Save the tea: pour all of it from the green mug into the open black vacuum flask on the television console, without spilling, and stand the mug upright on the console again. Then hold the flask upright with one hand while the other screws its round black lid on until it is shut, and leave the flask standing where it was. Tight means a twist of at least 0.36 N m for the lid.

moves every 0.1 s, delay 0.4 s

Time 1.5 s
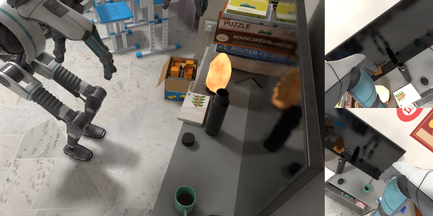C550 R453592366499600500595501469119t521486652i530630654m506630655e325566331 L521609471500600499405500531119t522514652i530370654m506370654e496592589

hold
R500503498500501499500t500503501i500497501m500496500
R501507494500503498500t500507501i500493501m500493500
R503516488501507496500t500510501i500490501m500490500
R505525481502510493500t500506500i500496500m500495500
R506533475502513490500t500504500i500497500m500495500
R507538471501515489500t500504501i500498500m500498500
R506534475501514490500t500511502i500492501m500496500
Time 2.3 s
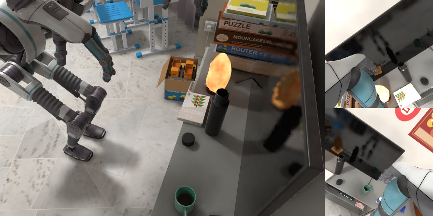C550 R454595364502600500594498465109t521493653i530622655m506623654e324569329 L521609471500600499405500531119t522514652i530370654m506370654e496592589

R505524483501510493500t500501500i500499500m500499500
R503516489500507495500t500503500i500499500m500498500
R502513490499506496500t500495499i500503499m500501500e518552488
R503514491500506496500e528565488 Le500499500
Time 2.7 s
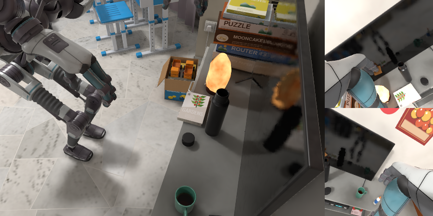C550 R457609353516599502584487448098t521500654i530617655m506619654e324592321 L521609471500600499405500531119t522514652i530370654m506370654e496592589

R503514490500506497500e530564491
R503520485500508496500e526567497
R504525481500510493500e519570504
R505533478501513492500e511570509
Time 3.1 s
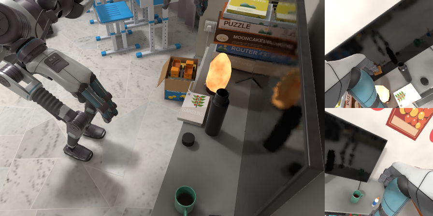C550 R459614350524597501578481440098t521499654i530618655m506618654e332615316 L521609471500600499405500531119t522514652i530370654m506370654e496592589

R506538475501515490500
R508540474501516489500m500499500
R509542477501517489500
R511541479501518489500
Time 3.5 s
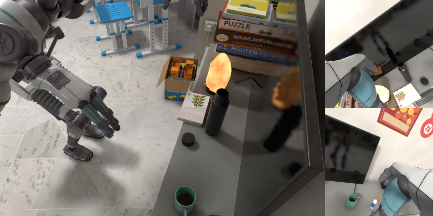C550 R461624343532595499568476430100t521498654i530618654m506619654e341644317 L521609471500600499405500531119t522514652i530370654m506370654e496592589

R512542483501517489500
R513542485501517488500
R514542488501517488500
R515542491501517488500e511546527
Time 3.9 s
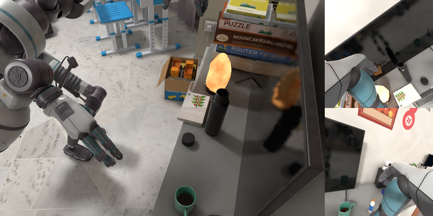C550 R466639333546589493546470416100t521498653i530618654m506618654e340667325 L521609471500600499405500531119t522514652i530370654m506370654e496592589

R517543494502517488500e516547530
R518543497502517488500
R519542500501517489500
R520542504501517489500e523541535
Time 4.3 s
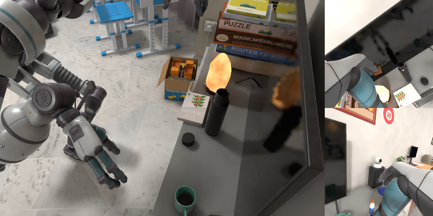C550 R472655328557580483520466408100t521498653i530618654m506618654e342684334 L521609471500600499405500531119t522514652i530370654m506370654e496592589

R521543507502517488500e525540537
R522543509502517488500e527538540
R523543512501517488500e530537542
R525541515501517488500e532533544
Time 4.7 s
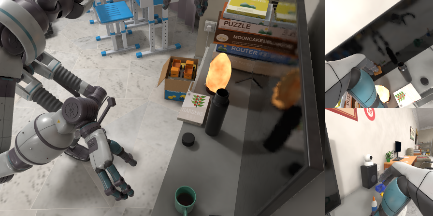C550 R479671327564571471493468405100t521498653i530618654m506618654e350702347 L521609471500600499405500531119t522514652i530370654m506370654e496592589

R525542517502517489500e534531546
R526541518502516489500e535526546
R526542519502516489500e535523546
R526542519501517488500e536519546
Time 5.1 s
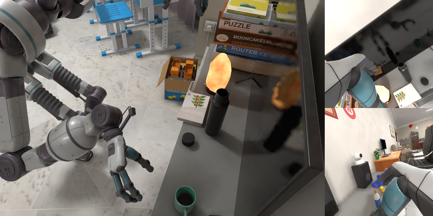C550 R489688331567561457466474410100t521498653i530618654m506618654e361717364 L521609471500600499405500531119t522514652i530370654m506370654e496592589

R527541519502517488500e537515545
R526541519502516488500e537511543
R525538517502515489500e536507539
R521534515502513491500e533504534
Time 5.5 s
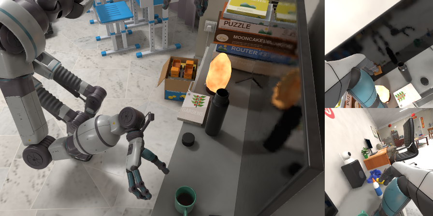C550 R499704338564552444442484420100t521498653i530618654m506618654e375726383 L521609471500600499405500531119t522514652i530370654m506370654e496592589

R516524511501510493500e525501524
R510516507501506496500
R504507503501503498500
hold
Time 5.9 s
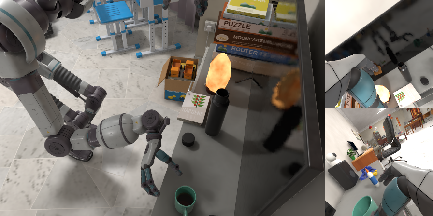C550 R509719345558544432425496434100t521498653i530618654m506618654e389729399 L521609471500600499405500531119t522514652i530370654m506370654e496592589

hold
hold
hold
hold
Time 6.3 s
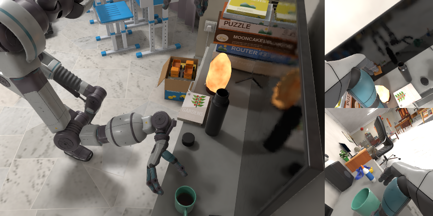C550 R511723347556542428421500439100t521498653i530618654m506618654e394729403 L521609471500600499405500531119t522514652i530370654m506370654e496592589

R503502496t500501500i500498500m500498500
R507506492t500502500m500499500
R514510486t500508501i500494501m500497500
R518514482t500499500i500499500m500499500
R519514480t500499500
R517514480t500498499i500500499m500498500
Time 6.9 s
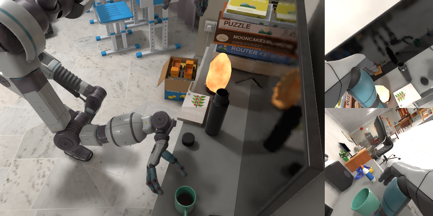C550 R512723346556542429421500438098t521499654i530617654m506617654e394729403 L521609471500600499405500531119t522514652i530370654m506370654e496592589

R515511482t500502499i500496500m500496500e513493491
R513510484t500503500m500496500
R510508487t500501500m500499500
R507506490t500506501i500495501m500498500
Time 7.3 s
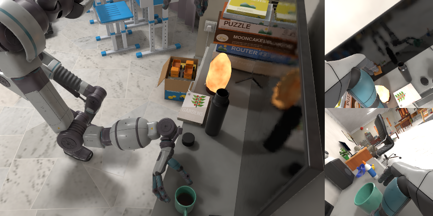C550 R519728339556542428421500438095t521500654i530615655m506616654e401726401 L521609471500600499405500531119t522514652i530370654m506370654e496592589

R504503494t500501500i500499500m500499500
Rt500502500i500499500
Rt500506500i500497500m500497500
Rt500501500i500500499m500498500
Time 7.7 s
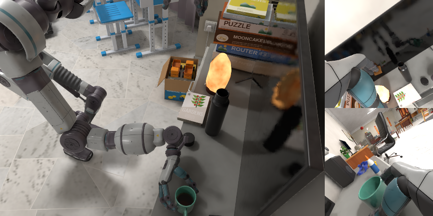C550 R524732333556542428421500438089t522502653i530611655m506612654e404724399 L521609471500600499405500531119t522514652i530370654m506370654e496592589

Rt500503500i500497500m500495500
Rt500503500i500496500m500495500
Rt500503500i500494500m500495500
Rt500503500i500495500m500495500
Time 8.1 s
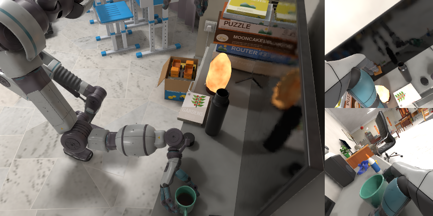C550 R525733332556542429421500438081t522507654i530608655m506610654e405724399 L521609471500600499405500531119t522514652i530370654m506370654e496592589

Rt500503500i500495500m499500500
Rt500498500i500499500m500501500
Rt500512499i500492499m500496499
Rt501526497i500484498m500490498
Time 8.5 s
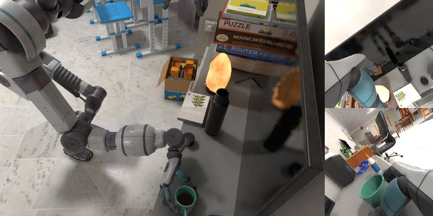C550 R525733332556542429421500438074t522510654i530603655m506605655e405724399 L521609471500600499405500531119t522514652i530370654m506370654e496592589

Rt502537494i500477497m500487498
Ri500477497
Rt503537493i500474496m501485498
hold
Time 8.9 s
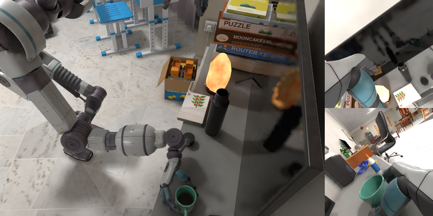C550 R525733332556542429421500438072t522511654i530602654m506604654e405724399 L521609471500600499405500531119t522514652i530370654m506370654e496592589

hold
hold
hold
R500496501
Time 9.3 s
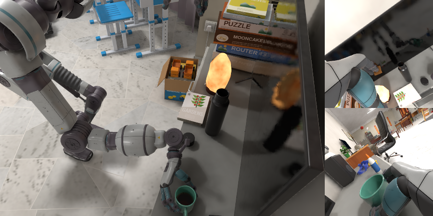C550 R525733332556542429421500438067t521514653i530600654m506603654e405724399 L521609471500600499405500531119t522514652i530370654m506370654e496592589

R500491501
R500482501
R501475502500499500500
R505470510500495500500
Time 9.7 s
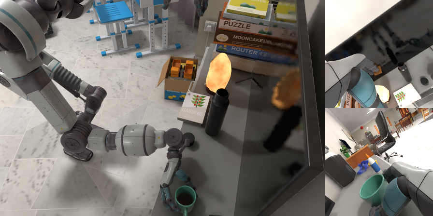C550 R525733331556542429421500438067t522514653i530600654m506603654e405724399 L521609471500600499405500531119t522514652i530370654m506370654e496592589

R509469520500491500500e496500496
R513472532499487500500e492502497
R516477539499484500500e490503498
R519481542500481500500e490504500
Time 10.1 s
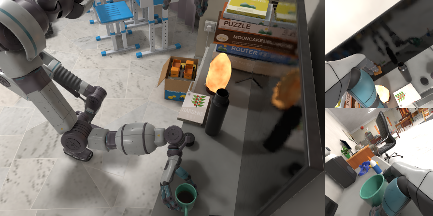C550 R525726332557543429422500437067t521514653i530600654m506603655e405724398 L521609471500600499405500531119t522514652i530370654m506370654e496592589

R519480541500481499500e491503499
R519480542500481499500e493502498
R519481542500481500500e495501497
R520481542500481500500e497500496
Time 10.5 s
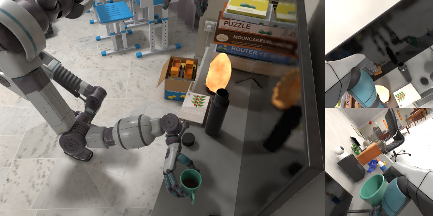C550 R531716346569543441435499424067t521514653i530600654m506603655e402725397 L521609471500600499405500531119t522514652i530370654m506370654e496592589

R519480541500481500500e499499495
R519478540499482500500e503497495
R518475538497484501500t505537493m500485497e507495495
R517472536495488502500e514493497
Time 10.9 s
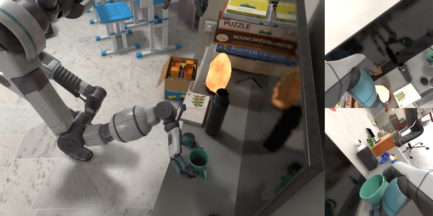C550 R539708363582543461457500410067t521514653i530600654m506603655e400725397 L521609471500600499405500531119t522514652i530370654m506370654e496592589

R515469533493491503500e519492498
R514467530491494504500e524490500
R512465527489496505500e526487498
R511463525488498506500e531479487
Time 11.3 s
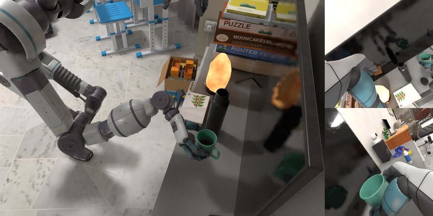C550 R546701378588543478477498403067t521514653i530600654m506603655e402724396 L521609471500600499405500531119t522514652i530370654m506370654e496592589

R510464523487499506500e532476483
R509469520486500506500e529478488
R508475517485500507500e523484494
R506482512484500507500e516487495
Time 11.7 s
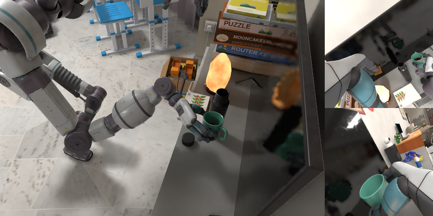C550 R552686392587546480487482402067t522514653i530600654m506602654e414718394 L521609471500600499405500531119t522514652i530370654m506370654e496592589

R504488509485500506500e510490494
R502493506488500505500e505495497
R501495504491499504500e502500502
R501496503494499503500
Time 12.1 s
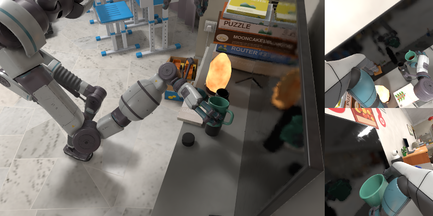C550 R555675400582548470489462408067t523513653i530600654m506602654e424711390 L521609471500600499405500531119t522514652i530370654m506370654e496592589

R500497502496500502500
R500498501
R500499500499500500500
hold
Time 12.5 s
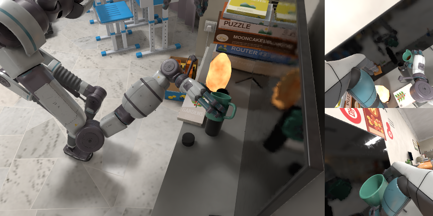C550 R556673402579548463492447416067t523513653i530600654m506602654e425710390 L521609471500600499405500531119t522514652i530370654m506370654e496592589

hold
R500498502498500501500
R500498503495500502500
R502498506491500504500
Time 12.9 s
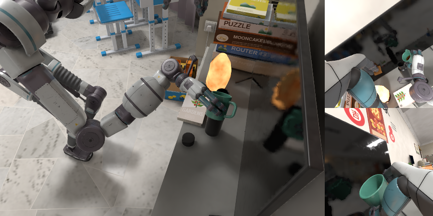C550 R556672402579548461493444417067t523513653i530600654m506602654e426709390 L521609471500600499405500531119t522514652i530370654m506370654e496592589

R503498508489500505500t502538493i499475496
R503497509488500505500
R502498508489499505500e505493493
R501498505490499505500
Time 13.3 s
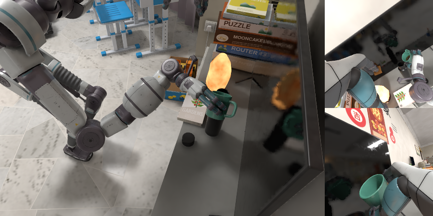C550 R556672402578548459494441420067t523513653i530600654m506602654e426709390 L521609471500600499405500531119t522514652i530370654m506370654e496592589

R501496503491500504500
R500496502492500503500
R500496502492500503500
R500497501493500503500
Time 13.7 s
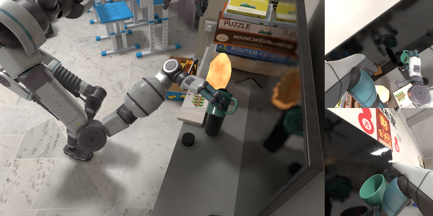C550 R557671405575546452498430429067t523513653i530600654m506602654e428707389 L521609471500600499405500531119t522514652i530370654m506370654e496592589

R501496502493500503500
R501497502494499503500
R501497502494499503500
R500497501494500503500e502494494
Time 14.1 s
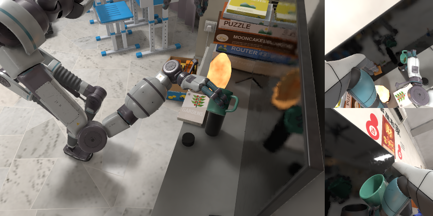C550 R558670406572543446502421439067t523513653i530600654m506602654e429705386 L521609471500600499405500531119t522514652i530370654m506370654e496592589

R500497502495500502500
R500497502495500502500
R500498502495500502500
R500496501495500502500
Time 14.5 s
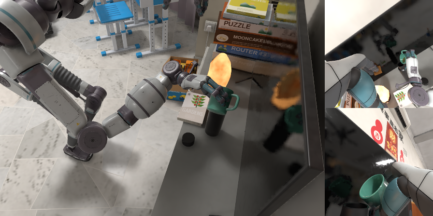C550 R558669406571541443506416446067t523513653i530600654m506602654e430703384 L521609471500600499405500531119t522514652i530370654m506370654e496592589

R500497501495500502500t501538493
R500496502495500502500
R501497502495500502500
R501497501495500502500t502540492i500473495m500484497
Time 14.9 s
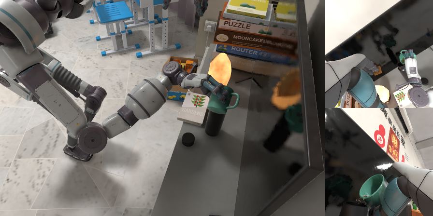C550 R558668407570539440508413452067t523513653i530600654m506602654e430702383 L521609471500600499405500531119t522514652i530370654m506370654e496592589

R500498501496500502500
R500497501496500502500
R500496502495500502500e502495494
R500497501495500502500
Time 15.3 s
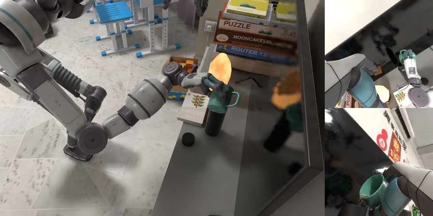C550 R558667407568537437510409459067t522513653i530600654m506602654e431701381 L521609471500600499405500531119t522514652i530370654m506370654e496592589

R500497501495500503500
R500497502495500503500
R501496502495499502500
R501497502495499502500
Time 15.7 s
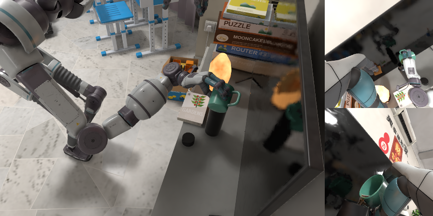C550 R559666408568535435513408464067t522513653i530599654m506601654e431700380 L521609471500600499405500531119t522514652i530370654m506370654e496592589

R501497501495500502500
R500498502495500502500
R500498502496500502500
R500497502496500502500
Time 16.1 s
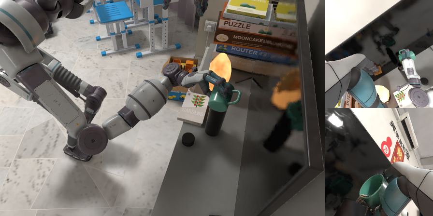C550 R559665408567532433516406471067t522513653i530599654m506601654e431698378 L521609471500600499405500531119t522514652i530370654m506370654e496592589

R500497502495500502500
R500497502495500502500
R501497502495500502500e502494494
R501497502495500502500
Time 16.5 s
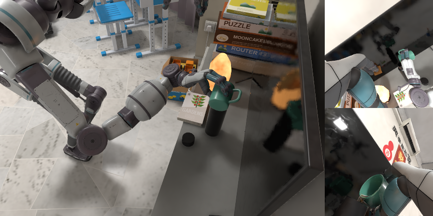C550 R559665409566529431519404477067t522513653i530599654m506601654e432697377 L521609471500600499405500531119t522514652i530370654m506370654e496592589

R501498501495500502500
R500498502495500503500
R500497502495500502500
R500497503495500502500
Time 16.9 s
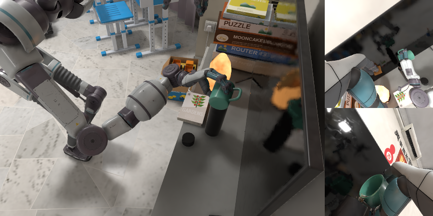C550 R559664409565527429521404483067t522513653i530599654m506601654e432696376 L521609471500600499405500531119t522514652i530370654m506370654e496592589

R501498502496500502500
R501497502495500503500
R501497502494500503500
R501496503493499503500
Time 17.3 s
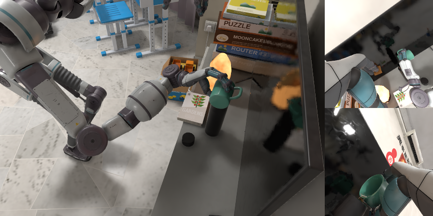C550 R559663410564523427524403491067t522513653i530599654m506601654e433694375 L521609471500600499405500531119t522514652i530370654m506370654e496592589

R502496504493499503500
R502496505492500504500e503492494
R502497505491500504500
R501497504491500503500
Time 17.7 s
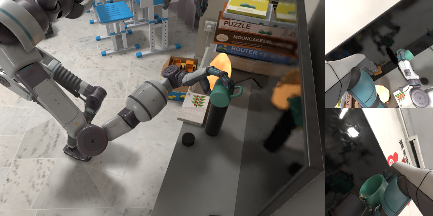C550 R560662411563520425528404498067t522513653i530599654m506601654e433693373 L521609471500600499405500531119t522514652i530370654m506370654e496592589

R501497503493500503500
hold
hold
hold
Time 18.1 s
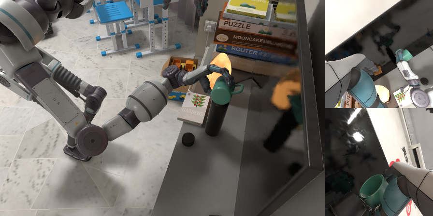C550 R561660412562514423533406510067t522513653i530599654m506601654e434690371 L521609471500600499405500531119t522514652i530370654m506370654e496592589

hold
hold
hold
hold
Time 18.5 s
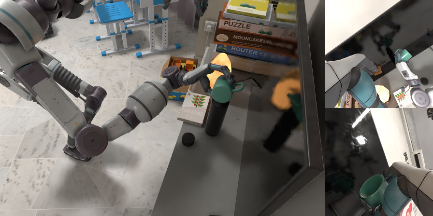C550 R561660413562511422535407514067t522513653i530599654m506601654e434689371 L521609471500600499405500531119t522514652i530370654m506370654e496592589

hold
hold
hold
hold
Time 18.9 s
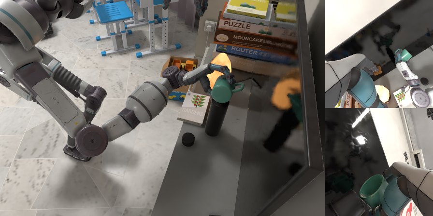C550 R561660413562511423534407514067t522513653i530599654m506601654e434689371 L521609471500600499405500531119t522514652i530370654m506370654e496592589

hold
hold
hold
hold
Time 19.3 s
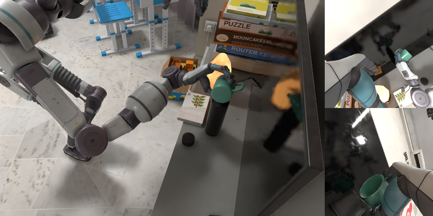C550 R561660413562512423534407514067t522513653i530599654m506601654e434689371 L521609471500600499405500531119t522514652i530370654m506370654e496592589

hold
hold
hold
hold
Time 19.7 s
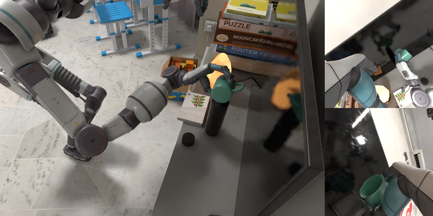C550 R561660413562512423534407514067t522513653i530599654m506601654e434689371 L521609471500600499405500531119t522514652i530370654m506370654e496592589

hold
hold
hold
hold
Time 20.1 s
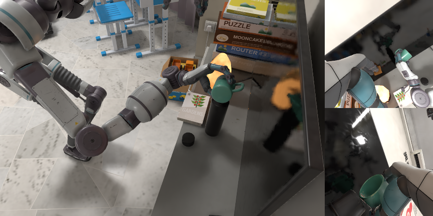C550 R561660413562512423534407514067t522513653i530599654m506601654e434689371 L521609471500600499405500531119t522514652i530370654m506370654e496592589

R499500499501500499500
R498500497504500498500
R497500494509500496500
R496500492513500494500
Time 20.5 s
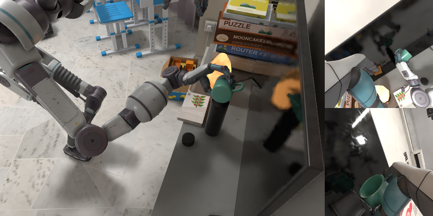C550 R561660413562512423534407514067t522513653i530599654m506601654e434689371 L521609471500600499405500531119t522514652i530370654m506370654e496592589

R495501490516500493500e497507505
R495502488517500492500
R494502486518500492500
R493504486518500492500
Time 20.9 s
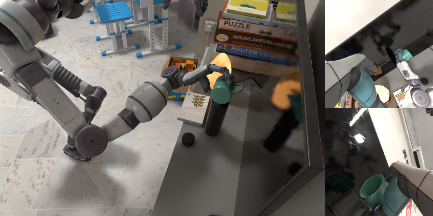C550 R560660411563516424531405506067t522513653i530599654m506601654e433692372 L521609471500600499405500531119t522514652i530370654m506370654e496592589

R493506485518501492500
R493508484518501492500e492511505
R492510483518501492500e490510502
R491511482518500492500
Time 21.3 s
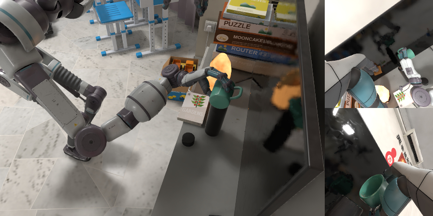C550 R558662407565527429521404482067t522513653i530599654m506601654e430696374 L521609471500600499405500531119t522514652i530370654m506370654e496592589

R491512481518500492500
R491513480518501492500
R490514479518501492500e485512502
R490515479517502491500e484512501
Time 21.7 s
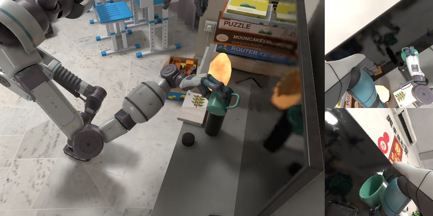C550 R555666400569537437511410458067t522513653i530599654m506601654e426700375 L521609471500600499405500531119t522514652i530370654m506370654e496592589

R489517476517503491500e484512502
R488519474517505490500e483513504
R486520471515507490500e483513505
R484522469514509490500e484513506
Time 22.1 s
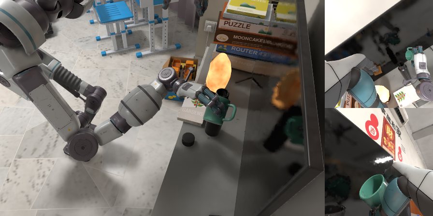C550 R552672392573544448501423436067t522513653i530599654m506601654e420706376 L521609471500600499405500531119t522514652i530370654m506370654e496592589

R484525466512512490500e486513508
R484526465510514490500e488511509
R483527464509515490500e490510511
R483526464509515490500e492510511
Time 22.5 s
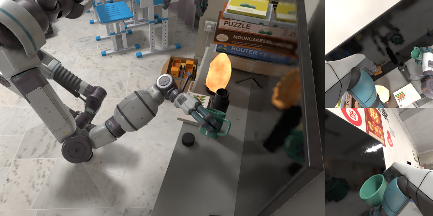C550 R547680382576545453487440421067t522513653i530599654m506601654e413711378 L521609471500600499405500531119t522514652i530370654m506370654e496592589

R483526464510515490500e494509511
R483526464510515491500e496508510
R483526464510515491500e497506510
R483526464509515491500e498506510
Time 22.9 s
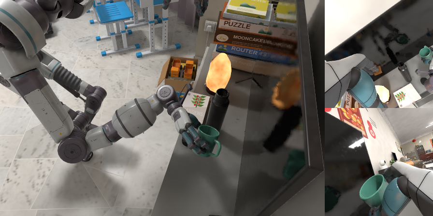C550 R541690367573542446464457417067t522513653i530599654m506601654e408715381 L521609471500600499405500531119t522514652i530370654m506370654e496592589

R483525464509515490500e499505510
R483526464509515490500e501504510
R484527465510515491500e502504512
R485530468509513492500e503506517
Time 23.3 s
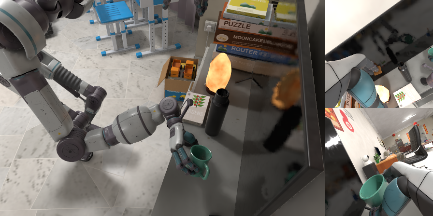C550 R534701352567541438444474422067t521513653i530599654m506601655e406718385 L521609471500600499405500531119t522514652i530370654m506370654e496592589

R489535477507510494500e500507516
R493539487504506496500e498506512
R497538495e497504508
R499533499e497503506
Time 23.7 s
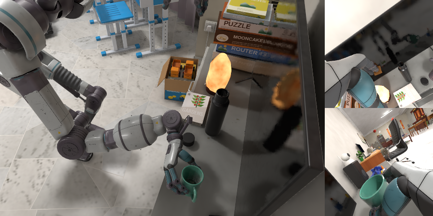C550 R527712337559542431426493433067t521513653i530599654m506602655e406720390 L521609471500600499405500531119t522514652i530370654m506370654e496592589

R500523501e499502504
R500514501
R500506501
hold
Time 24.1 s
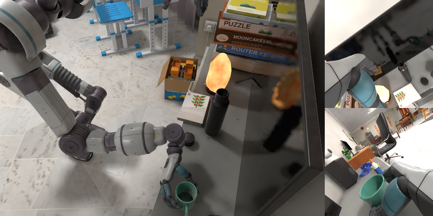C550 R525728331556542429421500438067t521513653i530599654m506602655e405722394 L521609471500600499405500531119t522514652i530370654m506370654e496592589

hold
R500500500
Rt504540492
Rt502521498i499486499m500492499
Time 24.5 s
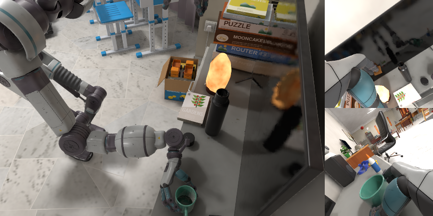C550 R525733331556542429421500438067t521513653i530599654m506602655e404723394 L521609471500600499405500531119t522514652i530370654m506370654e496592589

Rt499500500i500500501m500499500
Rt499500500i500501500m500501500
Rt499500500
Rt500501500i500501499m500501500
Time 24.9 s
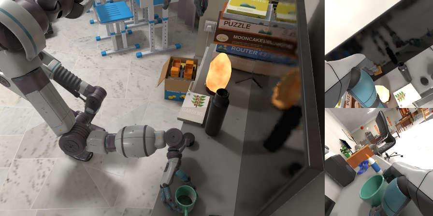C550 R525733332556542429422500438067t522513653i530599654m506601655e404723394 L521609471500600499405500531119t522514652i530370654m506370654e496592589

Rt501500500i500501500m500501500
Rt500496500i500505500m500505500
Rt500493500i500509500m500509500
Rt500491500i500511500m500510500
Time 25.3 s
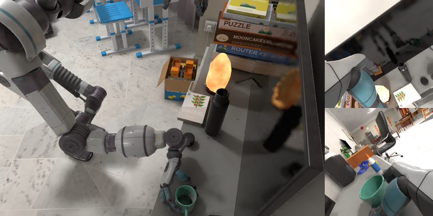C550 R525733332556542429422500438072t521510653i530601655m506603655e404723394 L521609471500600499405500531119t522514652i530370654m506370654e496592589

Rt500495500i500507500m500506500
Rm500502500
Rt500501500
hold
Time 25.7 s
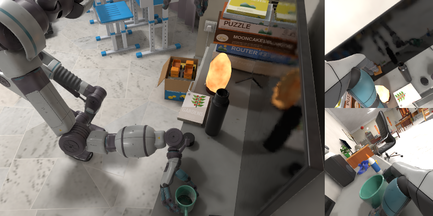C550 R525733332556542429422500438083t521505653i530608655m506610655e404723394 L521609471500600499405500531119t522514652i530370654m506370654e496592589

hold
R499494501t500499500i500501500m500501500 Lt500497501i500503501m500503500
R498487503t500499500 L500501500t500496501i500505501m500505500
R495474506 L502505499498499500500t500496501m500505500
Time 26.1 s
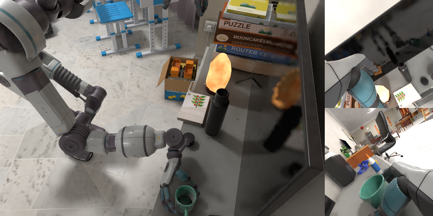C550 R525733332556542429422500438091t521502653i530613655m506614655e404723394 L521609471500600499405500531119t522514652i530370654m506370654e496592589

R493465509e498499496 L504511497495498500500t500496501i500505500m500505500
R492457511e499498495 L509522494490497500500t500495500i500504500m500505500
R493457512500499501500e500499497 L513531491486495500500t500495501i500502500m500501500
R495461516499495504500e497504507 L517540490483493501500t500484502i500508501m500505500
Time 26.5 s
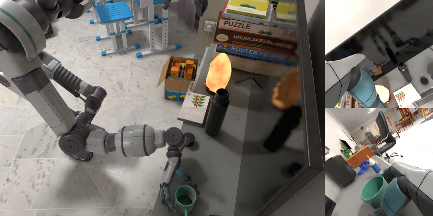C550 R524729332556542429422500438092t521502653i530614655m506614655e404723394 L521609471500600499405500531116t522510653i530375655m506373654e496593589

R496468519498490507500e491507508 L518543488481493501500t500499500i500501500m500502500
R498480520497486509500 L518545488480493500500t500495500i500504500m500503500
R500490519496485510500t500502500i500498500m500499500 L517546487480493500500t500507498i500497499m500499500
R502499518496484510500t500505500i500495500m500495500 L517546486480493500500
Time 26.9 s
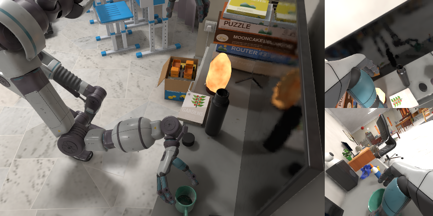C550 R521713337557543430422499437092t521502653i530614655m506614655e403723394 L525619467500599485403504525106t522505654i530379655m506378654e495602594

R503502517497484510500t500505500 L518546486480492500500e492538512
R503503517497483511500t500504500m500495500 L518546487480492500500e492537509
R503504517497484511500t500507500i500496500m500498499 L517547487480492500500e492539507
R504504517497484511500t500501500i500499500m500499500 L518547486480493500500e492543504
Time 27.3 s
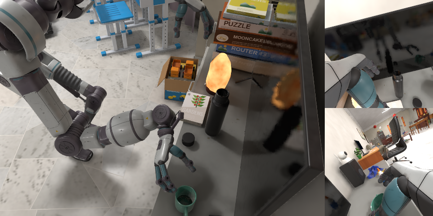C550 R520706344562548438434489425091t521502653i530613655m506614655e398725394 L531634462502593463402509516098t522500654i530383655m506380654e494614599

R504503516498484510500 L518547486480493500500e492545500
R504504516498483510500 L518547486480492500500e491549498
R503504516498483510500t500499500 L517547486479492500500e490551493
R504503517497483511500 L518547485479492500500e489555490
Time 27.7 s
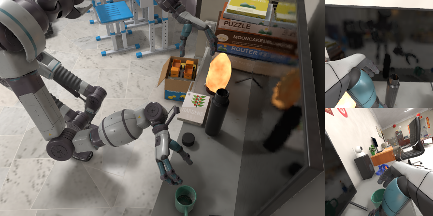C550 R522707352567555450455477414080t522508653i530608655m506609655e391725388 L539652456507580440401511503104t522504653i530380654m506379654e491629602

R504503517497484511500 L518548485480492500500e487559486
R505503516497484511500 L518548485480492500500e484563480
R504503516498483510500 L518546484480492500500e479566477
R504503517498483510500 L516544485481492500500e476566474
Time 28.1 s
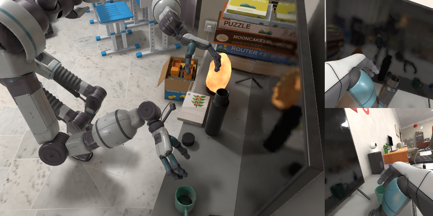C550 R523709360568564465483468407080t521508653i530608655m506609655e385723379 L547671449514559420401509489104t522505653i530380654m506379654e487652600

R504503517498484511500 L515540487483492500500e474563473
R505503517498484511500 L511531490487494500500e476551476
R505503516498483511500 L508520494491496500500e480538482
R505503517498483510500 L504509497e488522489
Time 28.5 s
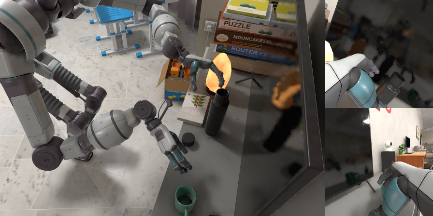C550 R525711367564573477509463408080t521508653i530608655m506609655e382719372 L555689442522536409403504478105t522505653i530380654m506379654e479677592

R505503517498484511500 Le494510495
R505503517498484511500
R506502516498484511500
R505504517498483511500
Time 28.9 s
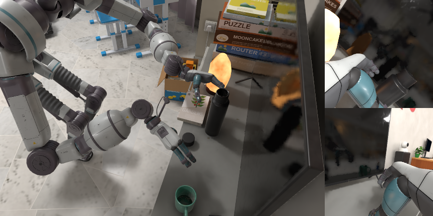C550 R526713374557581486532463413080t521508653i530608655m506609655e382715366 L559699439527523406404500472105t522505653i530380654m506379654e473690586

R506503517498483511500e511484484
R506504518498484511500e513483484
R506503517498484510500
R506504518498484511500
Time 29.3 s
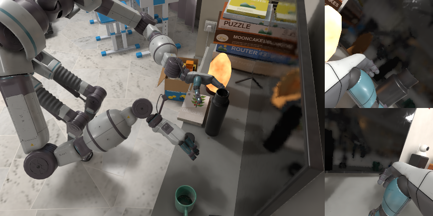C550 R528715381546588495556466424080t521508653i530608655m506609655e385710360 L559700438528521406404500471105t522505653i530380654m506379654e472693584

R506503517498484511500
R507503518498484511500
R506504518498484511500
R506504519498484511500
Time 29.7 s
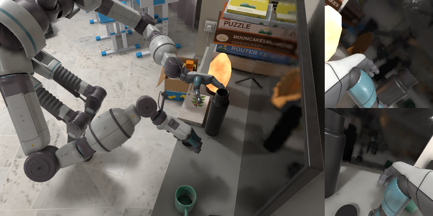C550 R529717390531595500578474443080t521508653i530608655m506609655e392703354 L559700438528521406404500471105t522505653i530380654m506379654e472693584

R506504518498484510500
R506503517498485510500
R505503515499487509500
R504502512499490507500e515490499
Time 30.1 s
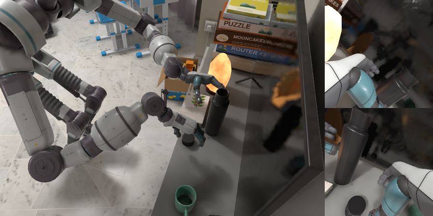C550 R531719397516599502592486463080t521508653i530608655m506609655e400698352 L559700438528521407404500471105t522505653i530380654m506379654e472693584

R502502507500493504500
R501500503
R500500501
R500500500500500500500
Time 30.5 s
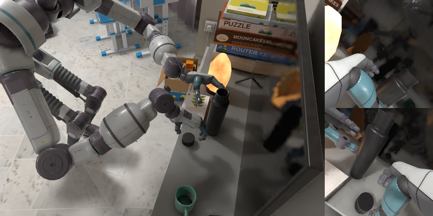C550 R533720404502600501598498482080t521508653i530608655m506609655e408694353 L559700438528521407404500471105t522505653i530380654m506379654e472693584

R500500500
hold
R500503501t500501500 L501500498t500497500i500502500m500501500
R500509502t500506500i500497500m500498500 L503501494t500498500m500502500
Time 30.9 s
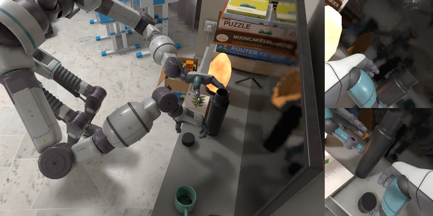C550 R533720405500600501599500487080t521508653i530608655m506609655e409693352 L559700438528521407404500471105t522505653i530380654m506379654e472693584

R500518503t500501500i500499500m500499500 L505504486i500501500e496515482
R500527504t500504500i500497500m500498500 L509506478e492526470
R499531504t500512500i500492500m500495500 L510508471t499498500i500502500m500503500e493527463
R499528503t500503500i500497500m500497500 L511507469t500495501i500503501m500501500e500518463
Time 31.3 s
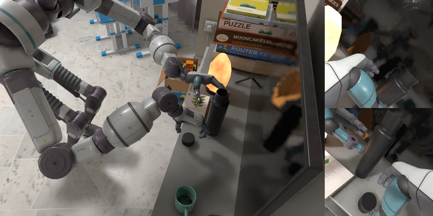C550 R533721405500600500599500487080t521508653i530608655m506609655e409693353 L559700438528521406404500471102t522503653i530381654m506380654e472693583

R499521501t500504500i500497500m500498500 L510507468t500498500i500502500m500501500e504511465
R499517501t500496500i500502500m500499500 L509507468m500501500e506508466
R500512500t500497500i500501500 L508507471t500497500i500503500m500504500e505506469
L506505476i500502500m500502500e504504475
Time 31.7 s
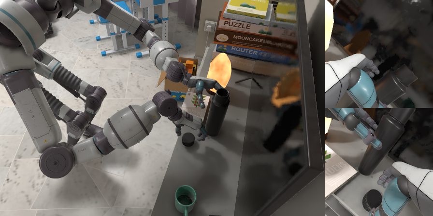C550 R533732407500600500599500487066t522517653i530602655m506605655e406697355 L563702429528521406404500471099t522502653i530383654m506382654e470702571

L505503483t500486501i500508501m500504500e503502482
L503502489t500499500i500502500e502501488
L502501494t500494500i500504500m500503500e501501493
L501501498t500505499i500498499m500501500e500501497
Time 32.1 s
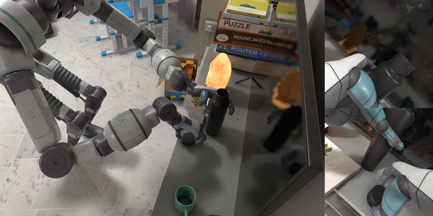C550 R533738407500600500599500487068t521514653i530602655m506604655e405699356 L567705417528521406404500471093t522498653i530386655m506385654e473704558

Le500500499
Rt500502500i500498500m500498500 L500500500t500501500i500501500m500502500
Rt500505500i500495500m500495500 Lt500495500i500506500m500505500
Rm500495500
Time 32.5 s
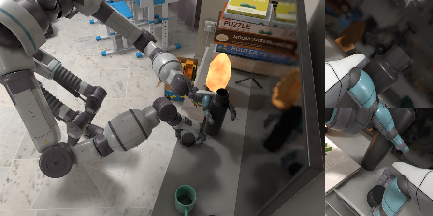C550 R533738407500600500599500487069t521514653i530602655m506603655e405699356 L568706412528521406404500471082t522492654i530390655m506388654e473704555

Rt500504500i500495500m500495500 Lt500495500i500505500m500505500
Rt500504500i500495500m500494500 Lt500496500i500505500m500505500
Ri500495500m500494500 Lt499496500i500505500m500505500
Rt500499500i500499500m500494500 Lt499496500i500505500m500505500
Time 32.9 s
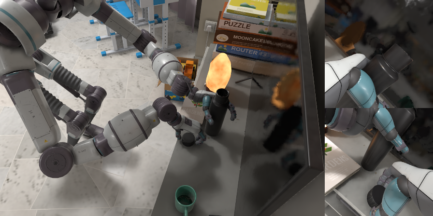C550 R533738407500600500599500487065t521515653i530601655m506602655e405699356 L568706412528521407404500471082t522493653i530391655m506390654e473704555

Rm500494500 Lt500496500i500505500m500505500
Rt500506499i500496499m500498499 Lt500496500i500505500m500505500
Rt501522497i500487498m500495498 Lt500496500i500505500m500505500
Rt502535493i499479496m500491497 Lt500496500i500499500m500505500
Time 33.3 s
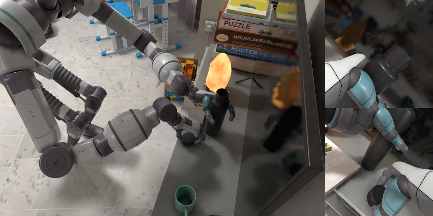C550 R533738407500600500599500487055t521519653i530595655m506594655e405699356 L568706412528521406404500471070t522487653i530398654m506396654e473704555

Rt503537491i499477495m500488497 Lt500496500m500505500
Rt503537490i499475494m501486496 Lt500501500m500505500
Lm500505500
Lm500505500
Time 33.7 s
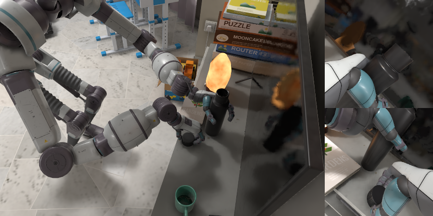C550 R533738407500600500599500487052t521520653i530594654m506592655e405699356 L568706412528521406404500471059t521483653i529404654m506402654e473704555

Lm500505500
Lm500505500
Lm500505500
Lm500505500
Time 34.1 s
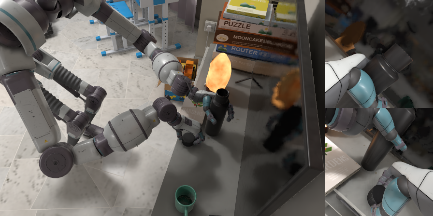C550 R533738407500600500599500487050t521522653i530593654m505592654e405699356 L568706412528521406404500471056t521482653i530402654m506409654e473704555

Lm499505500
Lm499505500
Lm500505500
Lm500505500
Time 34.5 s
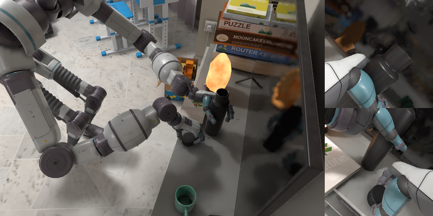C550 R533738407500600500599500487050t521522653i530593654m506592654e405699356 L568706412528521406404500471054t521483653i530402654m506415654e473704555

Lm500505500
Lm500505500
Lm500505500
Lt500498500m500501500
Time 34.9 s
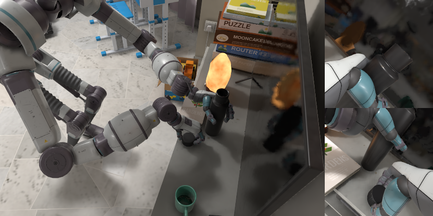C550 R533738407500600500599500487050t521522653i530593654m506592654e405699356 L568706412528521406404500471051t521483653i530402654m506421655e473704555

Lt501484498i500508499m500503498
Lt502471495i500517498m501507496
Lt503464491i500523496m501512494
Lt502471493m501512495
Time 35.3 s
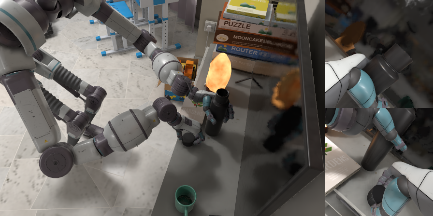C550 R533738407500600500599500487050t521522653i530593654m506592654e405699356 L568706412528521406404500471048t521483653i530402654m506427655e473704555

Li500512497m500511495
Li500508499
Li500507499
hold
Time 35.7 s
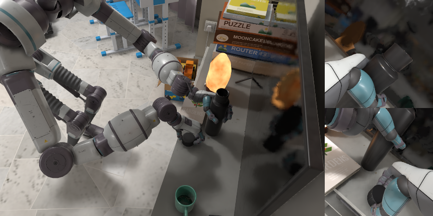C550 R533738407500600500599500487050t521522653i530593654m506592654e405699356 L568706412528521406404500471029t522471651i530415652m506429652e473704555

L500500500500500500500
hold
hold
R498495499
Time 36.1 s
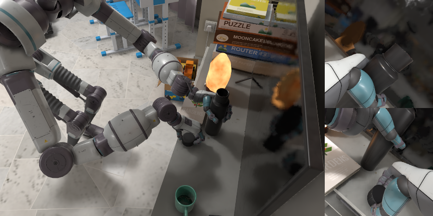C550 R533738407500600500599500487050t521522653i530593654m506592654e405699356 L568706412528521406404500471029t522472652i530416652m506430652e473705555

R497487499500498500500
R495474497499496500500
R494463496499494499500 Lt502472493m501509497
R497453498499490499500
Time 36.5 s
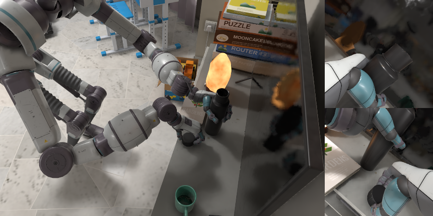C550 R533738407500600500599500487050t521522653i530593654m506592654e405698356 L568706413528521406404500471029t522472652i530416652m506430652e473705555

R501448502499487499500e513475484
R507445504498485500500e519471485
R508446505498484500500
R510446505498483499500
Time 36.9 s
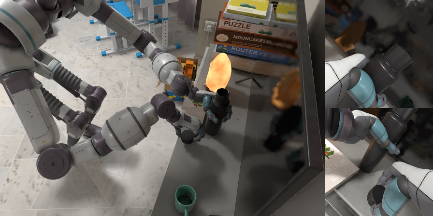C550 R531726406501600499600499493050t521522653i530593654m506592654e405694351 L568706413528521406404500471028t522472651i530416652m506430652e473705555

R509446505498483499500
R509445505499483499500
R509445506499483499500
R510446505498484499500
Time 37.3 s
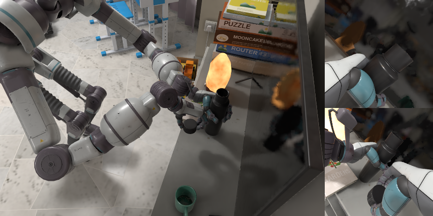C550 R533705408502600497599498514050t521522653i530593654m506592654e413683346 L568706412528521406404500471028t521472651i530416652m506430652e473705555

R510447506498484499500
R513450507498483500500e527469502
R517454509498482499500
R524466513498482499500
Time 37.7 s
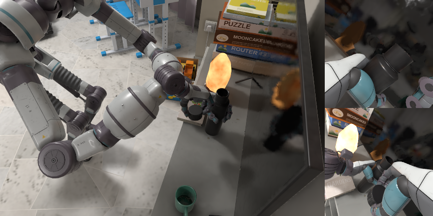C550 R536683410506600495593497537050t521522653i530593654m506592654e422672345 L568706413528521406404500471028t521472651i530416652m506430652e473705555

R529480517499483499500
R533493519499484499500
R534500519498485499500
R533505518498487499500
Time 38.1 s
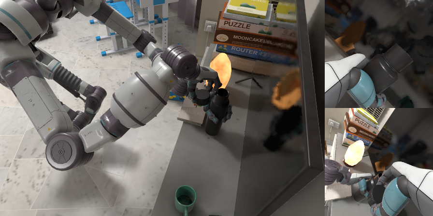C550 R542663413508599493581497559050t521522653i530593654m506592654e434661348 L568706412528521406404500471028t521472651i530416652m506430652e473705555

R531506517498488498500
R520509511499492498500
R509511505
hold
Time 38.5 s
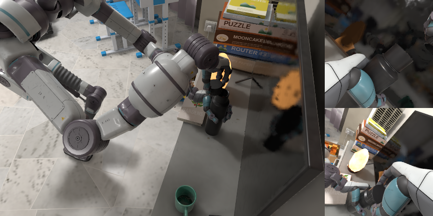C550 R555661420510599493566499575050t521522653i530593654m506592654e447656358 L568706412528521406404500471028t521472651i530416652m506430652e473705555

R500504499 L500500499
hold
hold
hold
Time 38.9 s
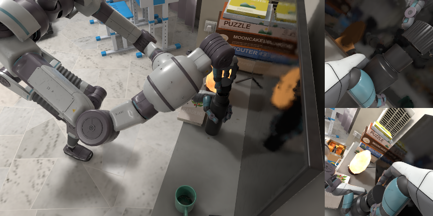C550 R562664424512599493558499581050t521522653i530593654m506592654e450656363 L568706413528521406404500471028t521472651i530416652m506430652e473705555

hold
R500500500
hold
R498503500
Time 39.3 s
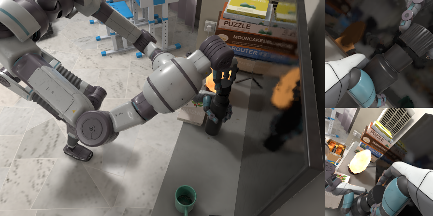C550 R562665424513599493559498581050t521522653i530593654m506592654e450657363 L568706413528521406404500471028t521472651i530416652m506430652e473705555

R496506500 Lt504472493m500509497
R497508500
R499507500
R500505500
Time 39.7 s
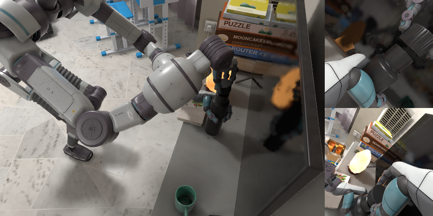C550 R562665424513599493559498581050t521522653i530593654m506592654e450657362 L568706412528521406404500471028t521472651i530416652m506430652e473705555

R501504499
R504502497
R506502496500500501500
R506502497502500504500
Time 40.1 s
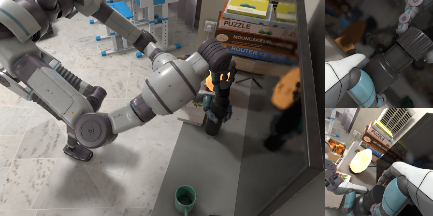C550 R561667424513599493559498581050t521522653i530593654m506592654e449659362 L568706412528521406404500471028t522472651i530416652m506430653e473705555

R504504498504500507500
R503505499505500509500
R502506499505500508500
R501504500503500505500
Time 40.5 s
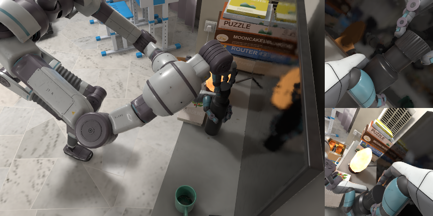C550 R563668423512599493559499581050t522522653i530593654m506592654e450658363 L568706412528521406404500471028t522472651i530416652m506430653e473705555

hold
R500499500
hold
hold
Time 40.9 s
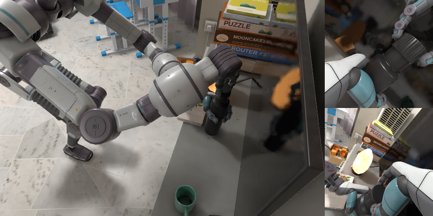C550 R564670423501600500559500581050t522522653i530593654m506592654e452657366 L568706412528521406404500471028t522472651i530416652m505430653e473705555

hold
R500503500
R500507500
R500510500
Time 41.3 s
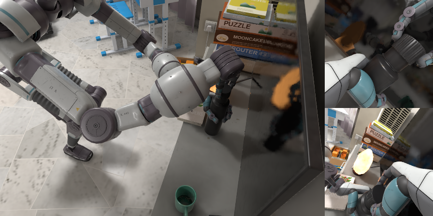C550 R564670423500600500559500581050t522522653i530593654m506592654e453657366 L568706412528521406404500471028t522472651i530416652m505430653e473705555

R500511500
R500510500
R500509500
R500505500
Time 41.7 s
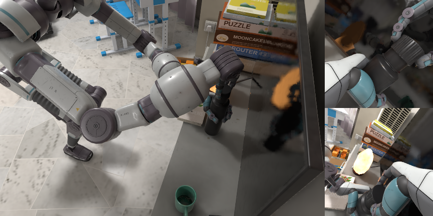C550 R564672423500600500559500581050t522522653i530593654m506592654e452658366 L568706412528521406404500471028t522472651i530416652m505430653e473705555

hold
L500500500t502472493i500506500m501509496
hold
hold
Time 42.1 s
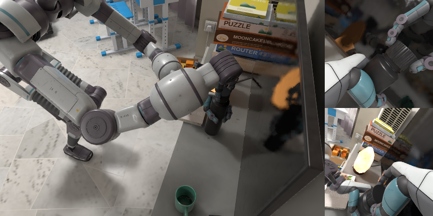C550 R564676423500600500559500581050t522522653i530593654m506592654e451660366 L568706412528521406404500471028t522472651i530416652m505430653e473705555

Li500509499
hold
R500501500500503500500
R500501500500512501500
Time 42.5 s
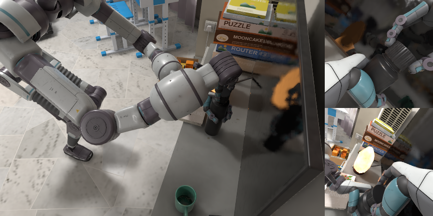C550 R564676423500600500559500581050t522522653i530593654m506592655e451660366 L568706412528521406404500471029t522472651i530414653m506430652e473705554

R500501499500523501500e490504489
R500501499499535500500
R500501499499542500500
R500502500500545500500
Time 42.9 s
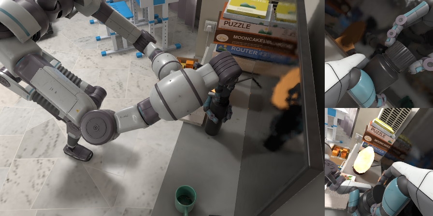C550 R564676423500600500561500579050t521522653i530593654m506592654e451660366 L568706412528521406404500471029t521472651i530415653m506430652e473705555

R500502500500545500500
R499502499499545500500
R500502499499545500500
R500502500499545500500
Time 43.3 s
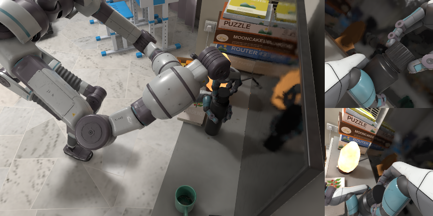C550 R564676423499600500591501541050t521522653i530593654m506592654e447663362 L568706412528521406404500471029t521472651i530415653m506430652e473705555

R500502500499545501500e519499527
R500502500499546501500
R500502500499546501500e524494534
R499503501499545501500e526481528
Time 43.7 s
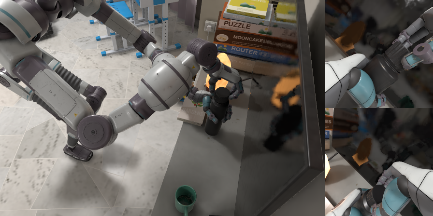C550 R564676423500600502598500481050t521522653i530593654m506592655e450666368 L568706412528521406404500471029t521472651i530415653m506430652e473705555

R499502502498542501500e526454511
R500502501498535502500e523432497
R500502499499529502500e519427495
R499502498500525501500e515436500
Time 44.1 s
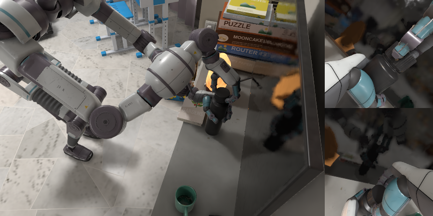C550 R564676423501600502568501427050t521522653i530593654m506592654e458663380 L568706412528521406404500471029t521472651i530415653m506430652e473705555

R499502499501525501500e513446508 Lt505471493m500508497
R500502500501525501500e513453515
R500502500500519501500e509468514
hold
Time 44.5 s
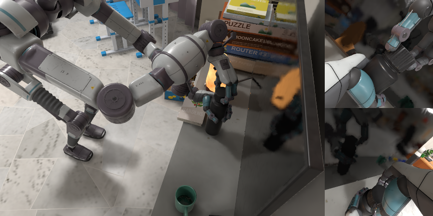C550 R563676423501600500528500404050t521522653i530593654m506592655e466637379 L568706413528520406404500471029t520472651i530415653m506430652e472705555

R499501500500502501500
hold
hold
Rt501526495i499482497m501490498
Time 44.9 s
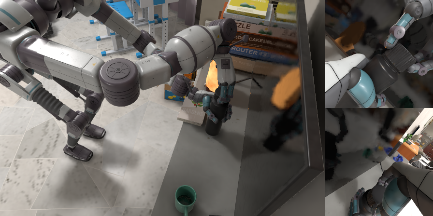C550 R563676423501600500499500400050t521522653i530593654m506592655e470623384 L568706412528520406404501471029t521472651i530415653m506430653e472705554

Rt500508499i500495499m500497499
R500502500t500499500i500501500m500501500
hold
Ri500501500m500501500
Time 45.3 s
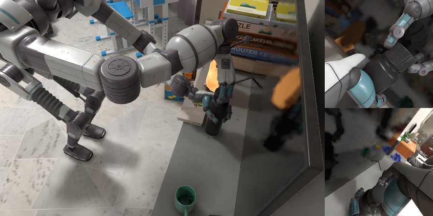C550 R563676423501600500498500400050t522522653i530593654m506592655e470623384 L568706412529520406404501471029t521472651i530415653m506430653e472705554

Rt499500500m500501500
Rt500497500i500503500m500503500
Rt500493500i499507500m500507500
Rt500494500i499509500
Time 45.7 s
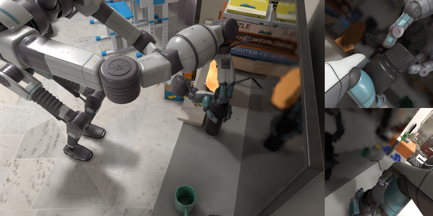C550 R563676422500600500498500400054t522519653i531595654m506593655e470623384 L568706412529520406404501471029t521472651i530415653m506430653e472705554

Rt500497500i499504500
R500499500500497500500t500501500i500499500e499495497
R500499500500488500500i500497500e495488488
R500499500500476500500
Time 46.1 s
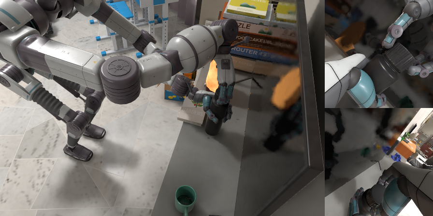C550 R563677423500600500498500400063t522515653i530600655m506598655e470624384 L568706412528521406404500471029t521472651i530415653m506430653e473705555

R500499500500463499500e482489465
R500499500501454499500
R500499500501450500500e471492454
R500499500501449500500
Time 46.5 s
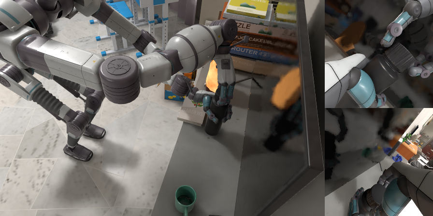C550 R563676423500600500509500400066t522515653i530601655m506600655e468620380 L568706412528521406404500471029t522472651i530415653m506430653e473705555

R500498500501448499500e468498457
R499500499501449499500
R500499499501451499500e472504467
R500499500502453499500
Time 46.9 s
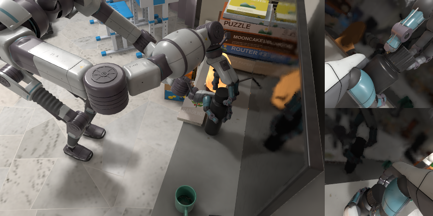C550 R563676423499600500566500424065t522515653i530601655m506600655e459617363 L568706413528521406404500471029t522472651i530415653m506430653e473705555

R501498500502456499500
R501499499502459499500e488508488
R501500499501462499500
R501499499501463500500
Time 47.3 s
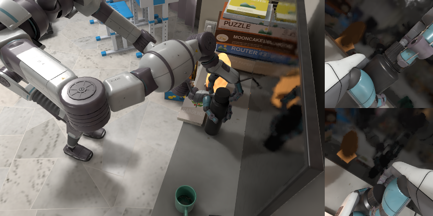C550 R563677423499600499599501484065t522515653i530601655m506600655e448618351 L568706412528521406404500471029t522472651i530415653m506430653e473705555

R501500500501463500500
R501500500501465500500
R501501500501468500500
R501500501501476500500e511509512 Li499509498m501507497
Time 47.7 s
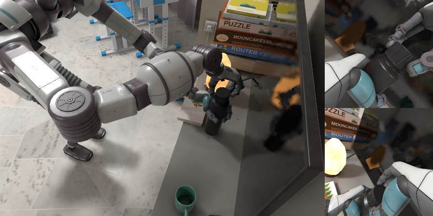C550 R563676423500600499592500539065t522515653i530601655m506600655e445622348 L568706412528521406404500471029t522472651i530415653m506430653e473705555

R501500500501487500500
hold
hold
Rt500503500i500497500m500496500
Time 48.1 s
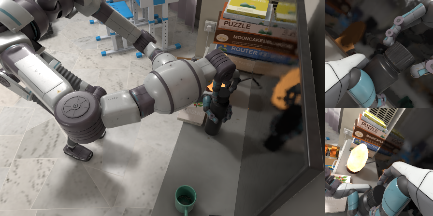C550 R563676423500600500564500577065t522515653i530601655m506600655e448628352 L568706412528521406404500471029t522472651i530415653m506430653e473705555

Rt500505500i500495500m500495500
Ri500495500m500494500
Rt500504500i500495500m500494500
Rt500499500i500495500m500494500
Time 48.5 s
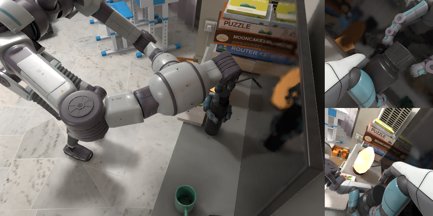C550 R563676423500600500559500581065t522515653i530601655m506600655e449628352 L568706412528521406404500471028t522472651i529416652m506430652e473705555

Ri500495500m500499500
Rt500505500i500498500m500498499
Rt501521497i500490498m500494498
Rt502534493i500482496m500490497
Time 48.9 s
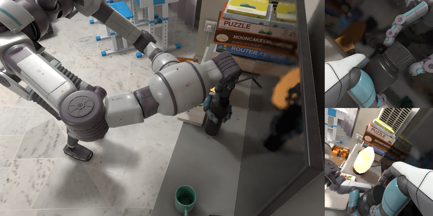C550 R563676423500600500559500581055t522519653i530595655m506594655e449628352 L568706412528521406404500471028t522472651i529416652m506430652e473705555

Rt503537491i500478495m500488497
Rt503537490i499476494m501485496
hold
hold
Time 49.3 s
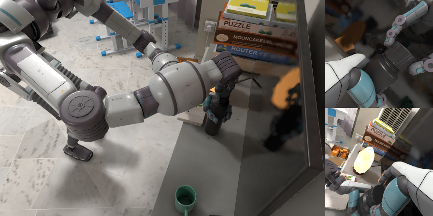C550 R563676423500600500559500581052t522520653i530593654m506592655e449628352 L568706412528521406404500471028t522472651i529416652m506430652e473705555

hold
R500500500500509501500
R500500500500519501500
R500500500500529500500
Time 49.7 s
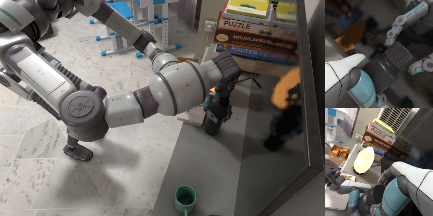C550 R563676423500600500559500581050t522521653i530593654m506592654e449628352 L568706412528521406404500471028t522472651i529416652m506430652e473705555

R499500500500534500500
R499500500500537500500
R500500500500537500500
R500500500500539500500t503538490i500474494m500484496
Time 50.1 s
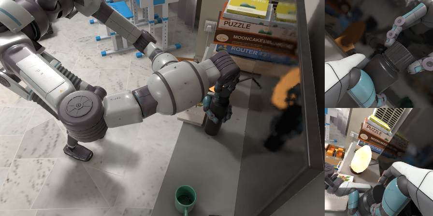C550 R563676423499600500571500570049t522522653i530592654m506592654e447626350 L568706412528521406404500471028t522472651i529416652m506430652e473705555

R500500500499541500500
R499500500499544500500
R500500501499544501500e520494521 Li500507500m500506498
R500501500500545501500
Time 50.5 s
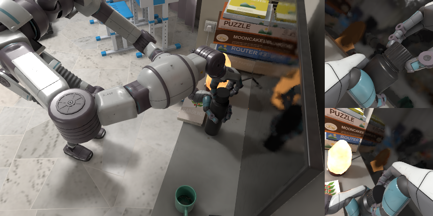C550 R564676423499600501596500526049t522522653i530592654m506592654e446621348 L568706412528521406404500471028t522472651i529416652m506430652e473705555

R500501500499545501500e526495531 Lt503467491i500514497m500512496
R499501500499545501500
R499501501499544501500e528498538
R499501501499544501500
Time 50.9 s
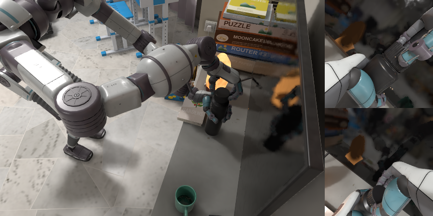C550 R564676423500600501595500467049t522522653i531592655m505592655e452619355 L568706412529521406404500471029t522472651i529415653m506430653e473705554

R499501501499545502500e527499543 Li500510499
R498502501499542502500e524488542
R498502501499535502500e520479537
R498501501500526502500t512539490m501482495e513478528
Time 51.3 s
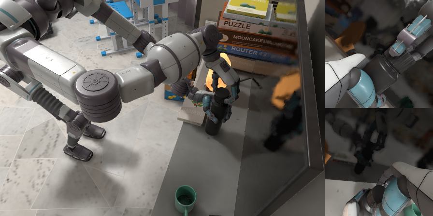C550 R564676423501600502558500419049t520522653i531592655m505592655e462619368 L568706412528521406404501471027t520472651i529419651m506431653e473705555

R499501501500515502500t515539490
R499501500
Rt517539490
Lt507466492
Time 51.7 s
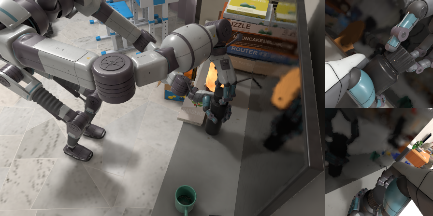C550 R564676423502600500510500401048t513523652i533590655m505593655e469613381 L567706412527520406404501472028t519473651i530418652m506431653e473705555

Rt518540490
R499501501
hold
Rt519540489
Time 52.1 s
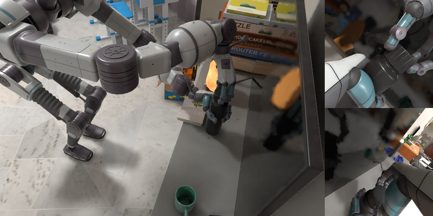C550 R564676423501600500504500400049t514522652i533590655m506593655e470611383 L567706413527520406404501473028t519473651i530418652m506431653e473704555

hold
hold
Rt520540489i496476494
hold
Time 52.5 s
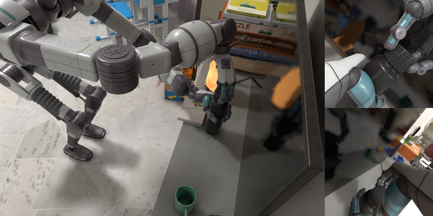C550 R564676423501600500504500400049t515522653i533590655m506593655e470611383 L567706412526520406404501473028t520473651i530418652m506431653e473704555

hold
Rt520541488i496475493
hold
Rt521541488
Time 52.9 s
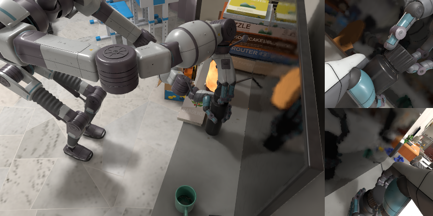C550 R564676423501600500504500400049t516522653i533590655m506593655e470611383 L567706412526520406404501474028t520473651i530418652m506431653e473704555

hold
hold
hold
hold
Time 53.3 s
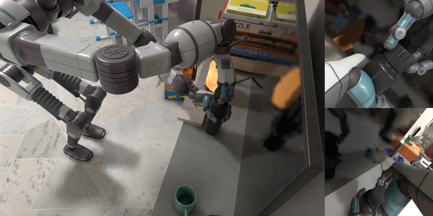C550 R564676423501600500505500400049t518522653i533591655m506593655e469611383 L567706412526520406403500474028t520473651i530418652m506431653e473704556

Rt515538490m500483495 Lt507467492
Rt509519497i498488498m500492498 Lt503484497i500505499m500505498
Rt499500500i501500500m501500500 Lt499500500i500499500m500501500
Rt500499500i500501500m500501500 Lt500501500m500499500
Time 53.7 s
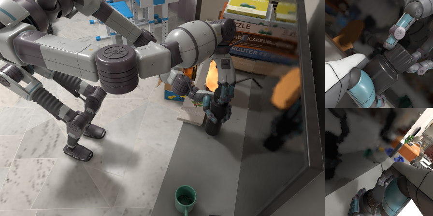C550 R564676423501600500505500400049t520522653i533591655m506592655e469611383 L567706412525520405403500474028t520473651i530418652m506431653e473704556

Li500499500
Rt501500500i499501500m500501500 Lt501498500i500499500m500499499
Rt501499500i499501500m500501500 Lt501499500i500499500m500499500
Rt501495500i499505500m500505500 Lt501502500i500494501m500494500
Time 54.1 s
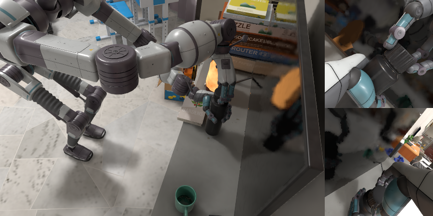C550 R563676423501600500504500400052t519520653i534591655m506594655e470611383 L568706412526520406404501473032t519476651i530417652m505431654e473704555

Rt502493500i498509500m500507499 Lt501507501i500487501m500486500
Rt501493500i498512499m500509499 Lt501512502i500480502m500480501
Rt501493500i498510499m500508499 Lt501514502i500477501m500481501
Rt500496500i499505500 Lt501512501i500478500m500479501
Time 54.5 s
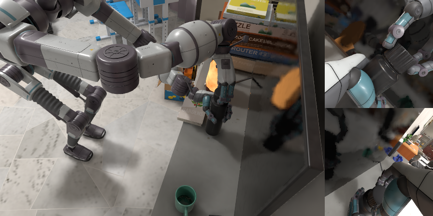C550 R563676423500600500502500400055t520519653i533594655m506595656e470612384 L568706413528521406404500471036t520478651i530415652m505428653e473705555

Ri499501500 Lt500510500i500480498m500481500
Lt500510500i500483497m500483500
Lt500511500i499485497m500487500
Lt500509500m500490500
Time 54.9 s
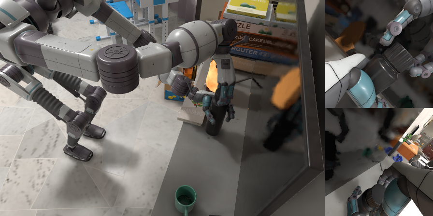C550 R563676423500600500502500400073t521511653i531605654m505604655e470612384 L568706412528521406404500471066t521488653i530394654m505409654e473705555

Lt500504500i500504502
R500496500e500492500 L499500503t501500500i501510503e502499504
R500490500e499482501 L498499507t500498500i501511503e501498509
R499478500e498475501 L496497514t500497500i500507502e499498515
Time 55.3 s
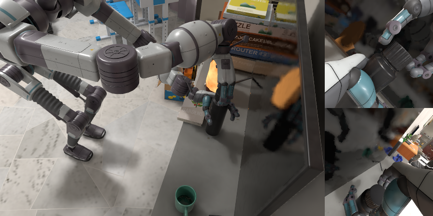C550 R563676423500600500502500400077t521509653i530606654m505607654e470612384 L568706412528521406404500471106t521504653i530368651m505386655e473705554

R497467501e497472500 L495494520e497497520
R491462504e494464498 L492494527t500498500e495496528
R481463507e490455496 L491493534i500501500e493494534
R472467510500500500500e487457492 L489492540i500501500e491492540
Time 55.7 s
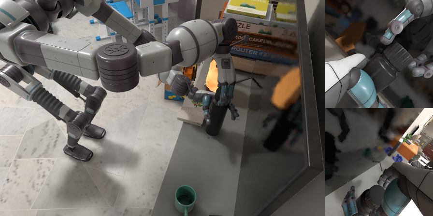C550 R563674423500600500502500400077t521509653i530606654m505607654e470606384 L567706414528521406404500471105t522505653i530377654m505382654e473704558

R466471512e485464490 L488490542i500502500e490490543
R469478511e487468493 L488491540e489489541
R478485507e489470499 L490491537e490488537
R488492504e493478502 L492494529e491490529
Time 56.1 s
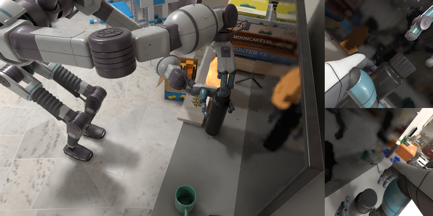C550 R558660424500600500502500400077t521509653i530606654m505607654e466590382 L564703426529521407404500471101t522502653i530380655m505382654e470702571

Re497490502 L494497520e494493520
L497499510e497497510
Le499499504
hold
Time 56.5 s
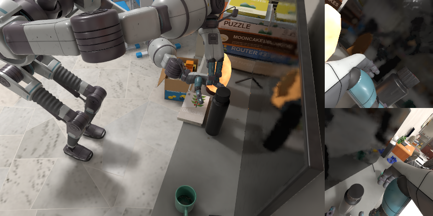C550 R547652428501600500502500400077t521509653i530606654m505607654e461579381 L559699441529521407404500471100t522502653i530382655m505382654e466698586

hold
hold
R500500500 L500500500
hold
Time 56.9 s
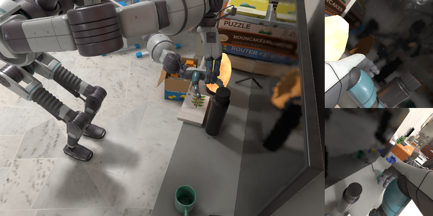C550 R547652428500600500502500400077t521509653i530606654m505607654e461578381 L558699445528521406404500471100t522502653i530382655m505382654e465697588

hold
hold
hold
hold
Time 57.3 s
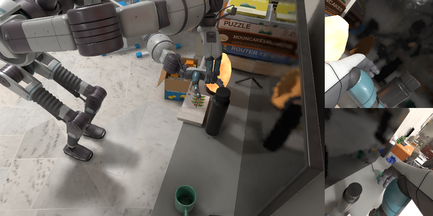C550 R547652428500600500502500400077t521509653i530606654m505607654e461578381 L558699445528521406404500471100t522502653i530382655m505382654e465697588

hold
hold
hold
hold
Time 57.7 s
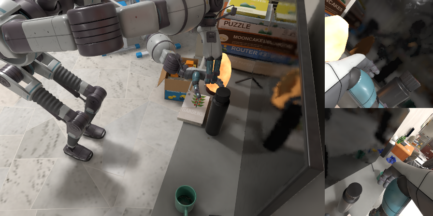C550 R547651428500600500502500400077t521509653i530606654m505607654e461578381 L558699445528521406404500471100t522502653i530382655m505382654e465697588

hold
hold
hold
hold
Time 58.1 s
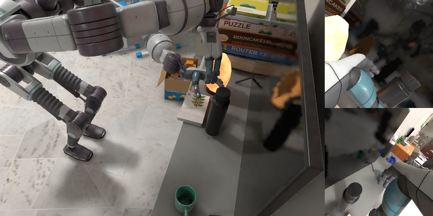C550 R547651428500600500502500400077t521509653i530606654m505607654e461578381 L558699445528521406404500471100t522502653i530382655m505382654e465697588

hold
hold
hold
hold
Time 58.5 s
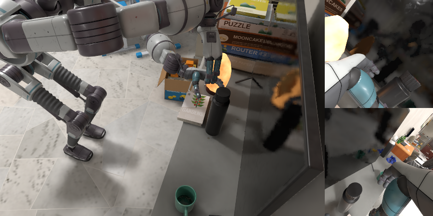C550 R547651428500600500502500400077t521509653i530606654m505607654e461578381 L558699445528521406404500471100t522502653i530382655m505382654e465697588

done
